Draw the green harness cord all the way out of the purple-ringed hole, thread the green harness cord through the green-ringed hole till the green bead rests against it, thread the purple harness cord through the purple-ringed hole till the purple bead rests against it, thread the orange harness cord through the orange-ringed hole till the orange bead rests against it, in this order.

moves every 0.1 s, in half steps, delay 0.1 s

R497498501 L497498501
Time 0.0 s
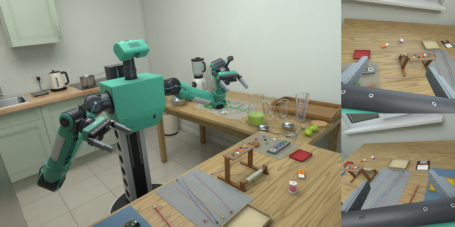C519 R444588443588535468462510408110e345644480 L576580558531546417407497464110e568627660

R497494501 L497494501
R497486501e502488501 L499484502e500486500
R499472502e501474503 L499472502e498474499
R499460502e500462500 L497462503e498464499
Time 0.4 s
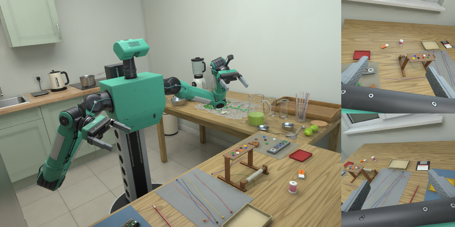C519 R444586443588535468462510408110e345643480 L577577558531546417407497464110e568625660

R497452501e501456496 L497452503e504452501
R497446501e503452492 L497446501e506444502
R499450502e502454494 L497450501e504448501
R499456502e501456498 L499454502e502456501
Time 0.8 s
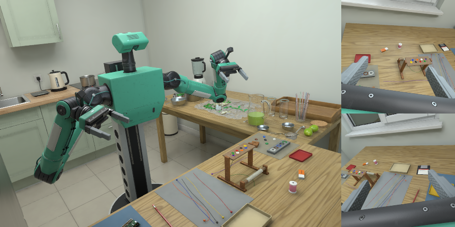C519 R444575443588535468462510408110e346633479 L576567558531546417407497464110e569615661

R497458501e500460500 L499458502e501460498
R497458501e502462501 L497460501e500462500
R497460501e502462501 L497460501e500460500
R497460501e500462500 L499458502e500460500
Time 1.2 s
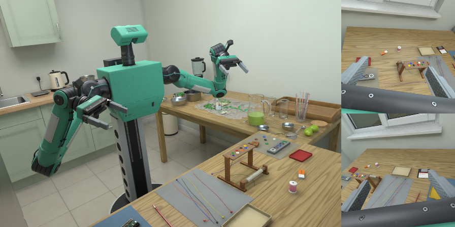C519 R444566443588535468462510408110e346623479 L576557558531546417407497464110e569606661

R499462504e499462502 L499460502e500462500
R499458504e500460500 L497458501e500460500
R497458501e502460501 L497458503e500460500
R497458501e502460501 L497460503e500460500
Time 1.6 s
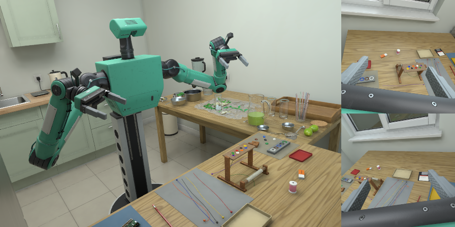C519 R444557443588535468462510408110e345615479 L576548558531546417407497464110e569597661

R497464501e500464504 L497464501e496466499
R497476501e499474508 L499476502e494478498
L499488502
hold
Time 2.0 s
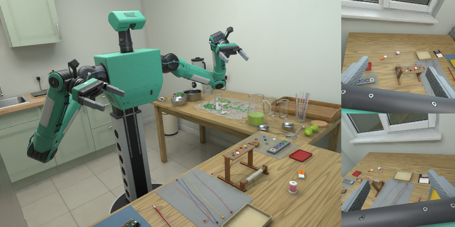C519 R444550443588535468462510408110e345607480 L576542558531546417407497464110e568590660

hold
hold
hold
R505500504 L484492498499508502500
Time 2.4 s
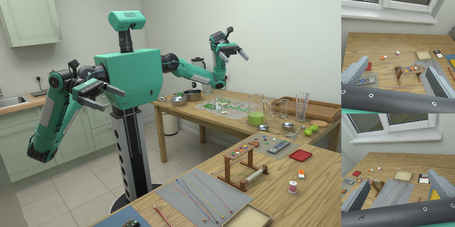C519 R444551443588535468462510408110e345607480 L577542558531546417407497464110e568590660

R512506507503498499493 L467486490500516506494
R523514508506496500500 L452480485500524511500
R529518508506494500488 L440472482501532513484
R538522514509494499500 L435468485501534513500
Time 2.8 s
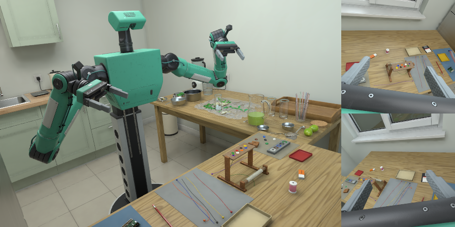C519 R448553444589536470464513408095e347608480 L568539555515548414403491478095e570586659

R542526518509492499491 L433468490501534513490
R546526519508492501500 L434466495501534515500
R546524519510492502491 L435464497500534517490
R546524519510492502500 L436464500501534520500
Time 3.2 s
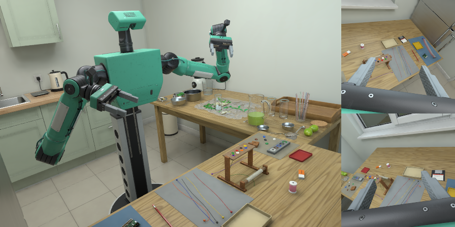C519 R458559447590538478469519407077e353610480 L554532553488550414402480503075e574578658

R546524519508492501491 L437462503502532522489
R547524524508492501500 L442462506502528522500
R545524523510494502490e542514501 L447460506502526524490
R545524523509494503500e542512501 L451460505502524529500
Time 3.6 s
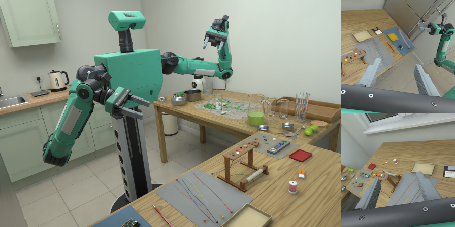C519 R469565452591540486475526407058e360612479 L541524553460547421410464524054e578571653

R545524523507494505489e539508499 L461462503503522531491
R544526525507494505500 L468464501505518534500
R542526524507494505487 L475466497507514534491
R542526526506494507500 L481466493507510534500
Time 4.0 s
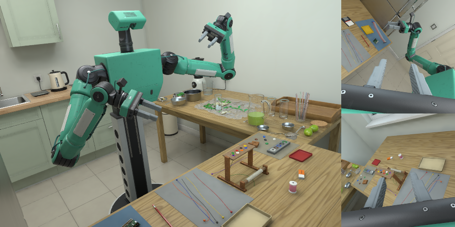C519 R480571457590544493478531407036e369615479 L534516554438537430426443535035e580571645

R540526523507496509497 L487470489509508533492
R541528522507498509500 L492472486508506535500
R541530522505498510500 L497476484510502536493
R541532522504498512500 L503480480510500536500
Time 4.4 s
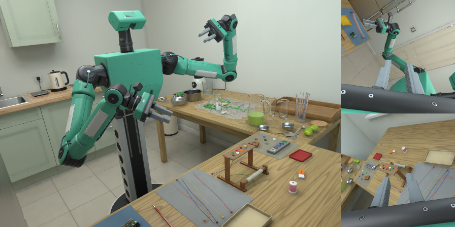C519 R490578461587550498478534408031e377615478 L532510551426523436446423534020e581573638

R538532518506500513500 L506482477511500534494
R539534514505502515500 L510484474513498535500
R539534514503502516500 L513488471513496535500
R540532513502504518500 L517492470513496535500
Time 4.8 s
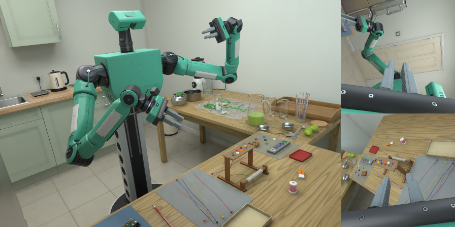C519 R500586465581559500475535410031e386615478 L534507545422509438469408525014e581575635

R538534512502504518500e551496502 L520494469513496535500
R538532512500504517500 L521498467514494533500
R540530513498504516500 L523502466514494533500
R542528513497504514500 L524504464514494533500
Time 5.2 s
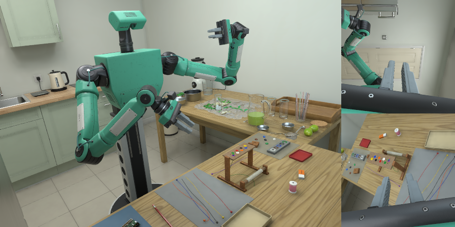C519 R509593468572570498467531411031e396613478 L540506538424495435494401514014e580578634

R541526515497504514500 L526508465514492533500
R542524518497504514500 L528510464515492533500
R544522520496502511500 L529514462515492533500
R542520520494500511500 L528516464514492531500
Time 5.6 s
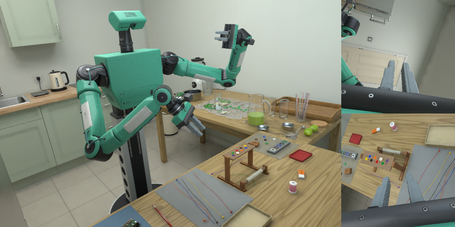C519 R520600471563577495462525411031e407611478 L547508529430484430519402503014e579581634

R541520522492502510500 L530520464514490531500
R543518522493500508500 L533524463514490533500
R542520524493498508500 L533528463514490533500
R543520522491500507500 L533530463515490533500
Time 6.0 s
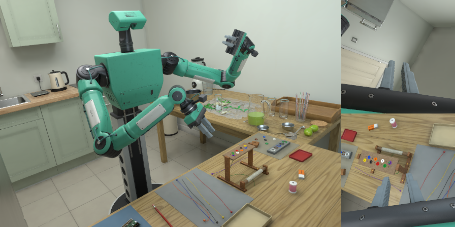C519 R530605476557581491460518410031e417608479 L555514520440476424543410495014e578584635

R541520522489500507500e544492518 L534532466516490531500
R539522521487498506500e542492520 L534534466514488531500
R541524517487498506500e539488514 L534538466514488533500
R539528510490498505500e531480503 L533542467514488533500
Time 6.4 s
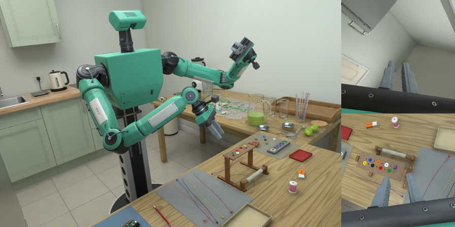C519 R540610480553583484460508409031e426606483 L563521512453471416565425489014e577585636

R534532506490498503500e523476496 L534544470514488531500
R530534498493500502500e521482501 L534546470514486531500
R530538494496500500500e522492510 L534548472512486530500
R526534493e516488502 L532550476512486530500
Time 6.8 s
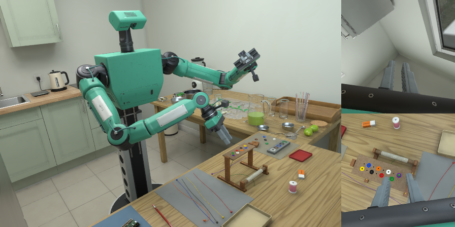C519 R548618481550584479461501408031e432602483 L572532505469471410583445489014e576586638

R520530492e511482493 L532554476514484533500
R511520493e510488495 L531554479512484532500
R506514496500500500500 L528550482511484528500
R503506499 L516530491507490515500
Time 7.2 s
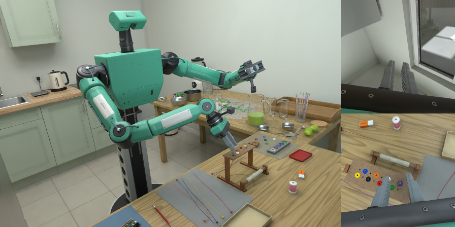C519 R553625479550584479461500408031e434599483 L580544500486474405594468495014e576586640

hold
hold
L496496500500500500500
hold
hold
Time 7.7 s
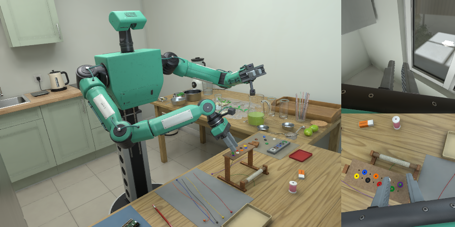C519 R553625479550584478461500408031e435599483 L582547499490475404596472497014e576585641

R496496500 L496496500
L493494502
R496496500
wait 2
R497506501500500500490 L512524491506492513500
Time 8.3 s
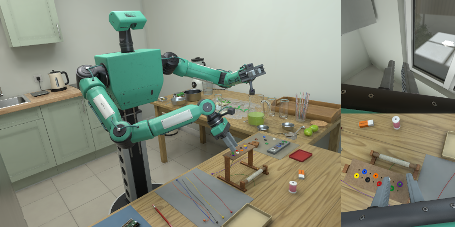C519 R553625479550584479461500408031e435599483 L581547499490475404596472497014e577585641

R495516502500500500488 L526550486509486527500
R495524502 L530558488510482529500
R496526500 L527560491512480530500
R497520501 L523554496513480528500
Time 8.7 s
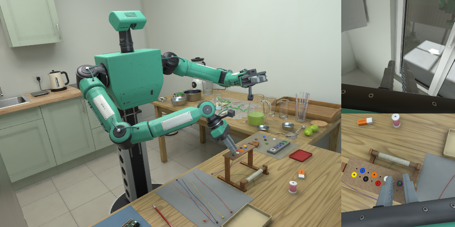C519 R553629479550584478461500408019e434601484 L586556496502480402599488505014e577583642

R497512501 L522556499513480528500
L519552501514478526500
R496498500500500500482 L516550504514476524500e514462492
L514548509517476523500e512464491
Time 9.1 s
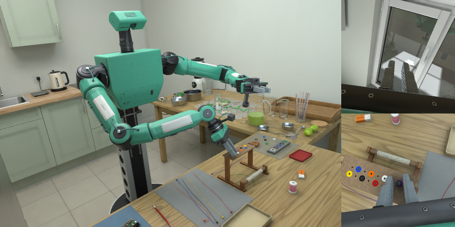C519 R553632479550584479461500408019e433602484 L592568495521492402598509520014e580576642

L508544514520478522500
R497498501 L503538516520478520500
L499532521523478519500
L492528527525480518500
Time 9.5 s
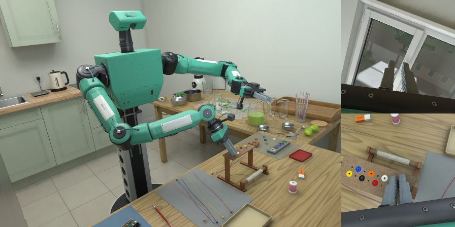C519 R553632479550584479461500408006e433602484 L595579498537511408590521539014e582569641

R497496501 L484522532529484515500
R497486501 L475516538532486512500
R497474501 L471512543534488511500
R496452500 L467510550537492509500
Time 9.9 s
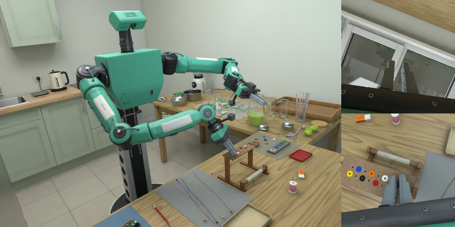C519 R553631479550584479461500408006e434601484 L592585505547535419581521555014e583564641

R497434501 L464508553536496507500
R497420501 L460506556537498505500e503474503
R497410501 L460504556537500505500e503476503
R497408501 L468502548528502504500e500482500
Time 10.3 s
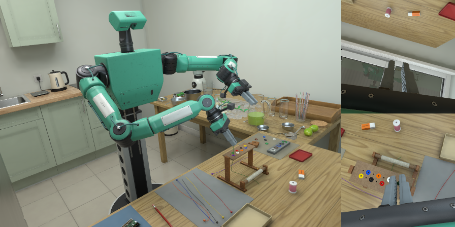C519 R553618479550584479461500408006e436596482 L584588516547558434578509562014e583558642

R497406501 L473502533520502503500
R497408501 L476510506512500502500
R498406499 L471518481
R496408499e525454496 L459532461
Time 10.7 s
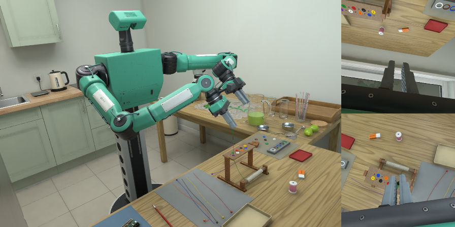C519 R553597480550584479461500408006e440586478 L578589523545569444578500562014e584556642

R496410499e524454498 L448542451
R497406501e524448498 L442546449
R497410503 L444544450
R497426503 L444544450
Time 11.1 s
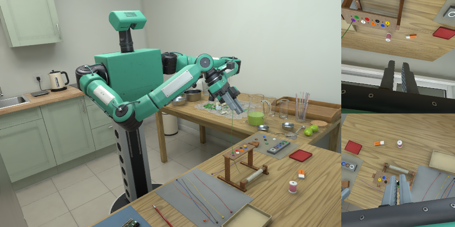C519 R553577479550584479461500408006e444575477 L568599513545570444578500562014e585562627

R496446500 L442546449e490534422
R496472499 L442546449e486534422
L443546447e481536423
R497498501501500498500 L445546448e478536426
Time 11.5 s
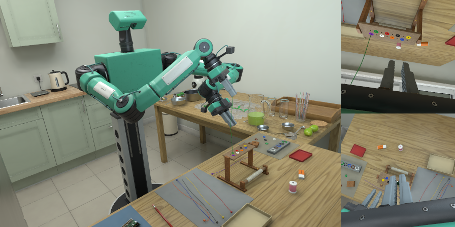C519 R553565479550584479461500408006e447568477 L556609502545570444578500563014e582570610

L445544452499502497500
L454534462
L465524472
L481510487
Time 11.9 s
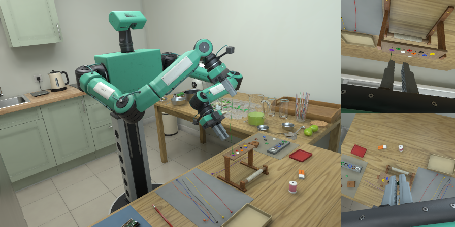C519 R553566479550584479461500408006e447568477 L545619491545569444578500562014e577578595

hold
hold
L497498501
hold
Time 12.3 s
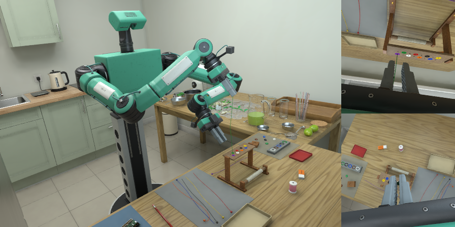C519 R553565479550584479461500408006e447568477 L543621489545569444578500562014e576579593

hold
L498500499
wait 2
L497496501
hold
R496498500 L501502496
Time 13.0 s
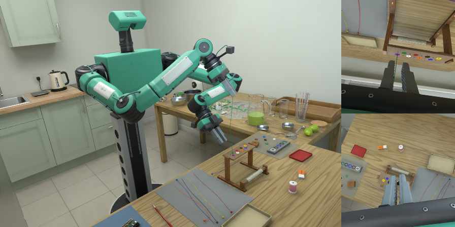C519 R553566479550584479461500408006e447568477 L543621489545569444578500562014e576580593

L507514486
L515524476
L522528470e494504487
L523526466
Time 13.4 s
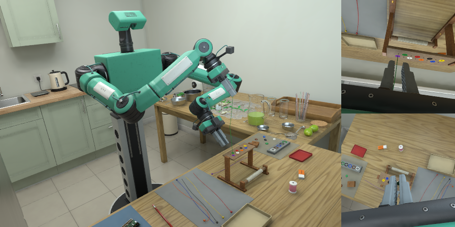C519 R553566479550584479461500408006e447568477 L546624486545569444578500562014e575581592

L522516468
L518510475
L513504481
L506502489
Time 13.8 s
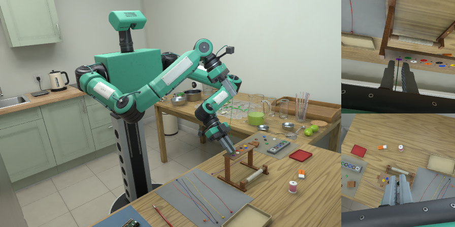C519 R553566479550584479461500408006e447568477 L551629479545569444578500562014e574581589

L501498496
hold
hold
L496498500500500500486
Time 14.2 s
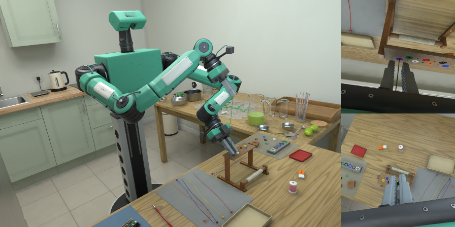C519 R553566479550584479461500408006e447568477 L553629477545569444578500562014e573582588

hold
hold
hold
hold
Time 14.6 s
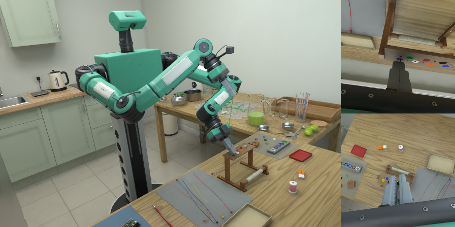C519 R553566479550584479461500408006e447568477 L552630477545569444578500562000e573582588

hold
L498496499
R497490501 L498488499
R497480501 L497476501
R496468505 L499466504
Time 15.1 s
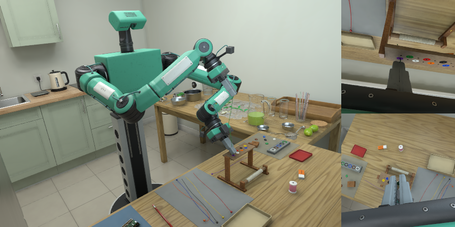C519 R553565479550584479461500408006e447567477 L552629477545570444578500562000e573581588

R497460509 L499460508e508478501
R499464519 L501466520
R501476526 L503476527
R502488529 L503488527
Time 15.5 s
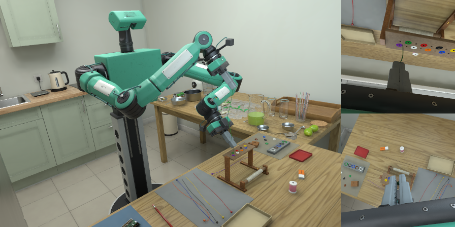C519 R553558481550584479461500408006e449563478 L553621479545569444578500562000e576577590

R502496524e507492505 L502496524
R500498513e502494501 L499498515
Re500498500
hold
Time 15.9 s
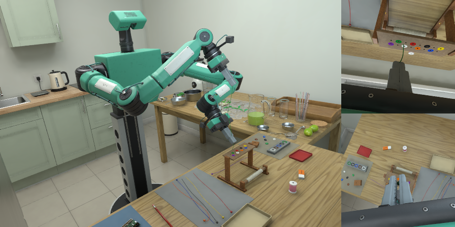C519 R554557486550584479461500408006e451561479 L554620484545569443579500562000e577577594

hold
hold
R498498489 L500500487
R501500475 L503500475
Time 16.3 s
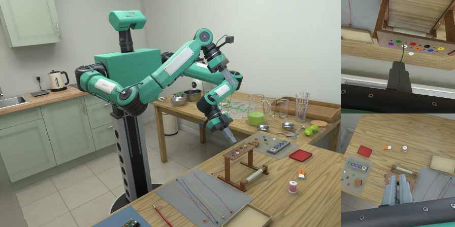C519 R554557486550584479461500408006e451561479 L554620484545569444578500562000e577577594

R499502480 L499502480
R496504494
hold
R497496503
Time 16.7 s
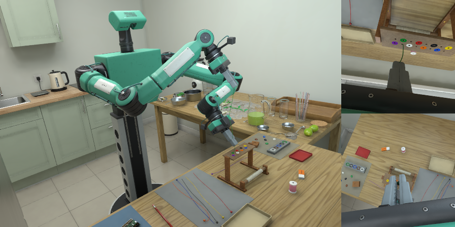C519 R555558482550584479461500408006e450561478 L554621480545570444578500562000e576577591

R497498501 L497500501
R496502500 L497502501
hold
hold
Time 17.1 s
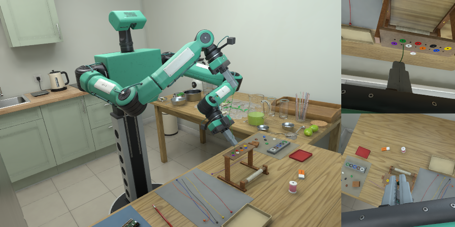C519 R555558483550584479461500408006e450561478 L554621480545569444578500562000e576577592

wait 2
R496500500 L496500500
L496502500
R496502500 L496502500
R496502500 L496502500
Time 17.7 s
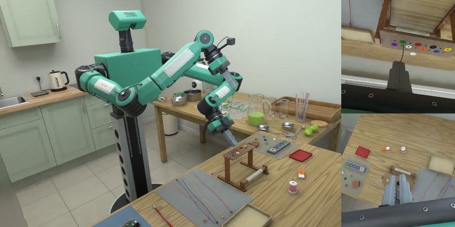C519 R554558482550584479461500408006e449561478 L554622481545569444578500562000e576578592

R496502500 L496502500
R496502500 L497502501
R493504502 L495502502
L495502502
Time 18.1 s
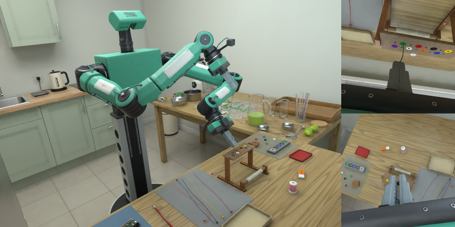C519 R554559482550584479461500408006e449562478 L554623480545569444578500562000e576578592

R493500502 L493502502
R493498502 L493500502
R490500503 L490498503
R488500504 L490498503
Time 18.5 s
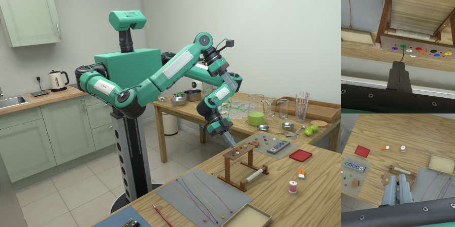C519 R554560483550584479461500408006e449563477 L553623481545569444578500562000e576579591

R488500504 L490500503
R489498502 L490500503
R490498503 L492498504
R495498502 L495498502
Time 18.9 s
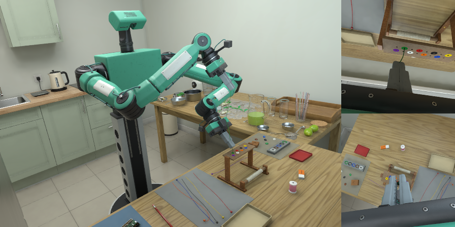C519 R552560483550584479461500408006e447564476 L552624481545569444578500562000e575579591

hold
hold
hold
hold
R497500501 L499498502496500505500e502498505
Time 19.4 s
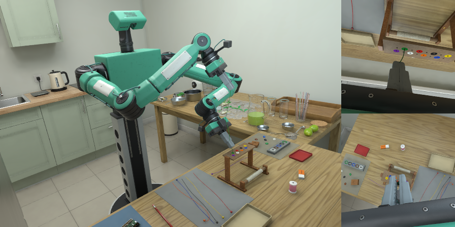C519 R552560483550584479461500408006e447564476 L551624482545569444578500562000e575579591

R500502504 L500500504490500509500e506500517
R504504508 L502504505486500514500
R504504508 L502506505482500519500
R502506505 L502508505479500522500
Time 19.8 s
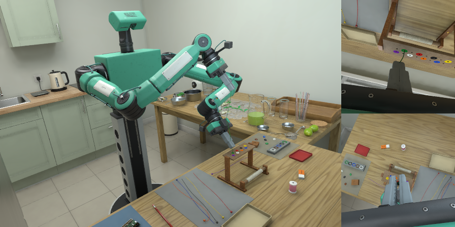C519 R553561484550584479461500408006e448564477 L552625482539568438578512562000e577580595

R502510505 L500510506478500524500
R502510505 L499508504478500524500
R500508504 L499508502479500522500
R499506504 L499506502483500517500
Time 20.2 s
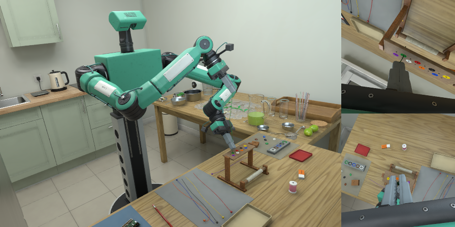C519 R554564485550584479461500408006e449565478 L553627483527563427573536558000e577584606

R499504502 L499504502488500510514
R497502501 L497502501493502506500
hold
hold
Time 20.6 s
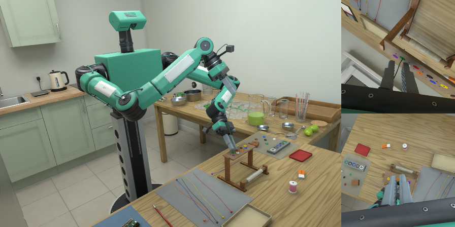C519 R554565486550584479461500408006e449566478 L553628483522560423570545555014e577587611

hold
L496496500
L496494500e501494496
L495490507499498497500e503492499
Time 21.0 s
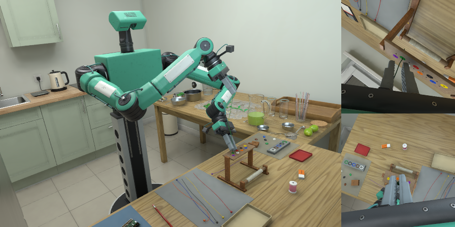C519 R554565486550584479461500408006e449566478 L553628483522560423570545555014e577587611

L494488515498498495500
L492486523497498490500
L490486526496496482500
L492492527493494474500
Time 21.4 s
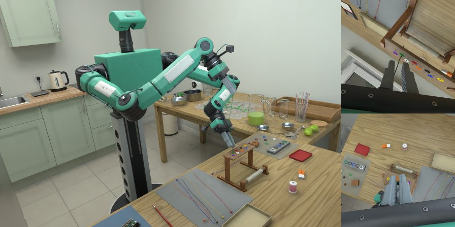C519 R554565486550584479461500408006e449566478 L552625487526557422572542555014e577586613

L492496527492494469500
L492498527491494467500
L489498524490494469500
L483508513492494476500
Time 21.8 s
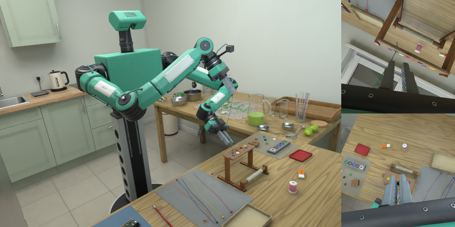C519 R554565486550584479461500408006e449566478 L551625493542544420578528556014e575591616

L477520500494496481500
L475534487497496486500e479532469
L473538480496496488500e477532464
L480534484496496482500
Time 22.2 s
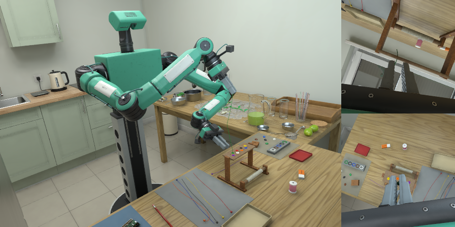C519 R554565486550584479461500408006e449566478 L547631492550534421579520558014e571598613

L488524491494496475500
L494518498491494471500
L497512501492494469500
L498508499493496474500
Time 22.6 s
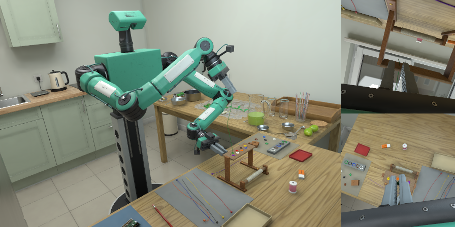C519 R554565486550584479461500408006e449566478 L545637490559520421579507561014e566605608

L498506499494496483500
L497502501497498490500
hold
hold
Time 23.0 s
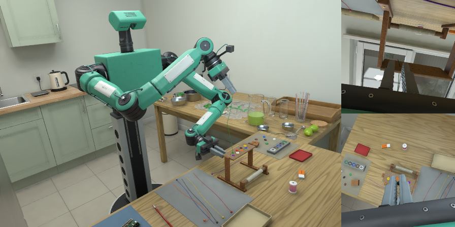C519 R554565486550584479461500408006e449566478 L545638490562510422578500562014e563609606

hold
L498498499
L505498493
L514498486e503492486
L521498478e504490482
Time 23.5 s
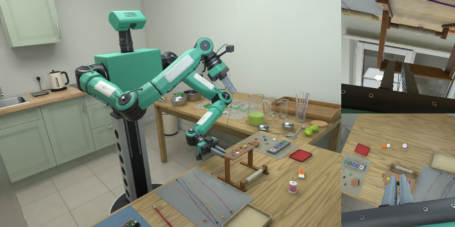C519 R554565486550584479461500408006e449566478 L546638489562510422578500562014e563609606

L525498473e502492482
L523498472e500494483
L520496475e500494483
L513498481
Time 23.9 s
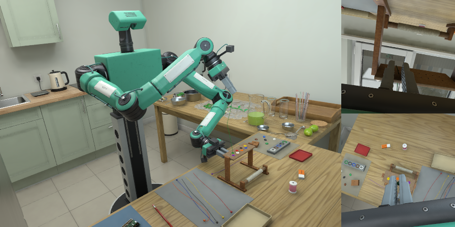C519 R554565486550584479461500408006e449566478 L552638483562510422578500562014e564607603

L507498486
hold
L498496499
L497496501500500500486
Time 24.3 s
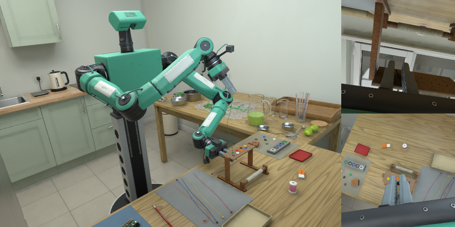C519 R554565486550584479461500408006e449566478 L554638480562510422578500562014e564606601

hold
hold
hold
hold
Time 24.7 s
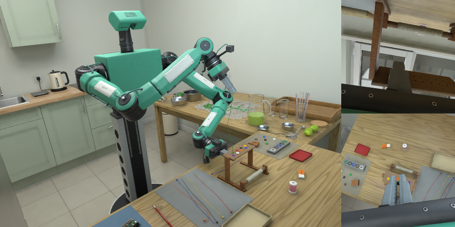C519 R554565486550584479461500408006e449566478 L554638480562511422578500562000e564606601

hold
R497500501 L497498503
R496510500 L487498512
R496526500 L477498528
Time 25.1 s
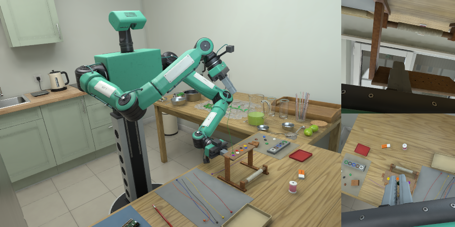C519 R554566486550584479461500408006e449566478 L554638481562511422578500562000e564606601

R496548500 L468498548e502504522
R497568501 L459498564e503504533
R497578501 L462498575e503506544
R497586501 L465498583e505504551
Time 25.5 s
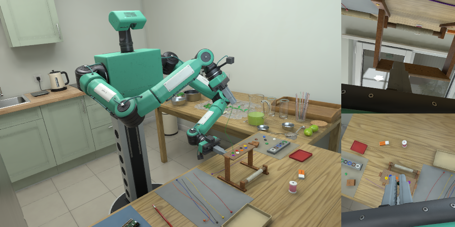C519 R554578486550584479461500408006e446573478 L546638493562511422578500562000e564607607

R496590500 L469498589e505500555
R496590500 L471498590e505498555
R496590499 L469498591e503498556
R494592498 L469498591e501498556
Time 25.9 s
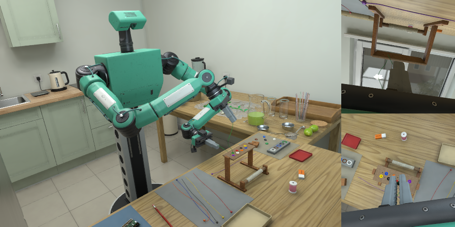C519 R554599486550584479461500408006e442584479 L540638512562511422578500562000e566607620

R495590496 L471498591e501494556
R495588496 L472498588e500494553
R495578496 L474498578e498494546
R494568498 L477498568e496494539
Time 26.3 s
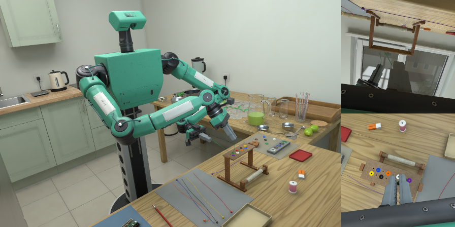C519 R554619485550584479461500408006e437594481 L534638532562511422578500562000e566606633

R496546499 L485498548
R496526500 L488498527
R496510500 L493498512
R498500499500500500512
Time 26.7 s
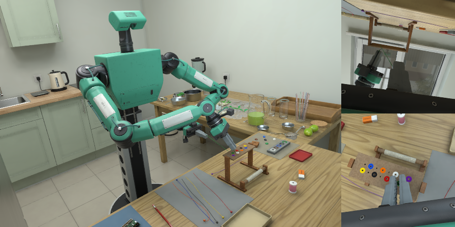C519 R553629485550584479461500408006e435599483 L531638542562511422578500562000e566605640

R498498499
hold
hold
hold
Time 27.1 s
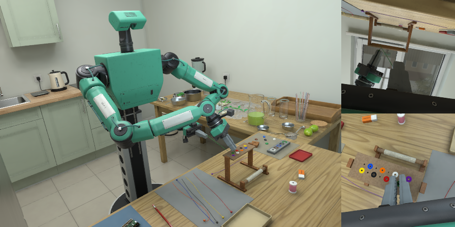C519 R554629484550584479461500408007e435599483 L531638542562510422578500562000e566605640

hold
R497496501 L497498501
R496488500 L495498507
R495478502500498500506 L493498512
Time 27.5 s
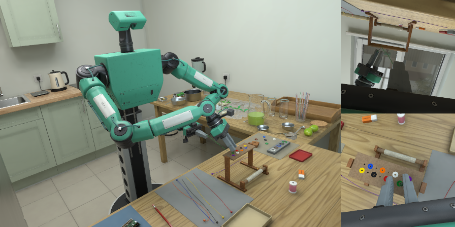C519 R553628485550584479461500408018e435599483 L531638542562510422578500562000e566605640

R490476505500494500500 L491498518
R481476506499490502505 L492498521
R471476509499482502500 L492498516
R465478513500476500504 L494498511
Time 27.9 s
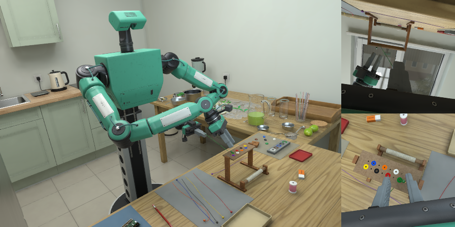C519 R551623486551584482467500406029e434598481 L530638546562510422578500562000e565604642

R456486516499470502500
R451496518501466503500
R451508518501464503500
R453518519501464503500e455514488
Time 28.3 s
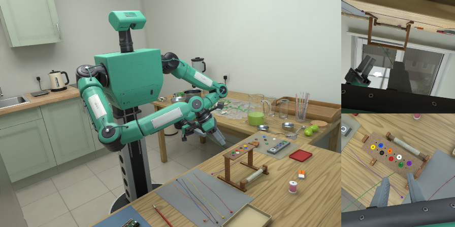C519 R541621489553585494490499401033e425598476 L530638546562510422578500562000e565604643

R456536516501466503500
R460552511499470502500
R466568507499472502500
R475580506501474503500
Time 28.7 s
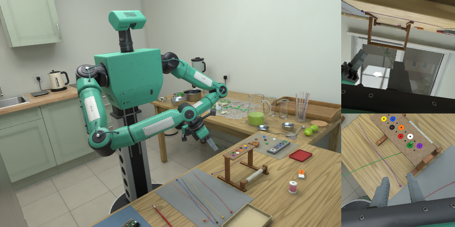C519 R532631492551585507515499401033e415601474 L530638546562510422578500562000e565604643

R483586505501480503500
R490586505499486502500
R494572504500490500500
R499554504500494500500
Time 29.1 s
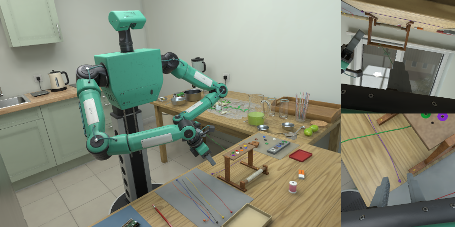C519 R530650493548586515529500404033e410607476 L530638546562510422578500562000e565604643

R500540504
R503524503
R502512501
hold
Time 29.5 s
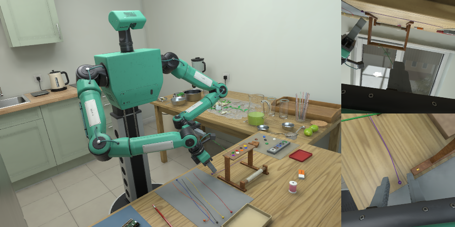C519 R531658494548586516531500405033e411610478 L530638546562510422578500562000e565604643

hold
hold
L497498503
L496498505
L496498505
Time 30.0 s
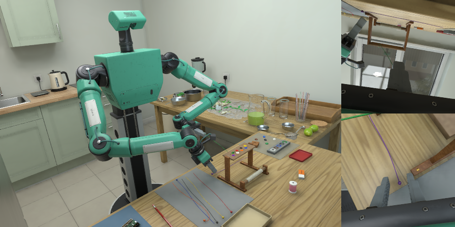C519 R531658494548586515531500405033e411610479 L530638547562510422578500562000e565604643

L496498505
L496498505
hold
hold
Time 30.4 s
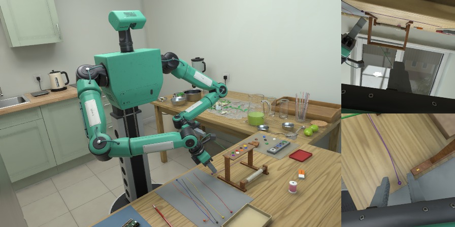C519 R531658494548586515531500405033e411610479 L529638548562510422578500562000e565604644

hold
hold
R497500501500500500495
R497504501
R497508501500500500488
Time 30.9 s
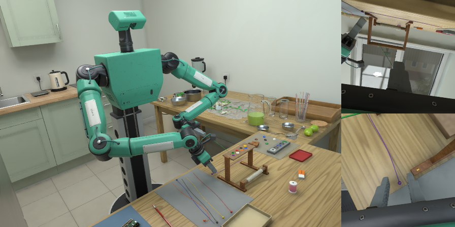C519 R531659494548586515531500405028e411610479 L529638548562510422578500562000e565604644

R497510501
R497508501
R497508501
R497508501501500498497
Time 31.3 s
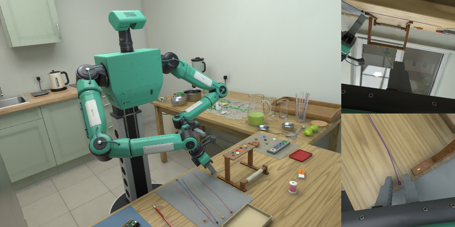C519 R531661494548586515531500405021e411610479 L529638548562510422578500562000e565604644

R497508501
R498506499
R500504500
R497504501
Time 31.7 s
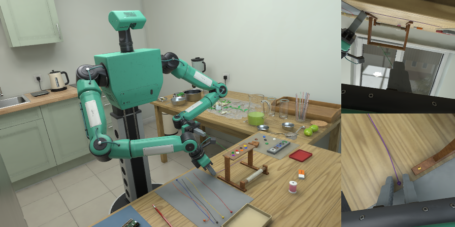C519 R531663494548586516531500405018e411611480 L529638548562510422578500562000e565604644

R497504501
R498504499
R497498501
hold
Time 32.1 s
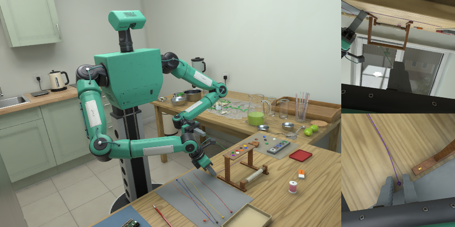C519 R531664494549586516531500405018e411612480 L529638548562510422578500562000e565604644

R498498499
hold
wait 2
R498498499500500500482
hold
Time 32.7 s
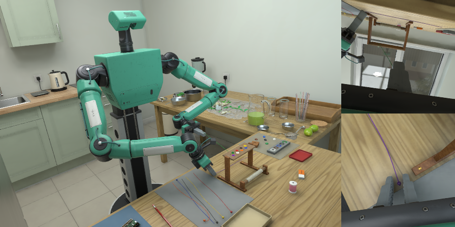C519 R531664494548586516531500405018e411612480 L529638548562510422578500562000e565604644

hold
hold
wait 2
R497490501
R497480501
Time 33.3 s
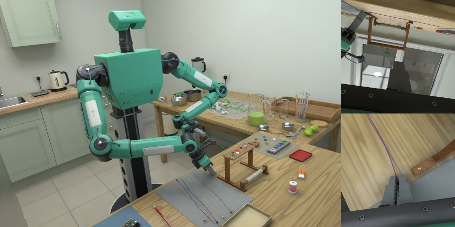C519 R531664494548586516531500405006e411611480 L529638548562510422578500562000e565604644

R496468499
R495458496500502500500
R491446495500506500500
R488436491500508500500
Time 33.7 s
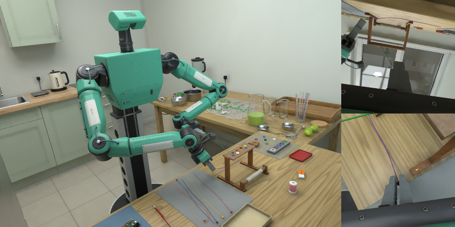C519 R530656493548586515529500404006e411609478 L529638548562510422578500562000e565604644

R488422487501510498500
R487412484501514498500
R482404480499516497500
R480400480499516497500
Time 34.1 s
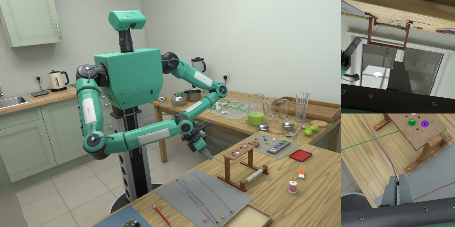C519 R528638490551586510520500402006e408604473 L529638548562510422578500562000e565604644

R480400478500518500500
R480400478501520498500
R480400478501520498500
R480398478501518498500
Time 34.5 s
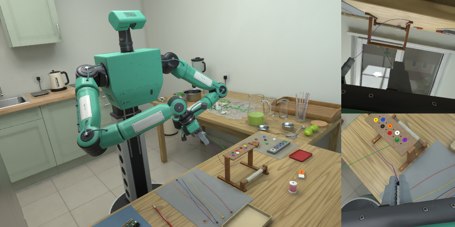C519 R524619486553585504508499400006e407597468 L529638548562510422578500562000e565604644

R482400480500516500500
R483398481500516500500
R489396483501516498500
R492396486501514498500
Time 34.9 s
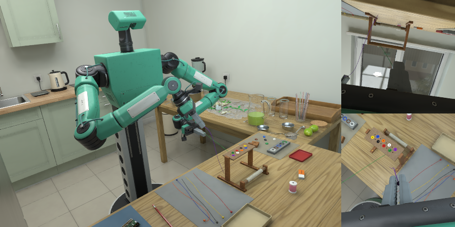C519 R520594480553585496493500400006e408587463 L529638548562510422578500562000e565604644

R497404490500512500500e531454492
R507408492498510499500 L498498499
R518418498498510499500 L502498490
R527424501501508498500 L505498481500500500510
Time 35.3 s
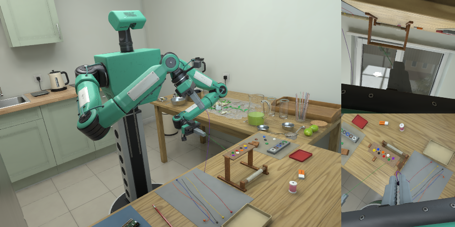C519 R521573478553584491484499401006e414576461 L529638547562510422578500562000e565604644

R539434504501506498500 L511498470500500500509
R547444506499506497500 L515496459500500500520
R548454509 L515494454
R545466510500502500500 L513494458e507500470
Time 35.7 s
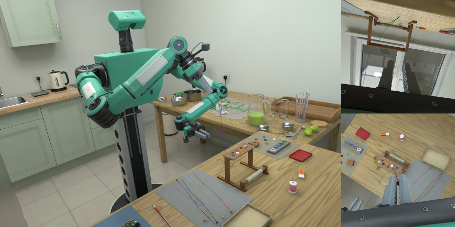C519 R531559479553584488479500402006e425565462 L533638539562510422578500562028e565605640

R539474510500502500500 L511492466e508498473
R533480508 L505492474500500500503
R525484507 L501490479504500501500
R517488506 L498482478509500505503
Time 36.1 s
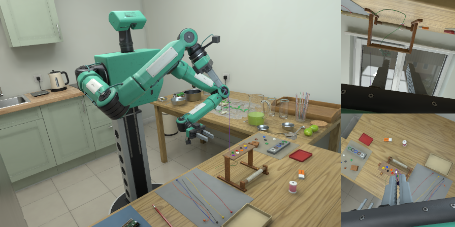C519 R540555480553584488478500402006e435558466 L535636532562511422578500563033e566605635

L498474470513500511500
L498466459517500513500
R496498499 L500458447522500516500e515482448
L499450438525500520505e518478434
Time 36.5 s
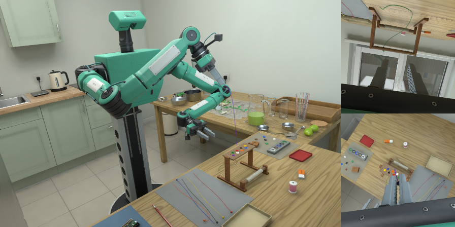C519 R542554481553584488478499402006e437557467 L535631524561525424578500563036e568604630

L498446435527500520500e514478426
L499448438528500521503e512476421
L499448438528500523500e509472418
L497448437526500522500e505470417
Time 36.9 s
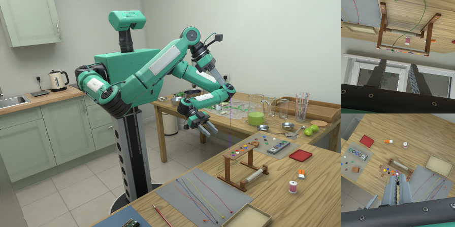C519 R542554481553584488478499402006e437557467 L536620512556546431578500562044e571599614

L497454445523500519500
L496462458520500516500
L497472469516500510500
L498480478510500508500
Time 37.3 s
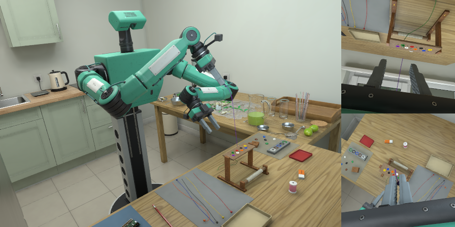C519 R542554481553584488478500402006e437557467 L535610498546567441578500562044e571593598

L498488489
hold
hold
hold
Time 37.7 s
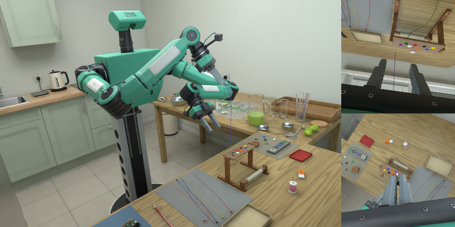C519 R542554481553584488478500402006e437557467 L535608496544569443578500562044e571591594

hold
hold
hold
hold
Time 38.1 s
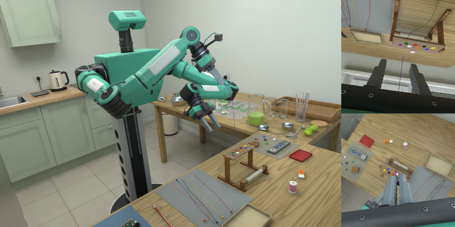C519 R542554481553584488478500402006e437557467 L535608496544569443578500562044e571591594

hold
hold
hold
hold
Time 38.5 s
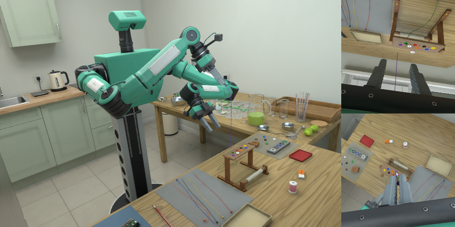C519 R542554481553584488478500402006e437557467 L535608496545569443578500562044e571592594

hold
hold
hold
hold
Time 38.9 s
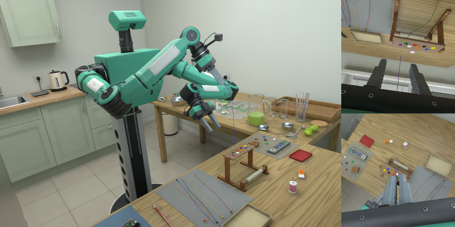C519 R542554481553584488478500402006e437557467 L535608496545569443578500562044e571592594

hold
hold
hold
hold
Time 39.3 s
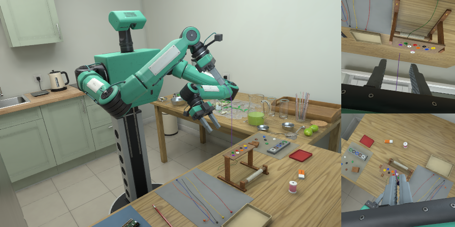C519 R542554481553584488478500402006e437557467 L536608496545569443578500562044e571592594

hold
hold
hold
hold
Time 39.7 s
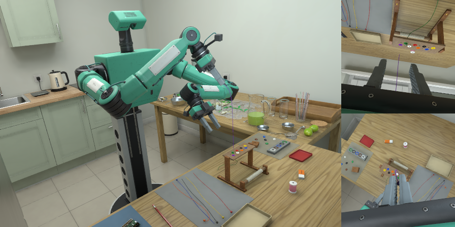C519 R542554481553584488478500402006e437557467 L535608496545569443578500562044e571592594

hold
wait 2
L510504491500500500495
L525508477500500500489
L538514465499500502500
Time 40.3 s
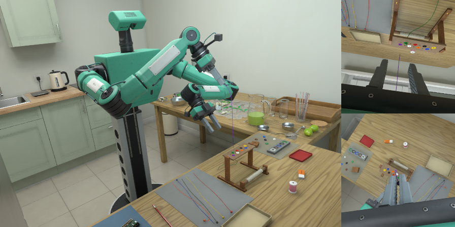C519 R542554481553584488478499402006e437557467 L537609494544569443578500562033e571592594

L546518455497500503493e501494498
L545514453e502492494
L540508455497500501488e500494489
L532502460
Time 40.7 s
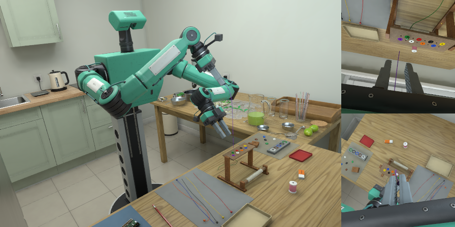C519 R542554481553584488478499402006e437557467 L548613485543570443578503562016e571590594

L524498468
L516496480
L507496488
L502498494
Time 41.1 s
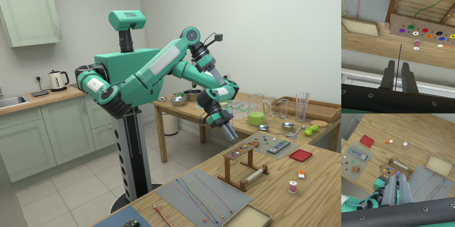C519 R542554481553584488478500402006e437557467 L553613478543569442578503562014e571590592

hold
hold
L496496500500500500486
hold
L497498501
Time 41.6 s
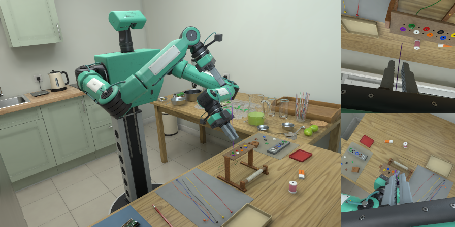C519 R542554481553584488478500402006e437557467 L553613478543569442578503562003e571590591

hold
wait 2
R497500501
R497506501 L497504501501500498500
R497514503 L497512501
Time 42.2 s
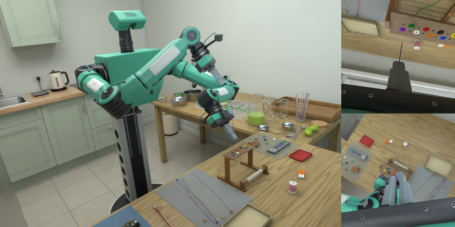C519 R542554481553584488478500402006e437557467 L554613478543569442578503562000e571590591

R495520502 L497518501503500499500
R496524500 L497522503503500497500
R496522500 L497520503
R497516503 L497516501501500498500
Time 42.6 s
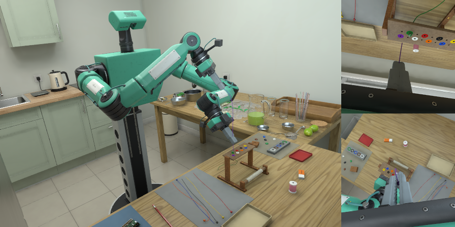C519 R542559481553584488478500402006e436560467 L553618478544570444578501562000e570591591

R497506503
hold
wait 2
R496498499 L496498499
R496500494 L498500495
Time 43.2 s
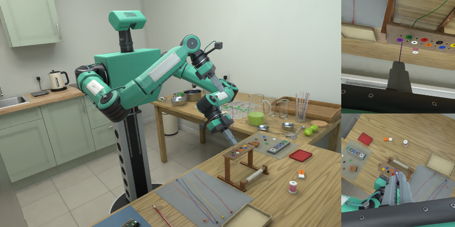C519 R542561481553584488478500402006e435561467 L553619478545570444578500562000e570592592

R494500493 L496500494
R496500494 L496500494
R497500497 L497500497
R496502500 L496500500
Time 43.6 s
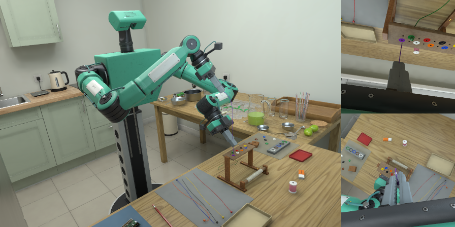C519 R542561480553584488478500402006e434561467 L553620477545570444578500562000e569592590

L497502501
R497500501
R497500501 L497500501
R497502501 L497502501
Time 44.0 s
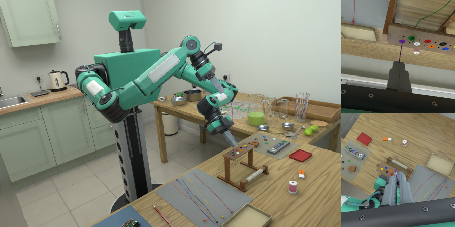C519 R542562480553584488478500402006e434562466 L553620476545570444578500562000e569593590

R497502501 L497502501
R496504500 L497502501
R496504500 L497504501
R497504501 L497504501
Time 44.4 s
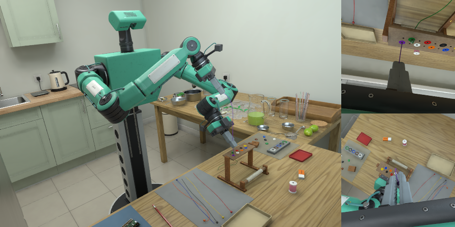C519 R542563480553584488478500402006e434562466 L553621477545570444578500562000e569593591

hold
hold
hold
hold
R496502500 L497504501e501496498
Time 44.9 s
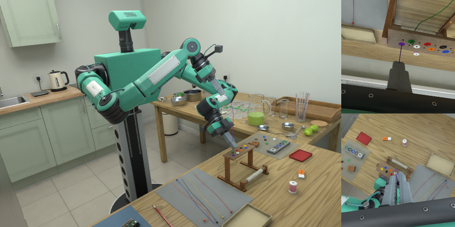C519 R542564480553584488478500402006e434563466 L553622477545570444578500562000e569594591

R497510501 L497510501
R497516501 L497514501498500499500
R497520501e499522504 L497520501496500499500
R497522501 L497522501
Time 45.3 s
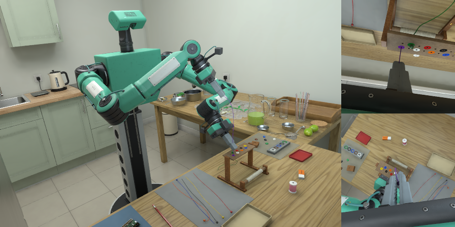C519 R542566480553584488478499402006e433564466 L553624477545569443578500562000e568594591

R497522501 L497520501498500499500
R496514500 L497514501
R495510502 L497510503498500499514
L497504501
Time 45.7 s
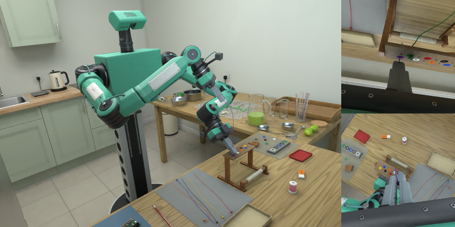C519 R542571480553584488478500402006e433568467 L553629477545568442578501563000e568596592

R497500501
hold
hold
L497496501
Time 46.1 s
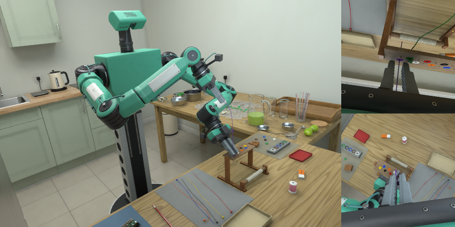C519 R542572480553584488478500402006e432568467 L553630477545568442578501563014e567597593

L497494503
L493490508499500497500
L486486516496500494500
L474486529489500490500
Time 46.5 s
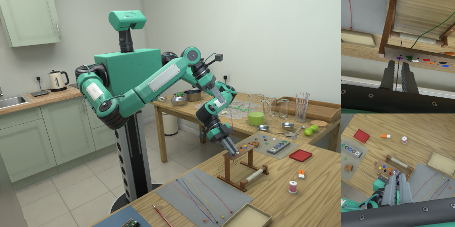C519 R542572480553584488478500402006e432568467 L552629478546566441578501563014e568597593

L467488539483500487500e502512530
L463500542480500484500
L465514538479500482500
L474532525482500485500
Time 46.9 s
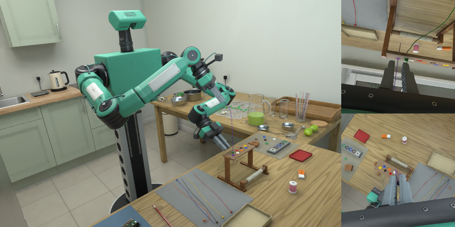C519 R542571480553584488478500402006e432568467 L546628486553553434578501562014e567600599

L481542512484500486500
L489546502482500485500
L494540498481502482500e480528508
L496528500483502483500e486520503
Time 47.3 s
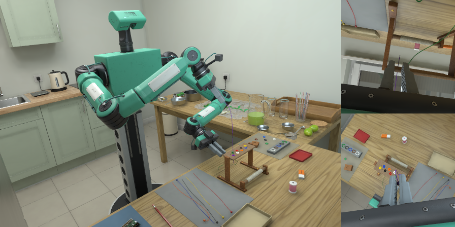C519 R542572480553584488478500402006e432568467 L543638488558537428578500563014e563608604

L496514500483500487500e489516502
L497508501
hold
hold
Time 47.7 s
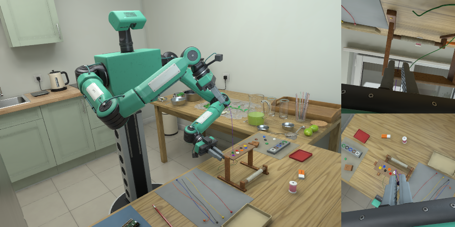C519 R542571480553584488478500402006e432569467 L543641488560526425578500562014e560611605

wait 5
L510498491
L520498480
L528496470
L532496465
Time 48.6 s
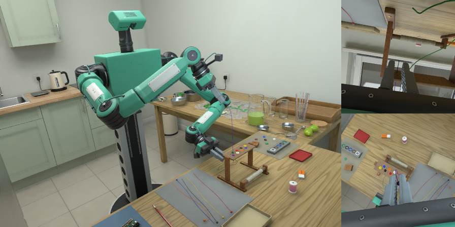C519 R542571480553584488478500402006e432568467 L545641486560526425578500562014e561611604

L530498464e503488475
L524498468e503488475
L520496475e501492481
L513498483
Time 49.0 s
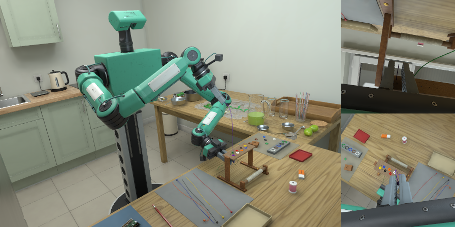C519 R542571480553584488478500402006e432568467 L552641478560526425578500563014e561609600

hold
hold
L497498501501500498486
hold
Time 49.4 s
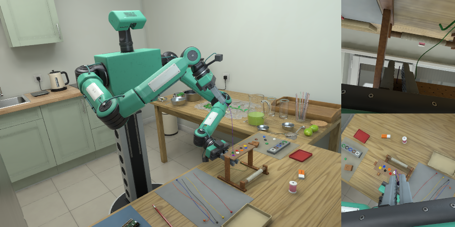C519 R542572480553584488478500402006e432568467 L554641475560526425578500562014e561608599

hold
hold
hold
hold
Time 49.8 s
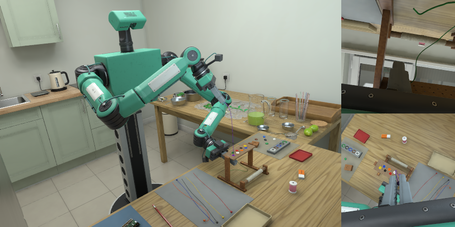C519 R542572480553584488478500402006e432568467 L554641475560526425578499562000e561608599

hold
hold
hold
hold
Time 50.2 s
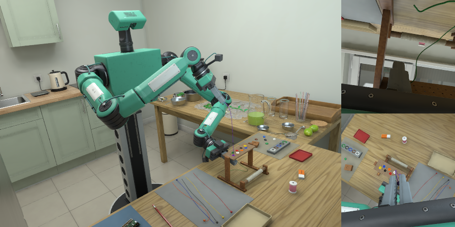C519 R542572480553584488478500402006e432568467 L554641475560526425578499562000e561608599

hold
hold
R497510501 L489498513
R497526501 L478498526
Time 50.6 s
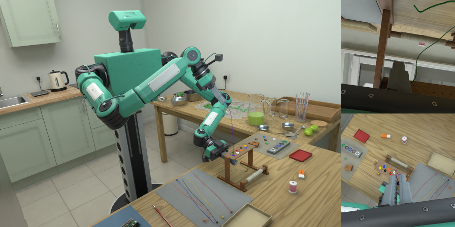C519 R542572480553584488478500402006e432568467 L554641476560526425578499563000e561608599

R497544501 L464498540
R497560501 L449498552e498510523
R497574501 L437498556e494512521
R498582499 L432498556498500499500e489518519
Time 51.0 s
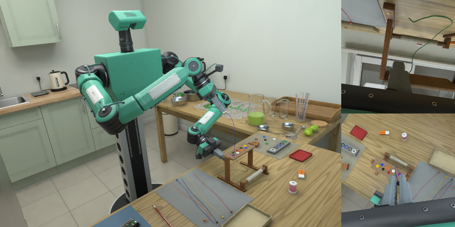C519 R542583480553584488478500402006e430574467 L545641485560526425578499562000e561610603

R498586499 L428498557e483524517
R502584501 L427498554e480526514
R510584502 L424496555e476526513
R517582500 L424498555e474526512
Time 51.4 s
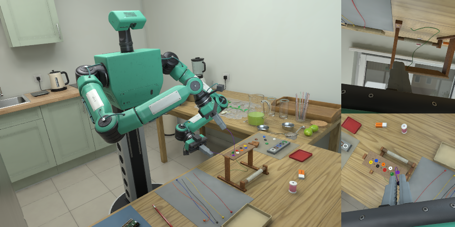C519 R543603480553584488478500402006e427584469 L529641498560526424578500562000e558615608

R519580501 L426500556e473528509
R518576502 L429498553e472528507
R516568502 L436498547e473526505
R513554500 L448498538e477522504
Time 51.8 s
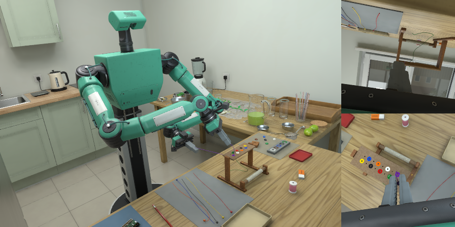C519 R547621480553584488478500402006e427592474 L514641510560526424578500562000e552621611

R508540501 L462498529e482516504
R504522501 L477498517e489508502
R499508502 L489498507e496502500
R497502501500500500512 L495500502499500502500e498500499
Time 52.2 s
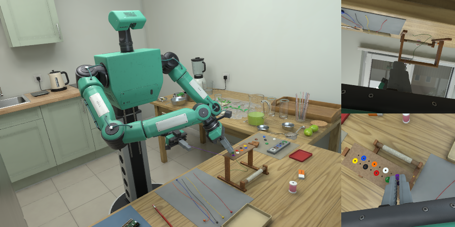C519 R549629480553584488478500402006e428595476 L507641515560526424578499562000e548625612

hold
hold
hold
R499494502 L497498501
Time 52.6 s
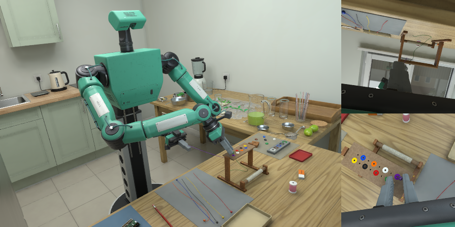C519 R549629480553584488478500402018e428596477 L506641515560526424578500562000e547625612

R499486502 L494498504
R496480499500500500504 L488498509
R489482490 L482498515
R480486478 L477498515
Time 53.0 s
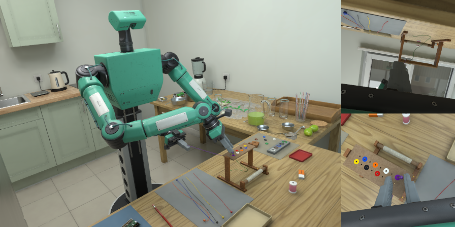C519 R549626479553584488478500402022e429595476 L505641516560526424578500562000e547625612

R473490464500502500500 L478498513
R463498450500502500504 L481498512
R453514436500502500500 L486498510
R448526428500502500503 L491498507
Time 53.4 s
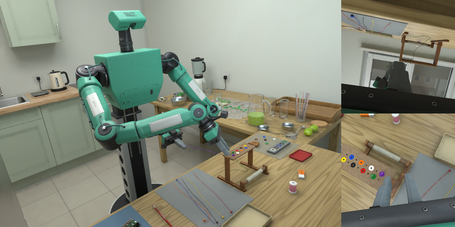C519 R543626470553584487477500403026e423594472 L501641519560526424578500562000e544627613

R444532422
R442534421501502498500
R442534421
R443532424500502500504
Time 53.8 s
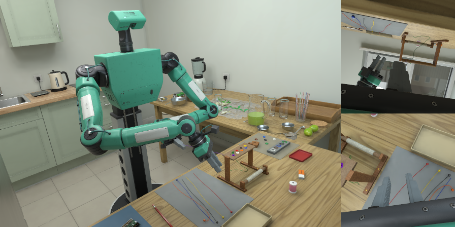C519 R530634453553584487476500403029e410596468 L500641520560526425578500562000e544628613

R444532422
R445532424500502500500
R448534428
R455538432498502499500
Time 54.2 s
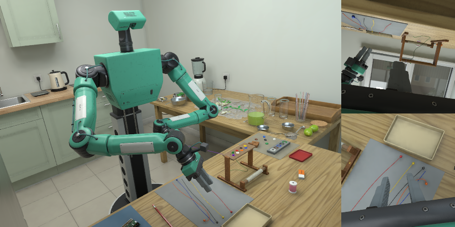C519 R518641435553584486474501403033e400596466 L500641520560526424578500562000e544628613

R465544445
R476548455500502500500
R488542470500502500500
R496536482
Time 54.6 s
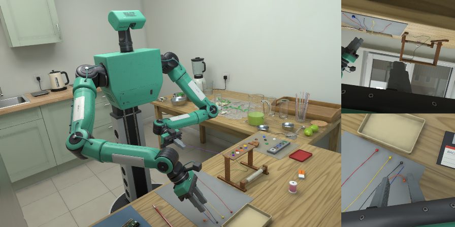C519 R512652423553584486473501404033e396598466 L500641520560526425578500562000e544628613

R499530491
R503522499
R501512503
hold
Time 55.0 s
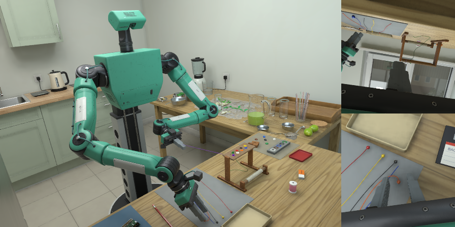C519 R512658421553584486473500404033e398599468 L500641520560526425578500562000e544628613

hold
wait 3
R501496503
R503496503
hold
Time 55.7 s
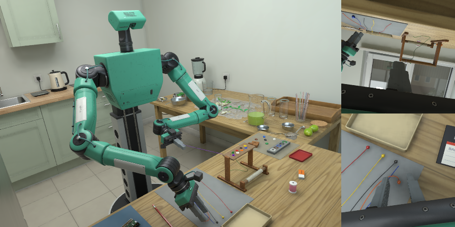C519 R512658421553584485473500404033e399600468 L500641520560526425578500562000e544628613

hold
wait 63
R499498502500500500495
R499502502
R499506502500500500493
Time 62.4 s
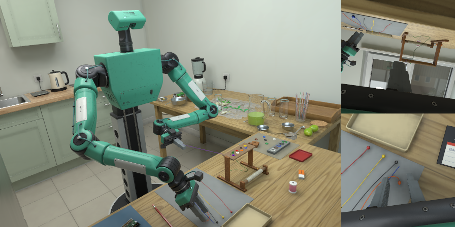C519 R512658421553584485473500404028e399600468 L500641520560526425578500562000e544628613

R501508503
R501508503
R501508503
R499508502500500500497
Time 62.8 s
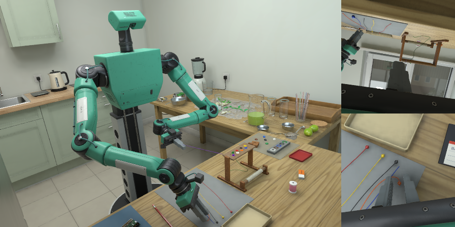C519 R513660421553584485473500404021e400600468 L500641520560526425578500562000e544628613

R499506502
R499506502
R499506502
R499504502
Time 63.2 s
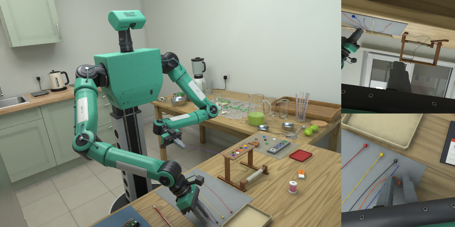C519 R513663421553584486473501404018e401601469 L500641520560526425578500562000e544628613

R499502502
R499504502
R499498502
hold
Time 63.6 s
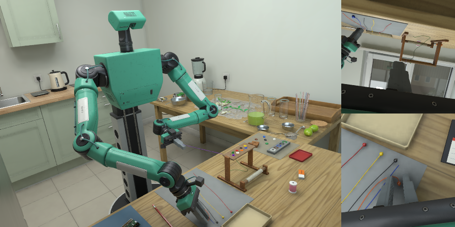C519 R513663421553584485473500404018e401601469 L500641520560526424578500562000e544628613

hold
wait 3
R499498502500500500482
hold
L499498502
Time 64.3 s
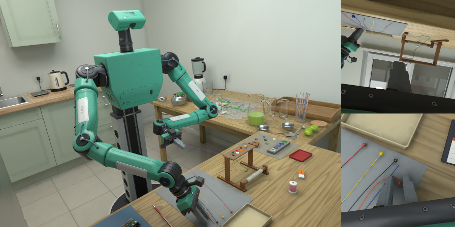C519 R513663421553584485473500404015e401601469 L500641520560526425578500562000e544628613

hold
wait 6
R499490502
R497480503
R495470507
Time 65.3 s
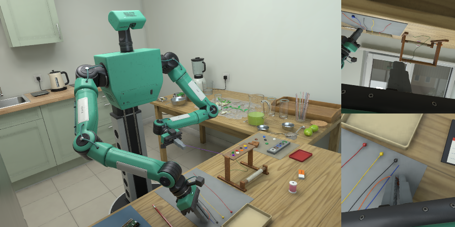C519 R513663421553584486473501404006e401601469 L501641520560526425578500562000e544628613

R493462514
R490454522
R485444529
R480434537500502500500
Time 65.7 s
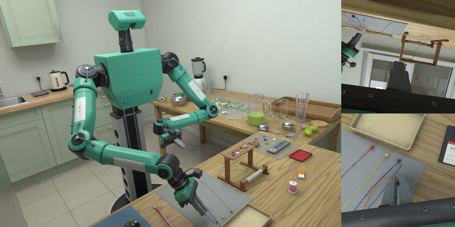C519 R511655424553584485473500404006e396599467 L500641520560526424578500562000e544628613

R475428544
R472426552
R468424558500500500500
R466424562
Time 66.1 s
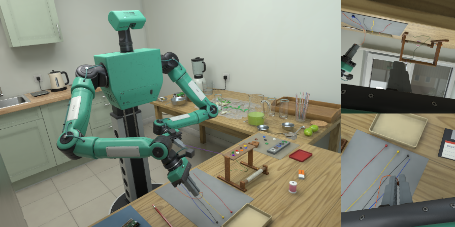C519 R506640433553584484472500404006e387596464 L500641520560526424578500562000e544628613

R466426564500502500500
R465426566
R465424566
R465424566502502501500
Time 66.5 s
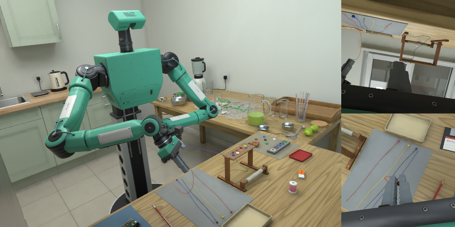C519 R499624447553583483470499405006e378592462 L500641520560526424578500562000e544628613

R468424565
R475424563500500500500
R487424559500500500500
R500424553
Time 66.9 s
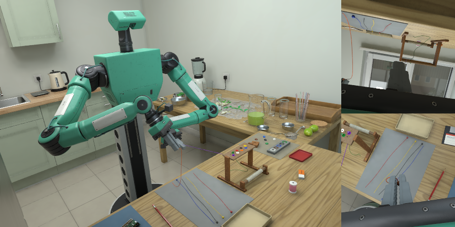C519 R492607460553583483469499405006e374588460 L500641520560526424578500562000e544628613

R512426547500502500500
R527426542
R537426537
R552424532
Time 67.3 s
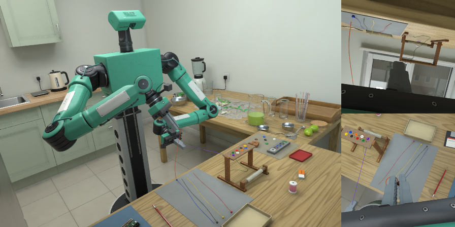C519 R494591470552583482468499405006e383582458 L500641520560526425578500562000e544628613

R562428527
R568434523501502498500
R572440520
R573446516
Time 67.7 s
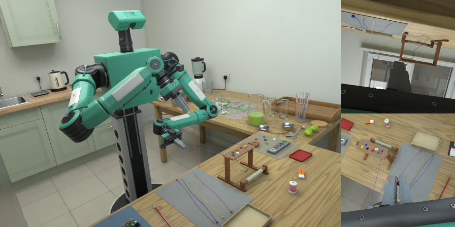C519 R507575476552583482468500405006e402573457 L501641520560526425578500562000e544628613

R573454516
R574462514
R577466511
R578474509 L506498496
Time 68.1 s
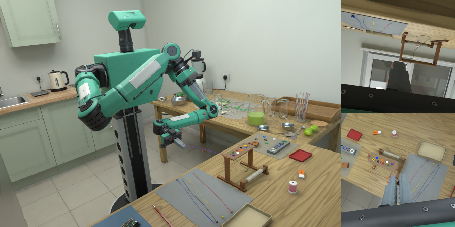C519 R524565479552583482467500405006e420565460 L501641520560526425578500562000e544628613

R576478509 L516498487500500500510
R574480506 L525498477500500500509
R575480504 L533498474500500500523
R569484504 L536496473e523482489
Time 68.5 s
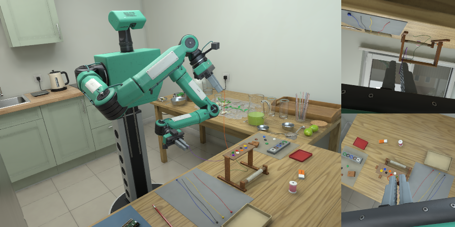C519 R542560481552583482468500405006e435557466 L504641517560526425578500562008e545626613

R560486505 L534494472e522480487
R547486505 L526492475
R537488503 L519492483
R526490503 L516488491504500501500
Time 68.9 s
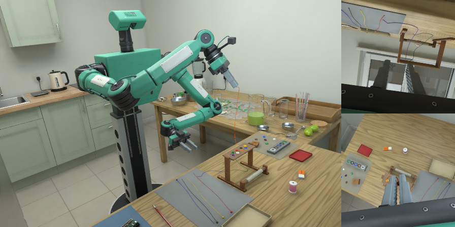C519 R556557482552583482468500405006e446552473 L512640511560526425578500563030e550623611

R516492502 L518482496507500505505
R506496500 L527472497510500508500
L537464497513500511503
L549454495517500513500e543458499
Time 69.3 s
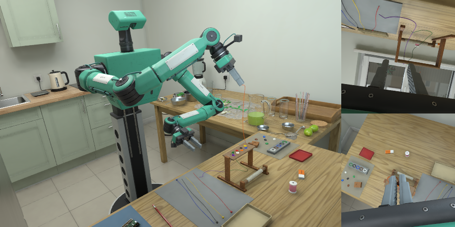C519 R561556482552583482468500405006e449549476 L517636509559532426578500563035e553620612

L558446494519500513503e548448496
L560442492520500516500e546446498
L560442494522500516503e544446497
L560442494520500516500e540446496
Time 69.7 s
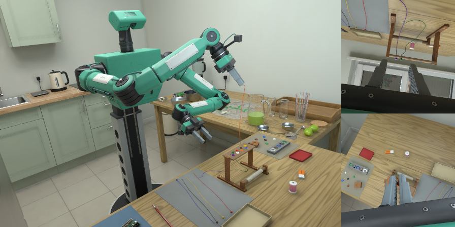C519 R561556482553583482468500405006e449550476 L530625508555548431578500562041e563609612

L558444494520498516500e536446494
L549452495519498513500
L542458496515500512500
L530468498510500508500
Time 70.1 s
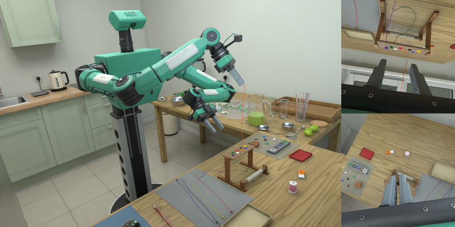C519 R561556482553583482467500405006e449549476 L543613506548564440578500563044e571598611

L522476499507500505500
L509488499505500504500
hold
hold
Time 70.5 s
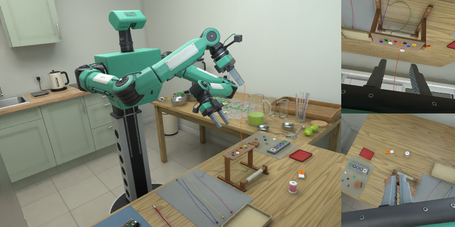C519 R561556482553583482467500405006e449550476 L548608506544570444578500562044e574593611

hold
hold
hold
R496498500 L496498500
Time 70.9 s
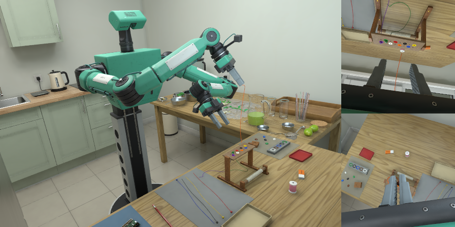C519 R561556482553583482467500405006e449550476 L548608506544570444578500562044e574594611

hold
hold
R496496500
hold
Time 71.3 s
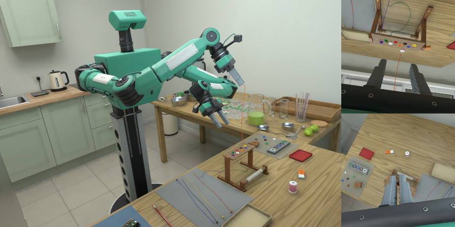C519 R561556482553583482467500405006e449550476 L548608506544570444578500562044e573594611

hold
hold
hold
hold
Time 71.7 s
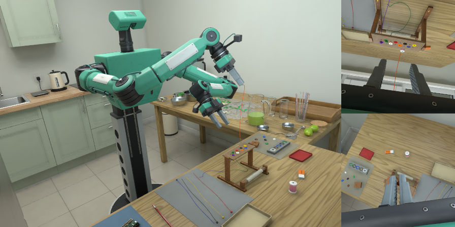C519 R561556482553583482467500405006e449549476 L548608506544570444578500562044e573594611

hold
hold
L508504490501500496494
L522510476502500494489
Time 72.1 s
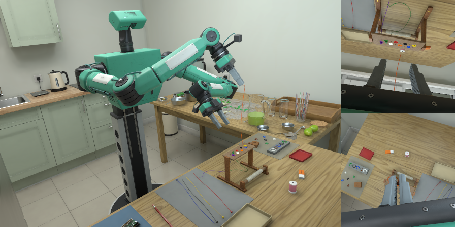C519 R561556482553583482467500405006e449549476 L548608506544570444578500562044e573594611

L533516463505498493500
L542520456507498492493
L543516454505500493500e500492472
L539510459501500496488e501488475
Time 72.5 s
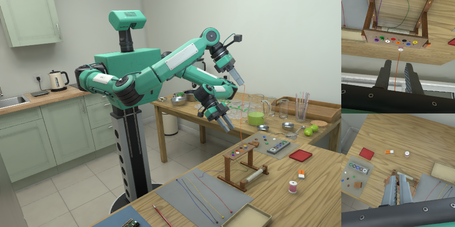C519 R561556482553583482467500405006e449549476 L555612498548569447578494563026e573594606

L530502464501500498500e498494478
R495498502 L522498470
L514496480
L509496488
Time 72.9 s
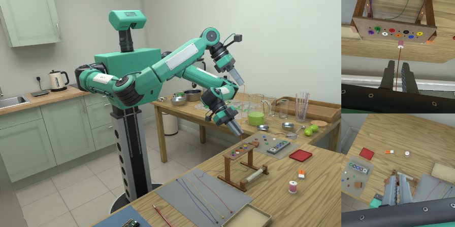C519 R561556482553583482467500405006e449549476 L563614489549569448577492563014e572592602

L502496494
hold
hold
L497498501500500500486
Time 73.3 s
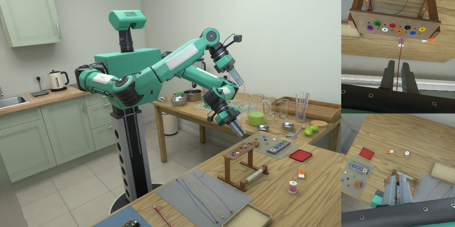C519 R561556482553583482467500405006e449550476 L564614488549569447578492563014e572592601

hold
hold
hold
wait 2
R497504501 L497504501499500502500
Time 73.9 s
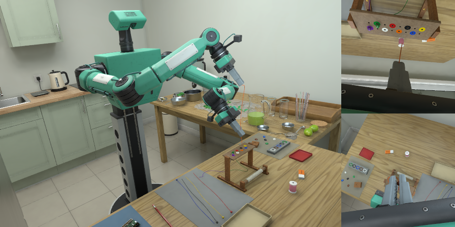C519 R561556482553583482467500405006e449550476 L564614488549569448578492563000e572592601

R499516502 L497514501496500505500
R499524502 L499520502493500506500
R499524502 L499522502495502509500
R497516501 L497516501495502507500
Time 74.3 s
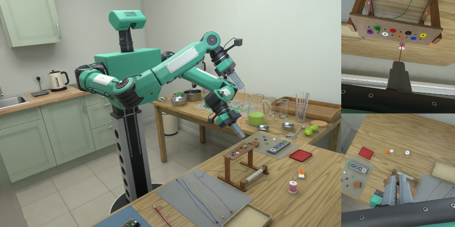C519 R561560482553583482467500405006e449552476 L565617488547570446578496563000e572594603

hold
hold
L497498501
hold
R496498499 L496500499
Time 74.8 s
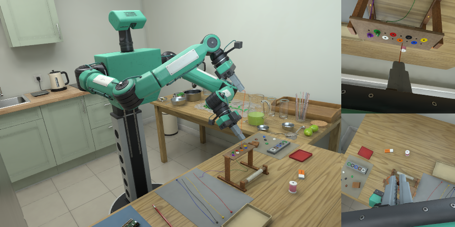C519 R561562482553583482467500405006e448553476 L565619488545570444578500562000e572595605

R495500496 L495500496
R494500493 L494498493
R494500493 L494498493
R495500496 L495500496
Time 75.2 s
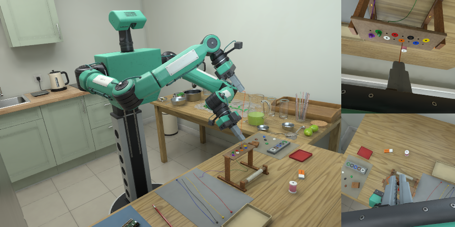C519 R561562481553583482468500405006e448553475 L565619487544570444578500562000e571595604

R496500499 L496502499
R496500500 L497502501
R496500500
R496500500 L497500501
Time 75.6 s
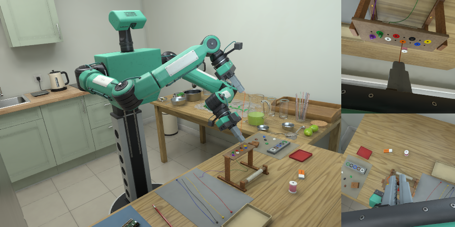C519 R561563481553583482468500405006e448553475 L564620486544570444578500562000e571595603

R496502500 L497500501
R497502501 L497502501
R497502501 L498502499
R497502501 L498502499
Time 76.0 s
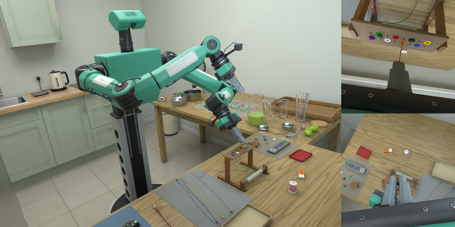C519 R561564480553583482467500405006e447554475 L564621486544570444578500562000e571596604

R496502500 L497502501
R496502500 L497502501
hold
hold
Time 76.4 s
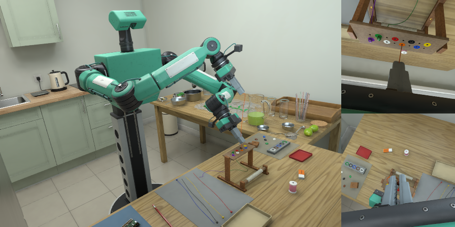C519 R561565481553583482467500405006e447555475 L564622486545570444578500562000e571596604

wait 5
R497502501 L497502501
R497510501 L497508501499500497500
R496518500 L500516500497500497500
R496520499 L498520499497500497500
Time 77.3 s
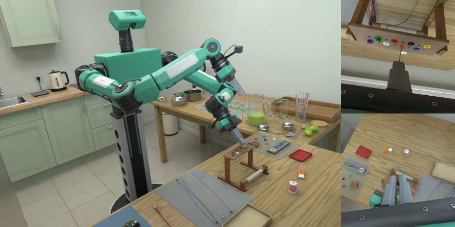C519 R561567481553583482467500405006e447555475 L565623486545569443578500562000e570597604

R498522499 L497522501497500497500e497506503
R497522501 L497522501497500497500
R495516502 L499514502497500497500
R495508502 L497508501499500497514
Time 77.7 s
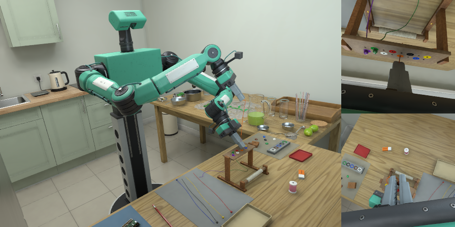C519 R561572480553583482467500405006e446558475 L565629486547567442578500562000e570598605

R496504500 L497504501
R497500501
hold
hold
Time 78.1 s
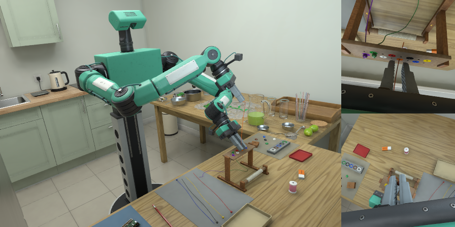C519 R561573481553583482467500405006e446559474 L565630486547566442578499562014e569599606

L497496501
L495494502
L491490507498500499500
L486486516495500496500
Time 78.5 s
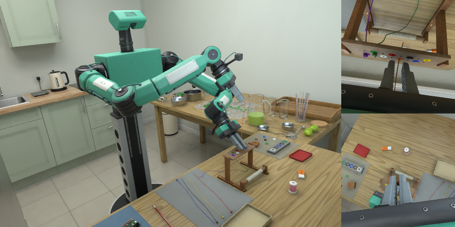C519 R561573481553583482467500405006e446559475 L564629487547566442578499562014e569599606

L474484529488500491500
L465488538483500487500
L462500539480500484500
L465512536478500484500e488524538
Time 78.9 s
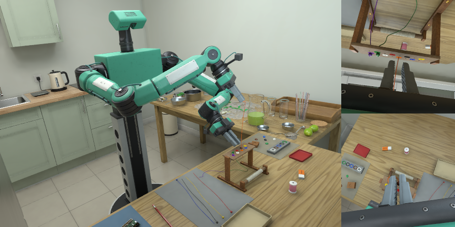C519 R561573481553583482467500405006e446559475 L559627493552556436578500563014e569601612

L472530524482500485500
L481542510485500488500
L490546503481502487500
L494540498480502484500
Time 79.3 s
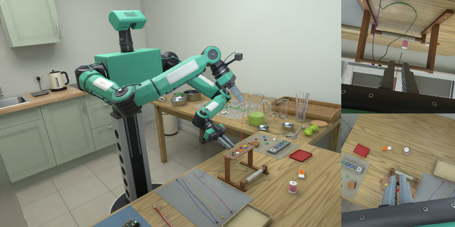C519 R561573481553583482467500405006e446559475 L554635498557541429578500563014e565608619

L494528498482500485500
R496498500 L496516500485500488500
L497506501492500493500
hold
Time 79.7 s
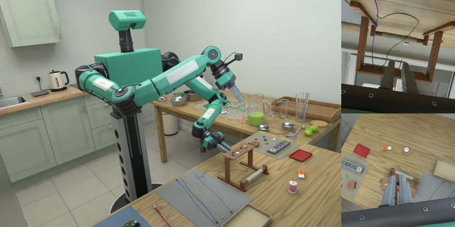C519 R561573481553583482467500405006e446559475 L554641497560527425578500562014e560614622

hold
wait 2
L509498493
L521498482e509490486
L531498473e509488480
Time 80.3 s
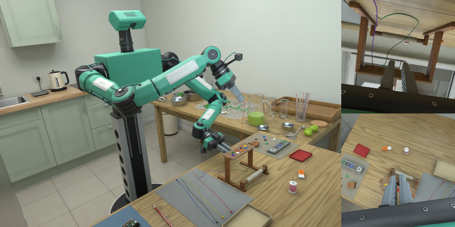C519 R561573481553583482467500405006e446559474 L555641497560526425578500563014e560614622

L537498469e508490477
L533498467
L529496468
L520496475
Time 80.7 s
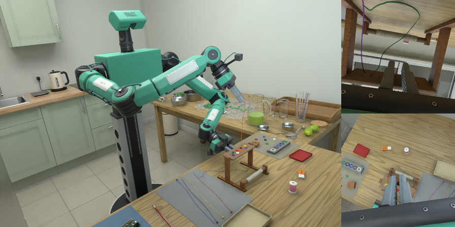C519 R561573480553583482467500405006e446559474 L563641490561526425578500563014e562612617

L513498483
hold
hold
L497496501500500500486
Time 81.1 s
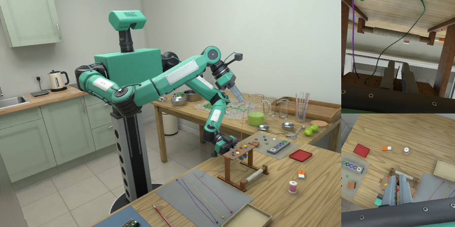C519 R561573480553583482467500405006e446559474 L567641486560526425578500563014e562612615

hold
hold
hold
hold
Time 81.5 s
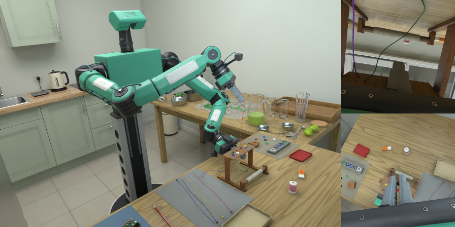C519 R561573481553583482467500405006e446559474 L567641486560526425578500563000e562612615

hold
hold
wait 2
R496512500 L487498512
R496528500 L475498527
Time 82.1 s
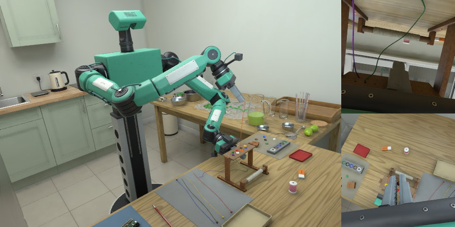C519 R561573480553583482467500405006e446559474 L567641486560526425578500563000e562612615

R496546500 L465498543e501500526
R497560501 L454498556e500500534
R497572501e493548506 L447498562e496504539
R497580501e493552508 L442498566e493508542
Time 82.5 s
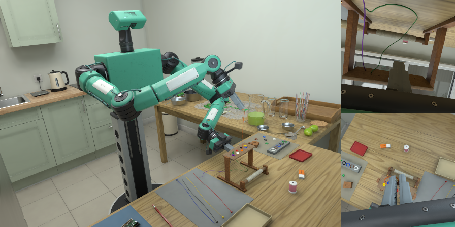C519 R561583480553583482467500405006e445565474 L560641495560526425578500563000e562612621

R497584503 L441498568e491508541
R495584507 L440498570e491508541
R495582513 L438498571498500499500e489508543
R496578522 L438498569e486508539
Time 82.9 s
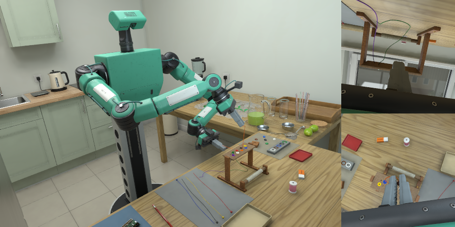C519 R561602481553583482467500405006e442576476 L547641510560526425578500562000e560613631

R497576526 L440498570e486506539
R497572525 L441498568e485508535
R497564520 L448498560e486508531
R496554518 L457498548500500500500e487506525
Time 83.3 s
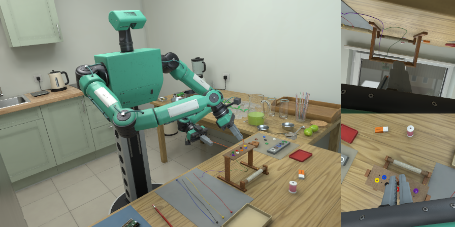C519 R561619486553583482467500406006e441585479 L534641526560526424578500562000e557615640

R496536511 L469498533e489504517
R497520508 L480498520e495502509
R497508503 L490498509
R497500501500500500512 L497498503
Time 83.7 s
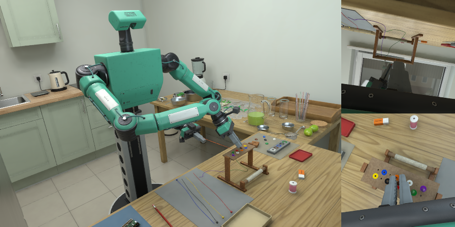C519 R561628489553583482467500406006e440590482 L527641534560526424578500562000e554616644

hold
hold
hold
R497496501
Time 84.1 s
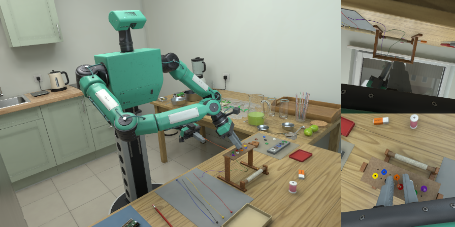C519 R561629489553583482467500406018e440590482 L527641534560526425578500562000e554616645

R497486501 L492498504
R496472500500500500506 L488498509
R486458491 L486498516
R477450481498500499506 L482498519
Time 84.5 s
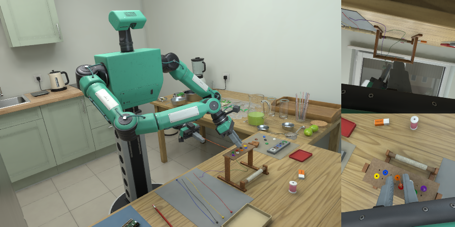C519 R561626489553583482467500406023e441589481 L526641535560526424578500562000e554616645

R463448467 L482498519
R453450455500500500505 L484498515
R447452448 L488498510
R446454450 L492500505
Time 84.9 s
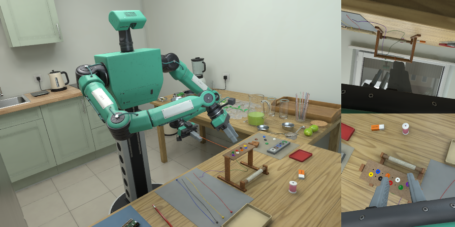C519 R554615482553583481467499406034e434585474 L523640539560526424578500562000e553617647

R456462458
R469472469 L497498503
R484486486
hold
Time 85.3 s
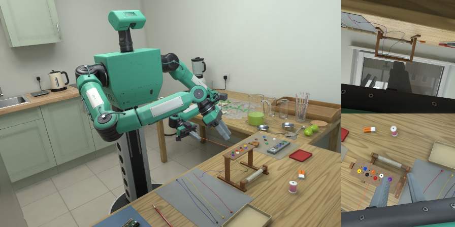C519 R544607473553583481467499406034e426581468 L522641539560526425578500562000e552617648

hold
hold
R496498500
R490492498500500500503 L501498496
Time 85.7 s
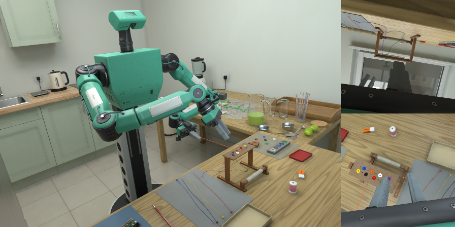C519 R544607472553583481467499406034e425581467 L522641540560526425578500562000e552617648

R478484496 L507498488
R463476491500500500503 L515498478500500500510
R450466486 L522498470500500500509e515494478
R448464485 L528496465500500500520
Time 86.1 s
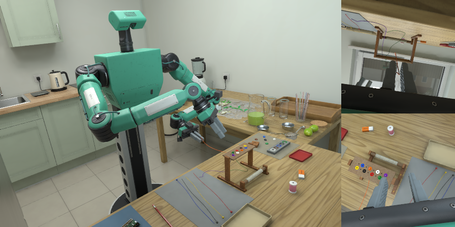C519 R538603471552583481467499406040e422580465 L525641536560526424578500562010e553617647

R457472489 L528494464
R474482495 L524492468
R490492498 L517494476
L512488485500500500505
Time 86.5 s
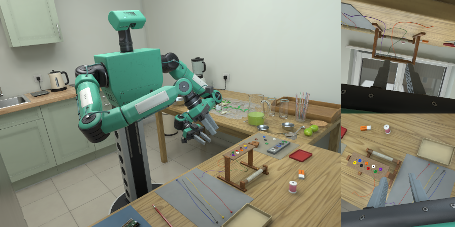C519 R531598468553583481467499405040e414579462 L531640528560526424578500562030e555616642

L504478495
L498464499501500498505e512492491
L497452501e514490490
L497450501e512490491
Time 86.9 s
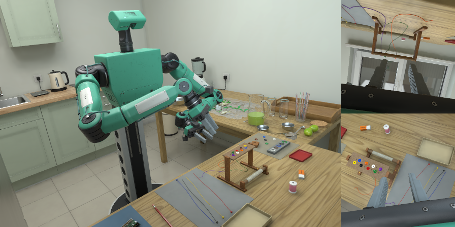C519 R531598468552583481467499405040e414579462 L532634527560526424578500562040e557614640

L497462501
L498474499
hold
hold
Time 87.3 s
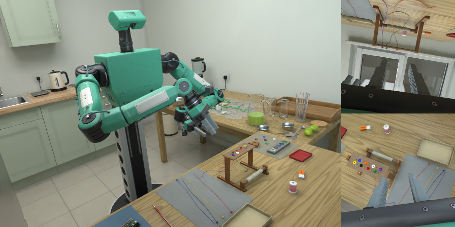C519 R531598468552583481467499405040e414578462 L532627527560526425578500562040e559613639

hold
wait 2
L497500501
hold
hold
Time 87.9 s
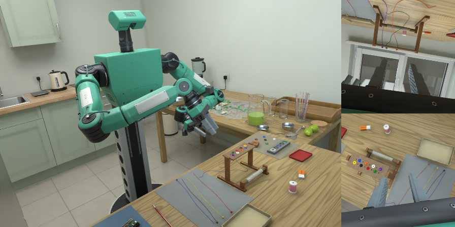C519 R531598468552583481467499405040e414578462 L532627527560526425578500562040e559613639

hold
hold
hold
hold
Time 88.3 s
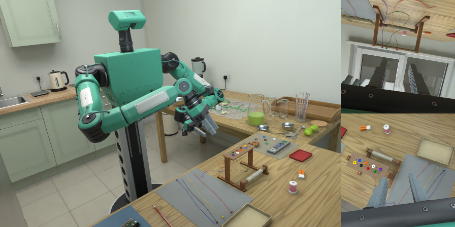C519 R531598468552583481467499405040e414578462 L532627527560526425578500562040e559613639

hold
hold
hold
hold
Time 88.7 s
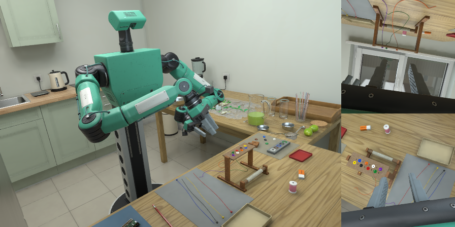C519 R531598468552583481467499405040e414578462 L532627527560526425578500562040e559613639

done
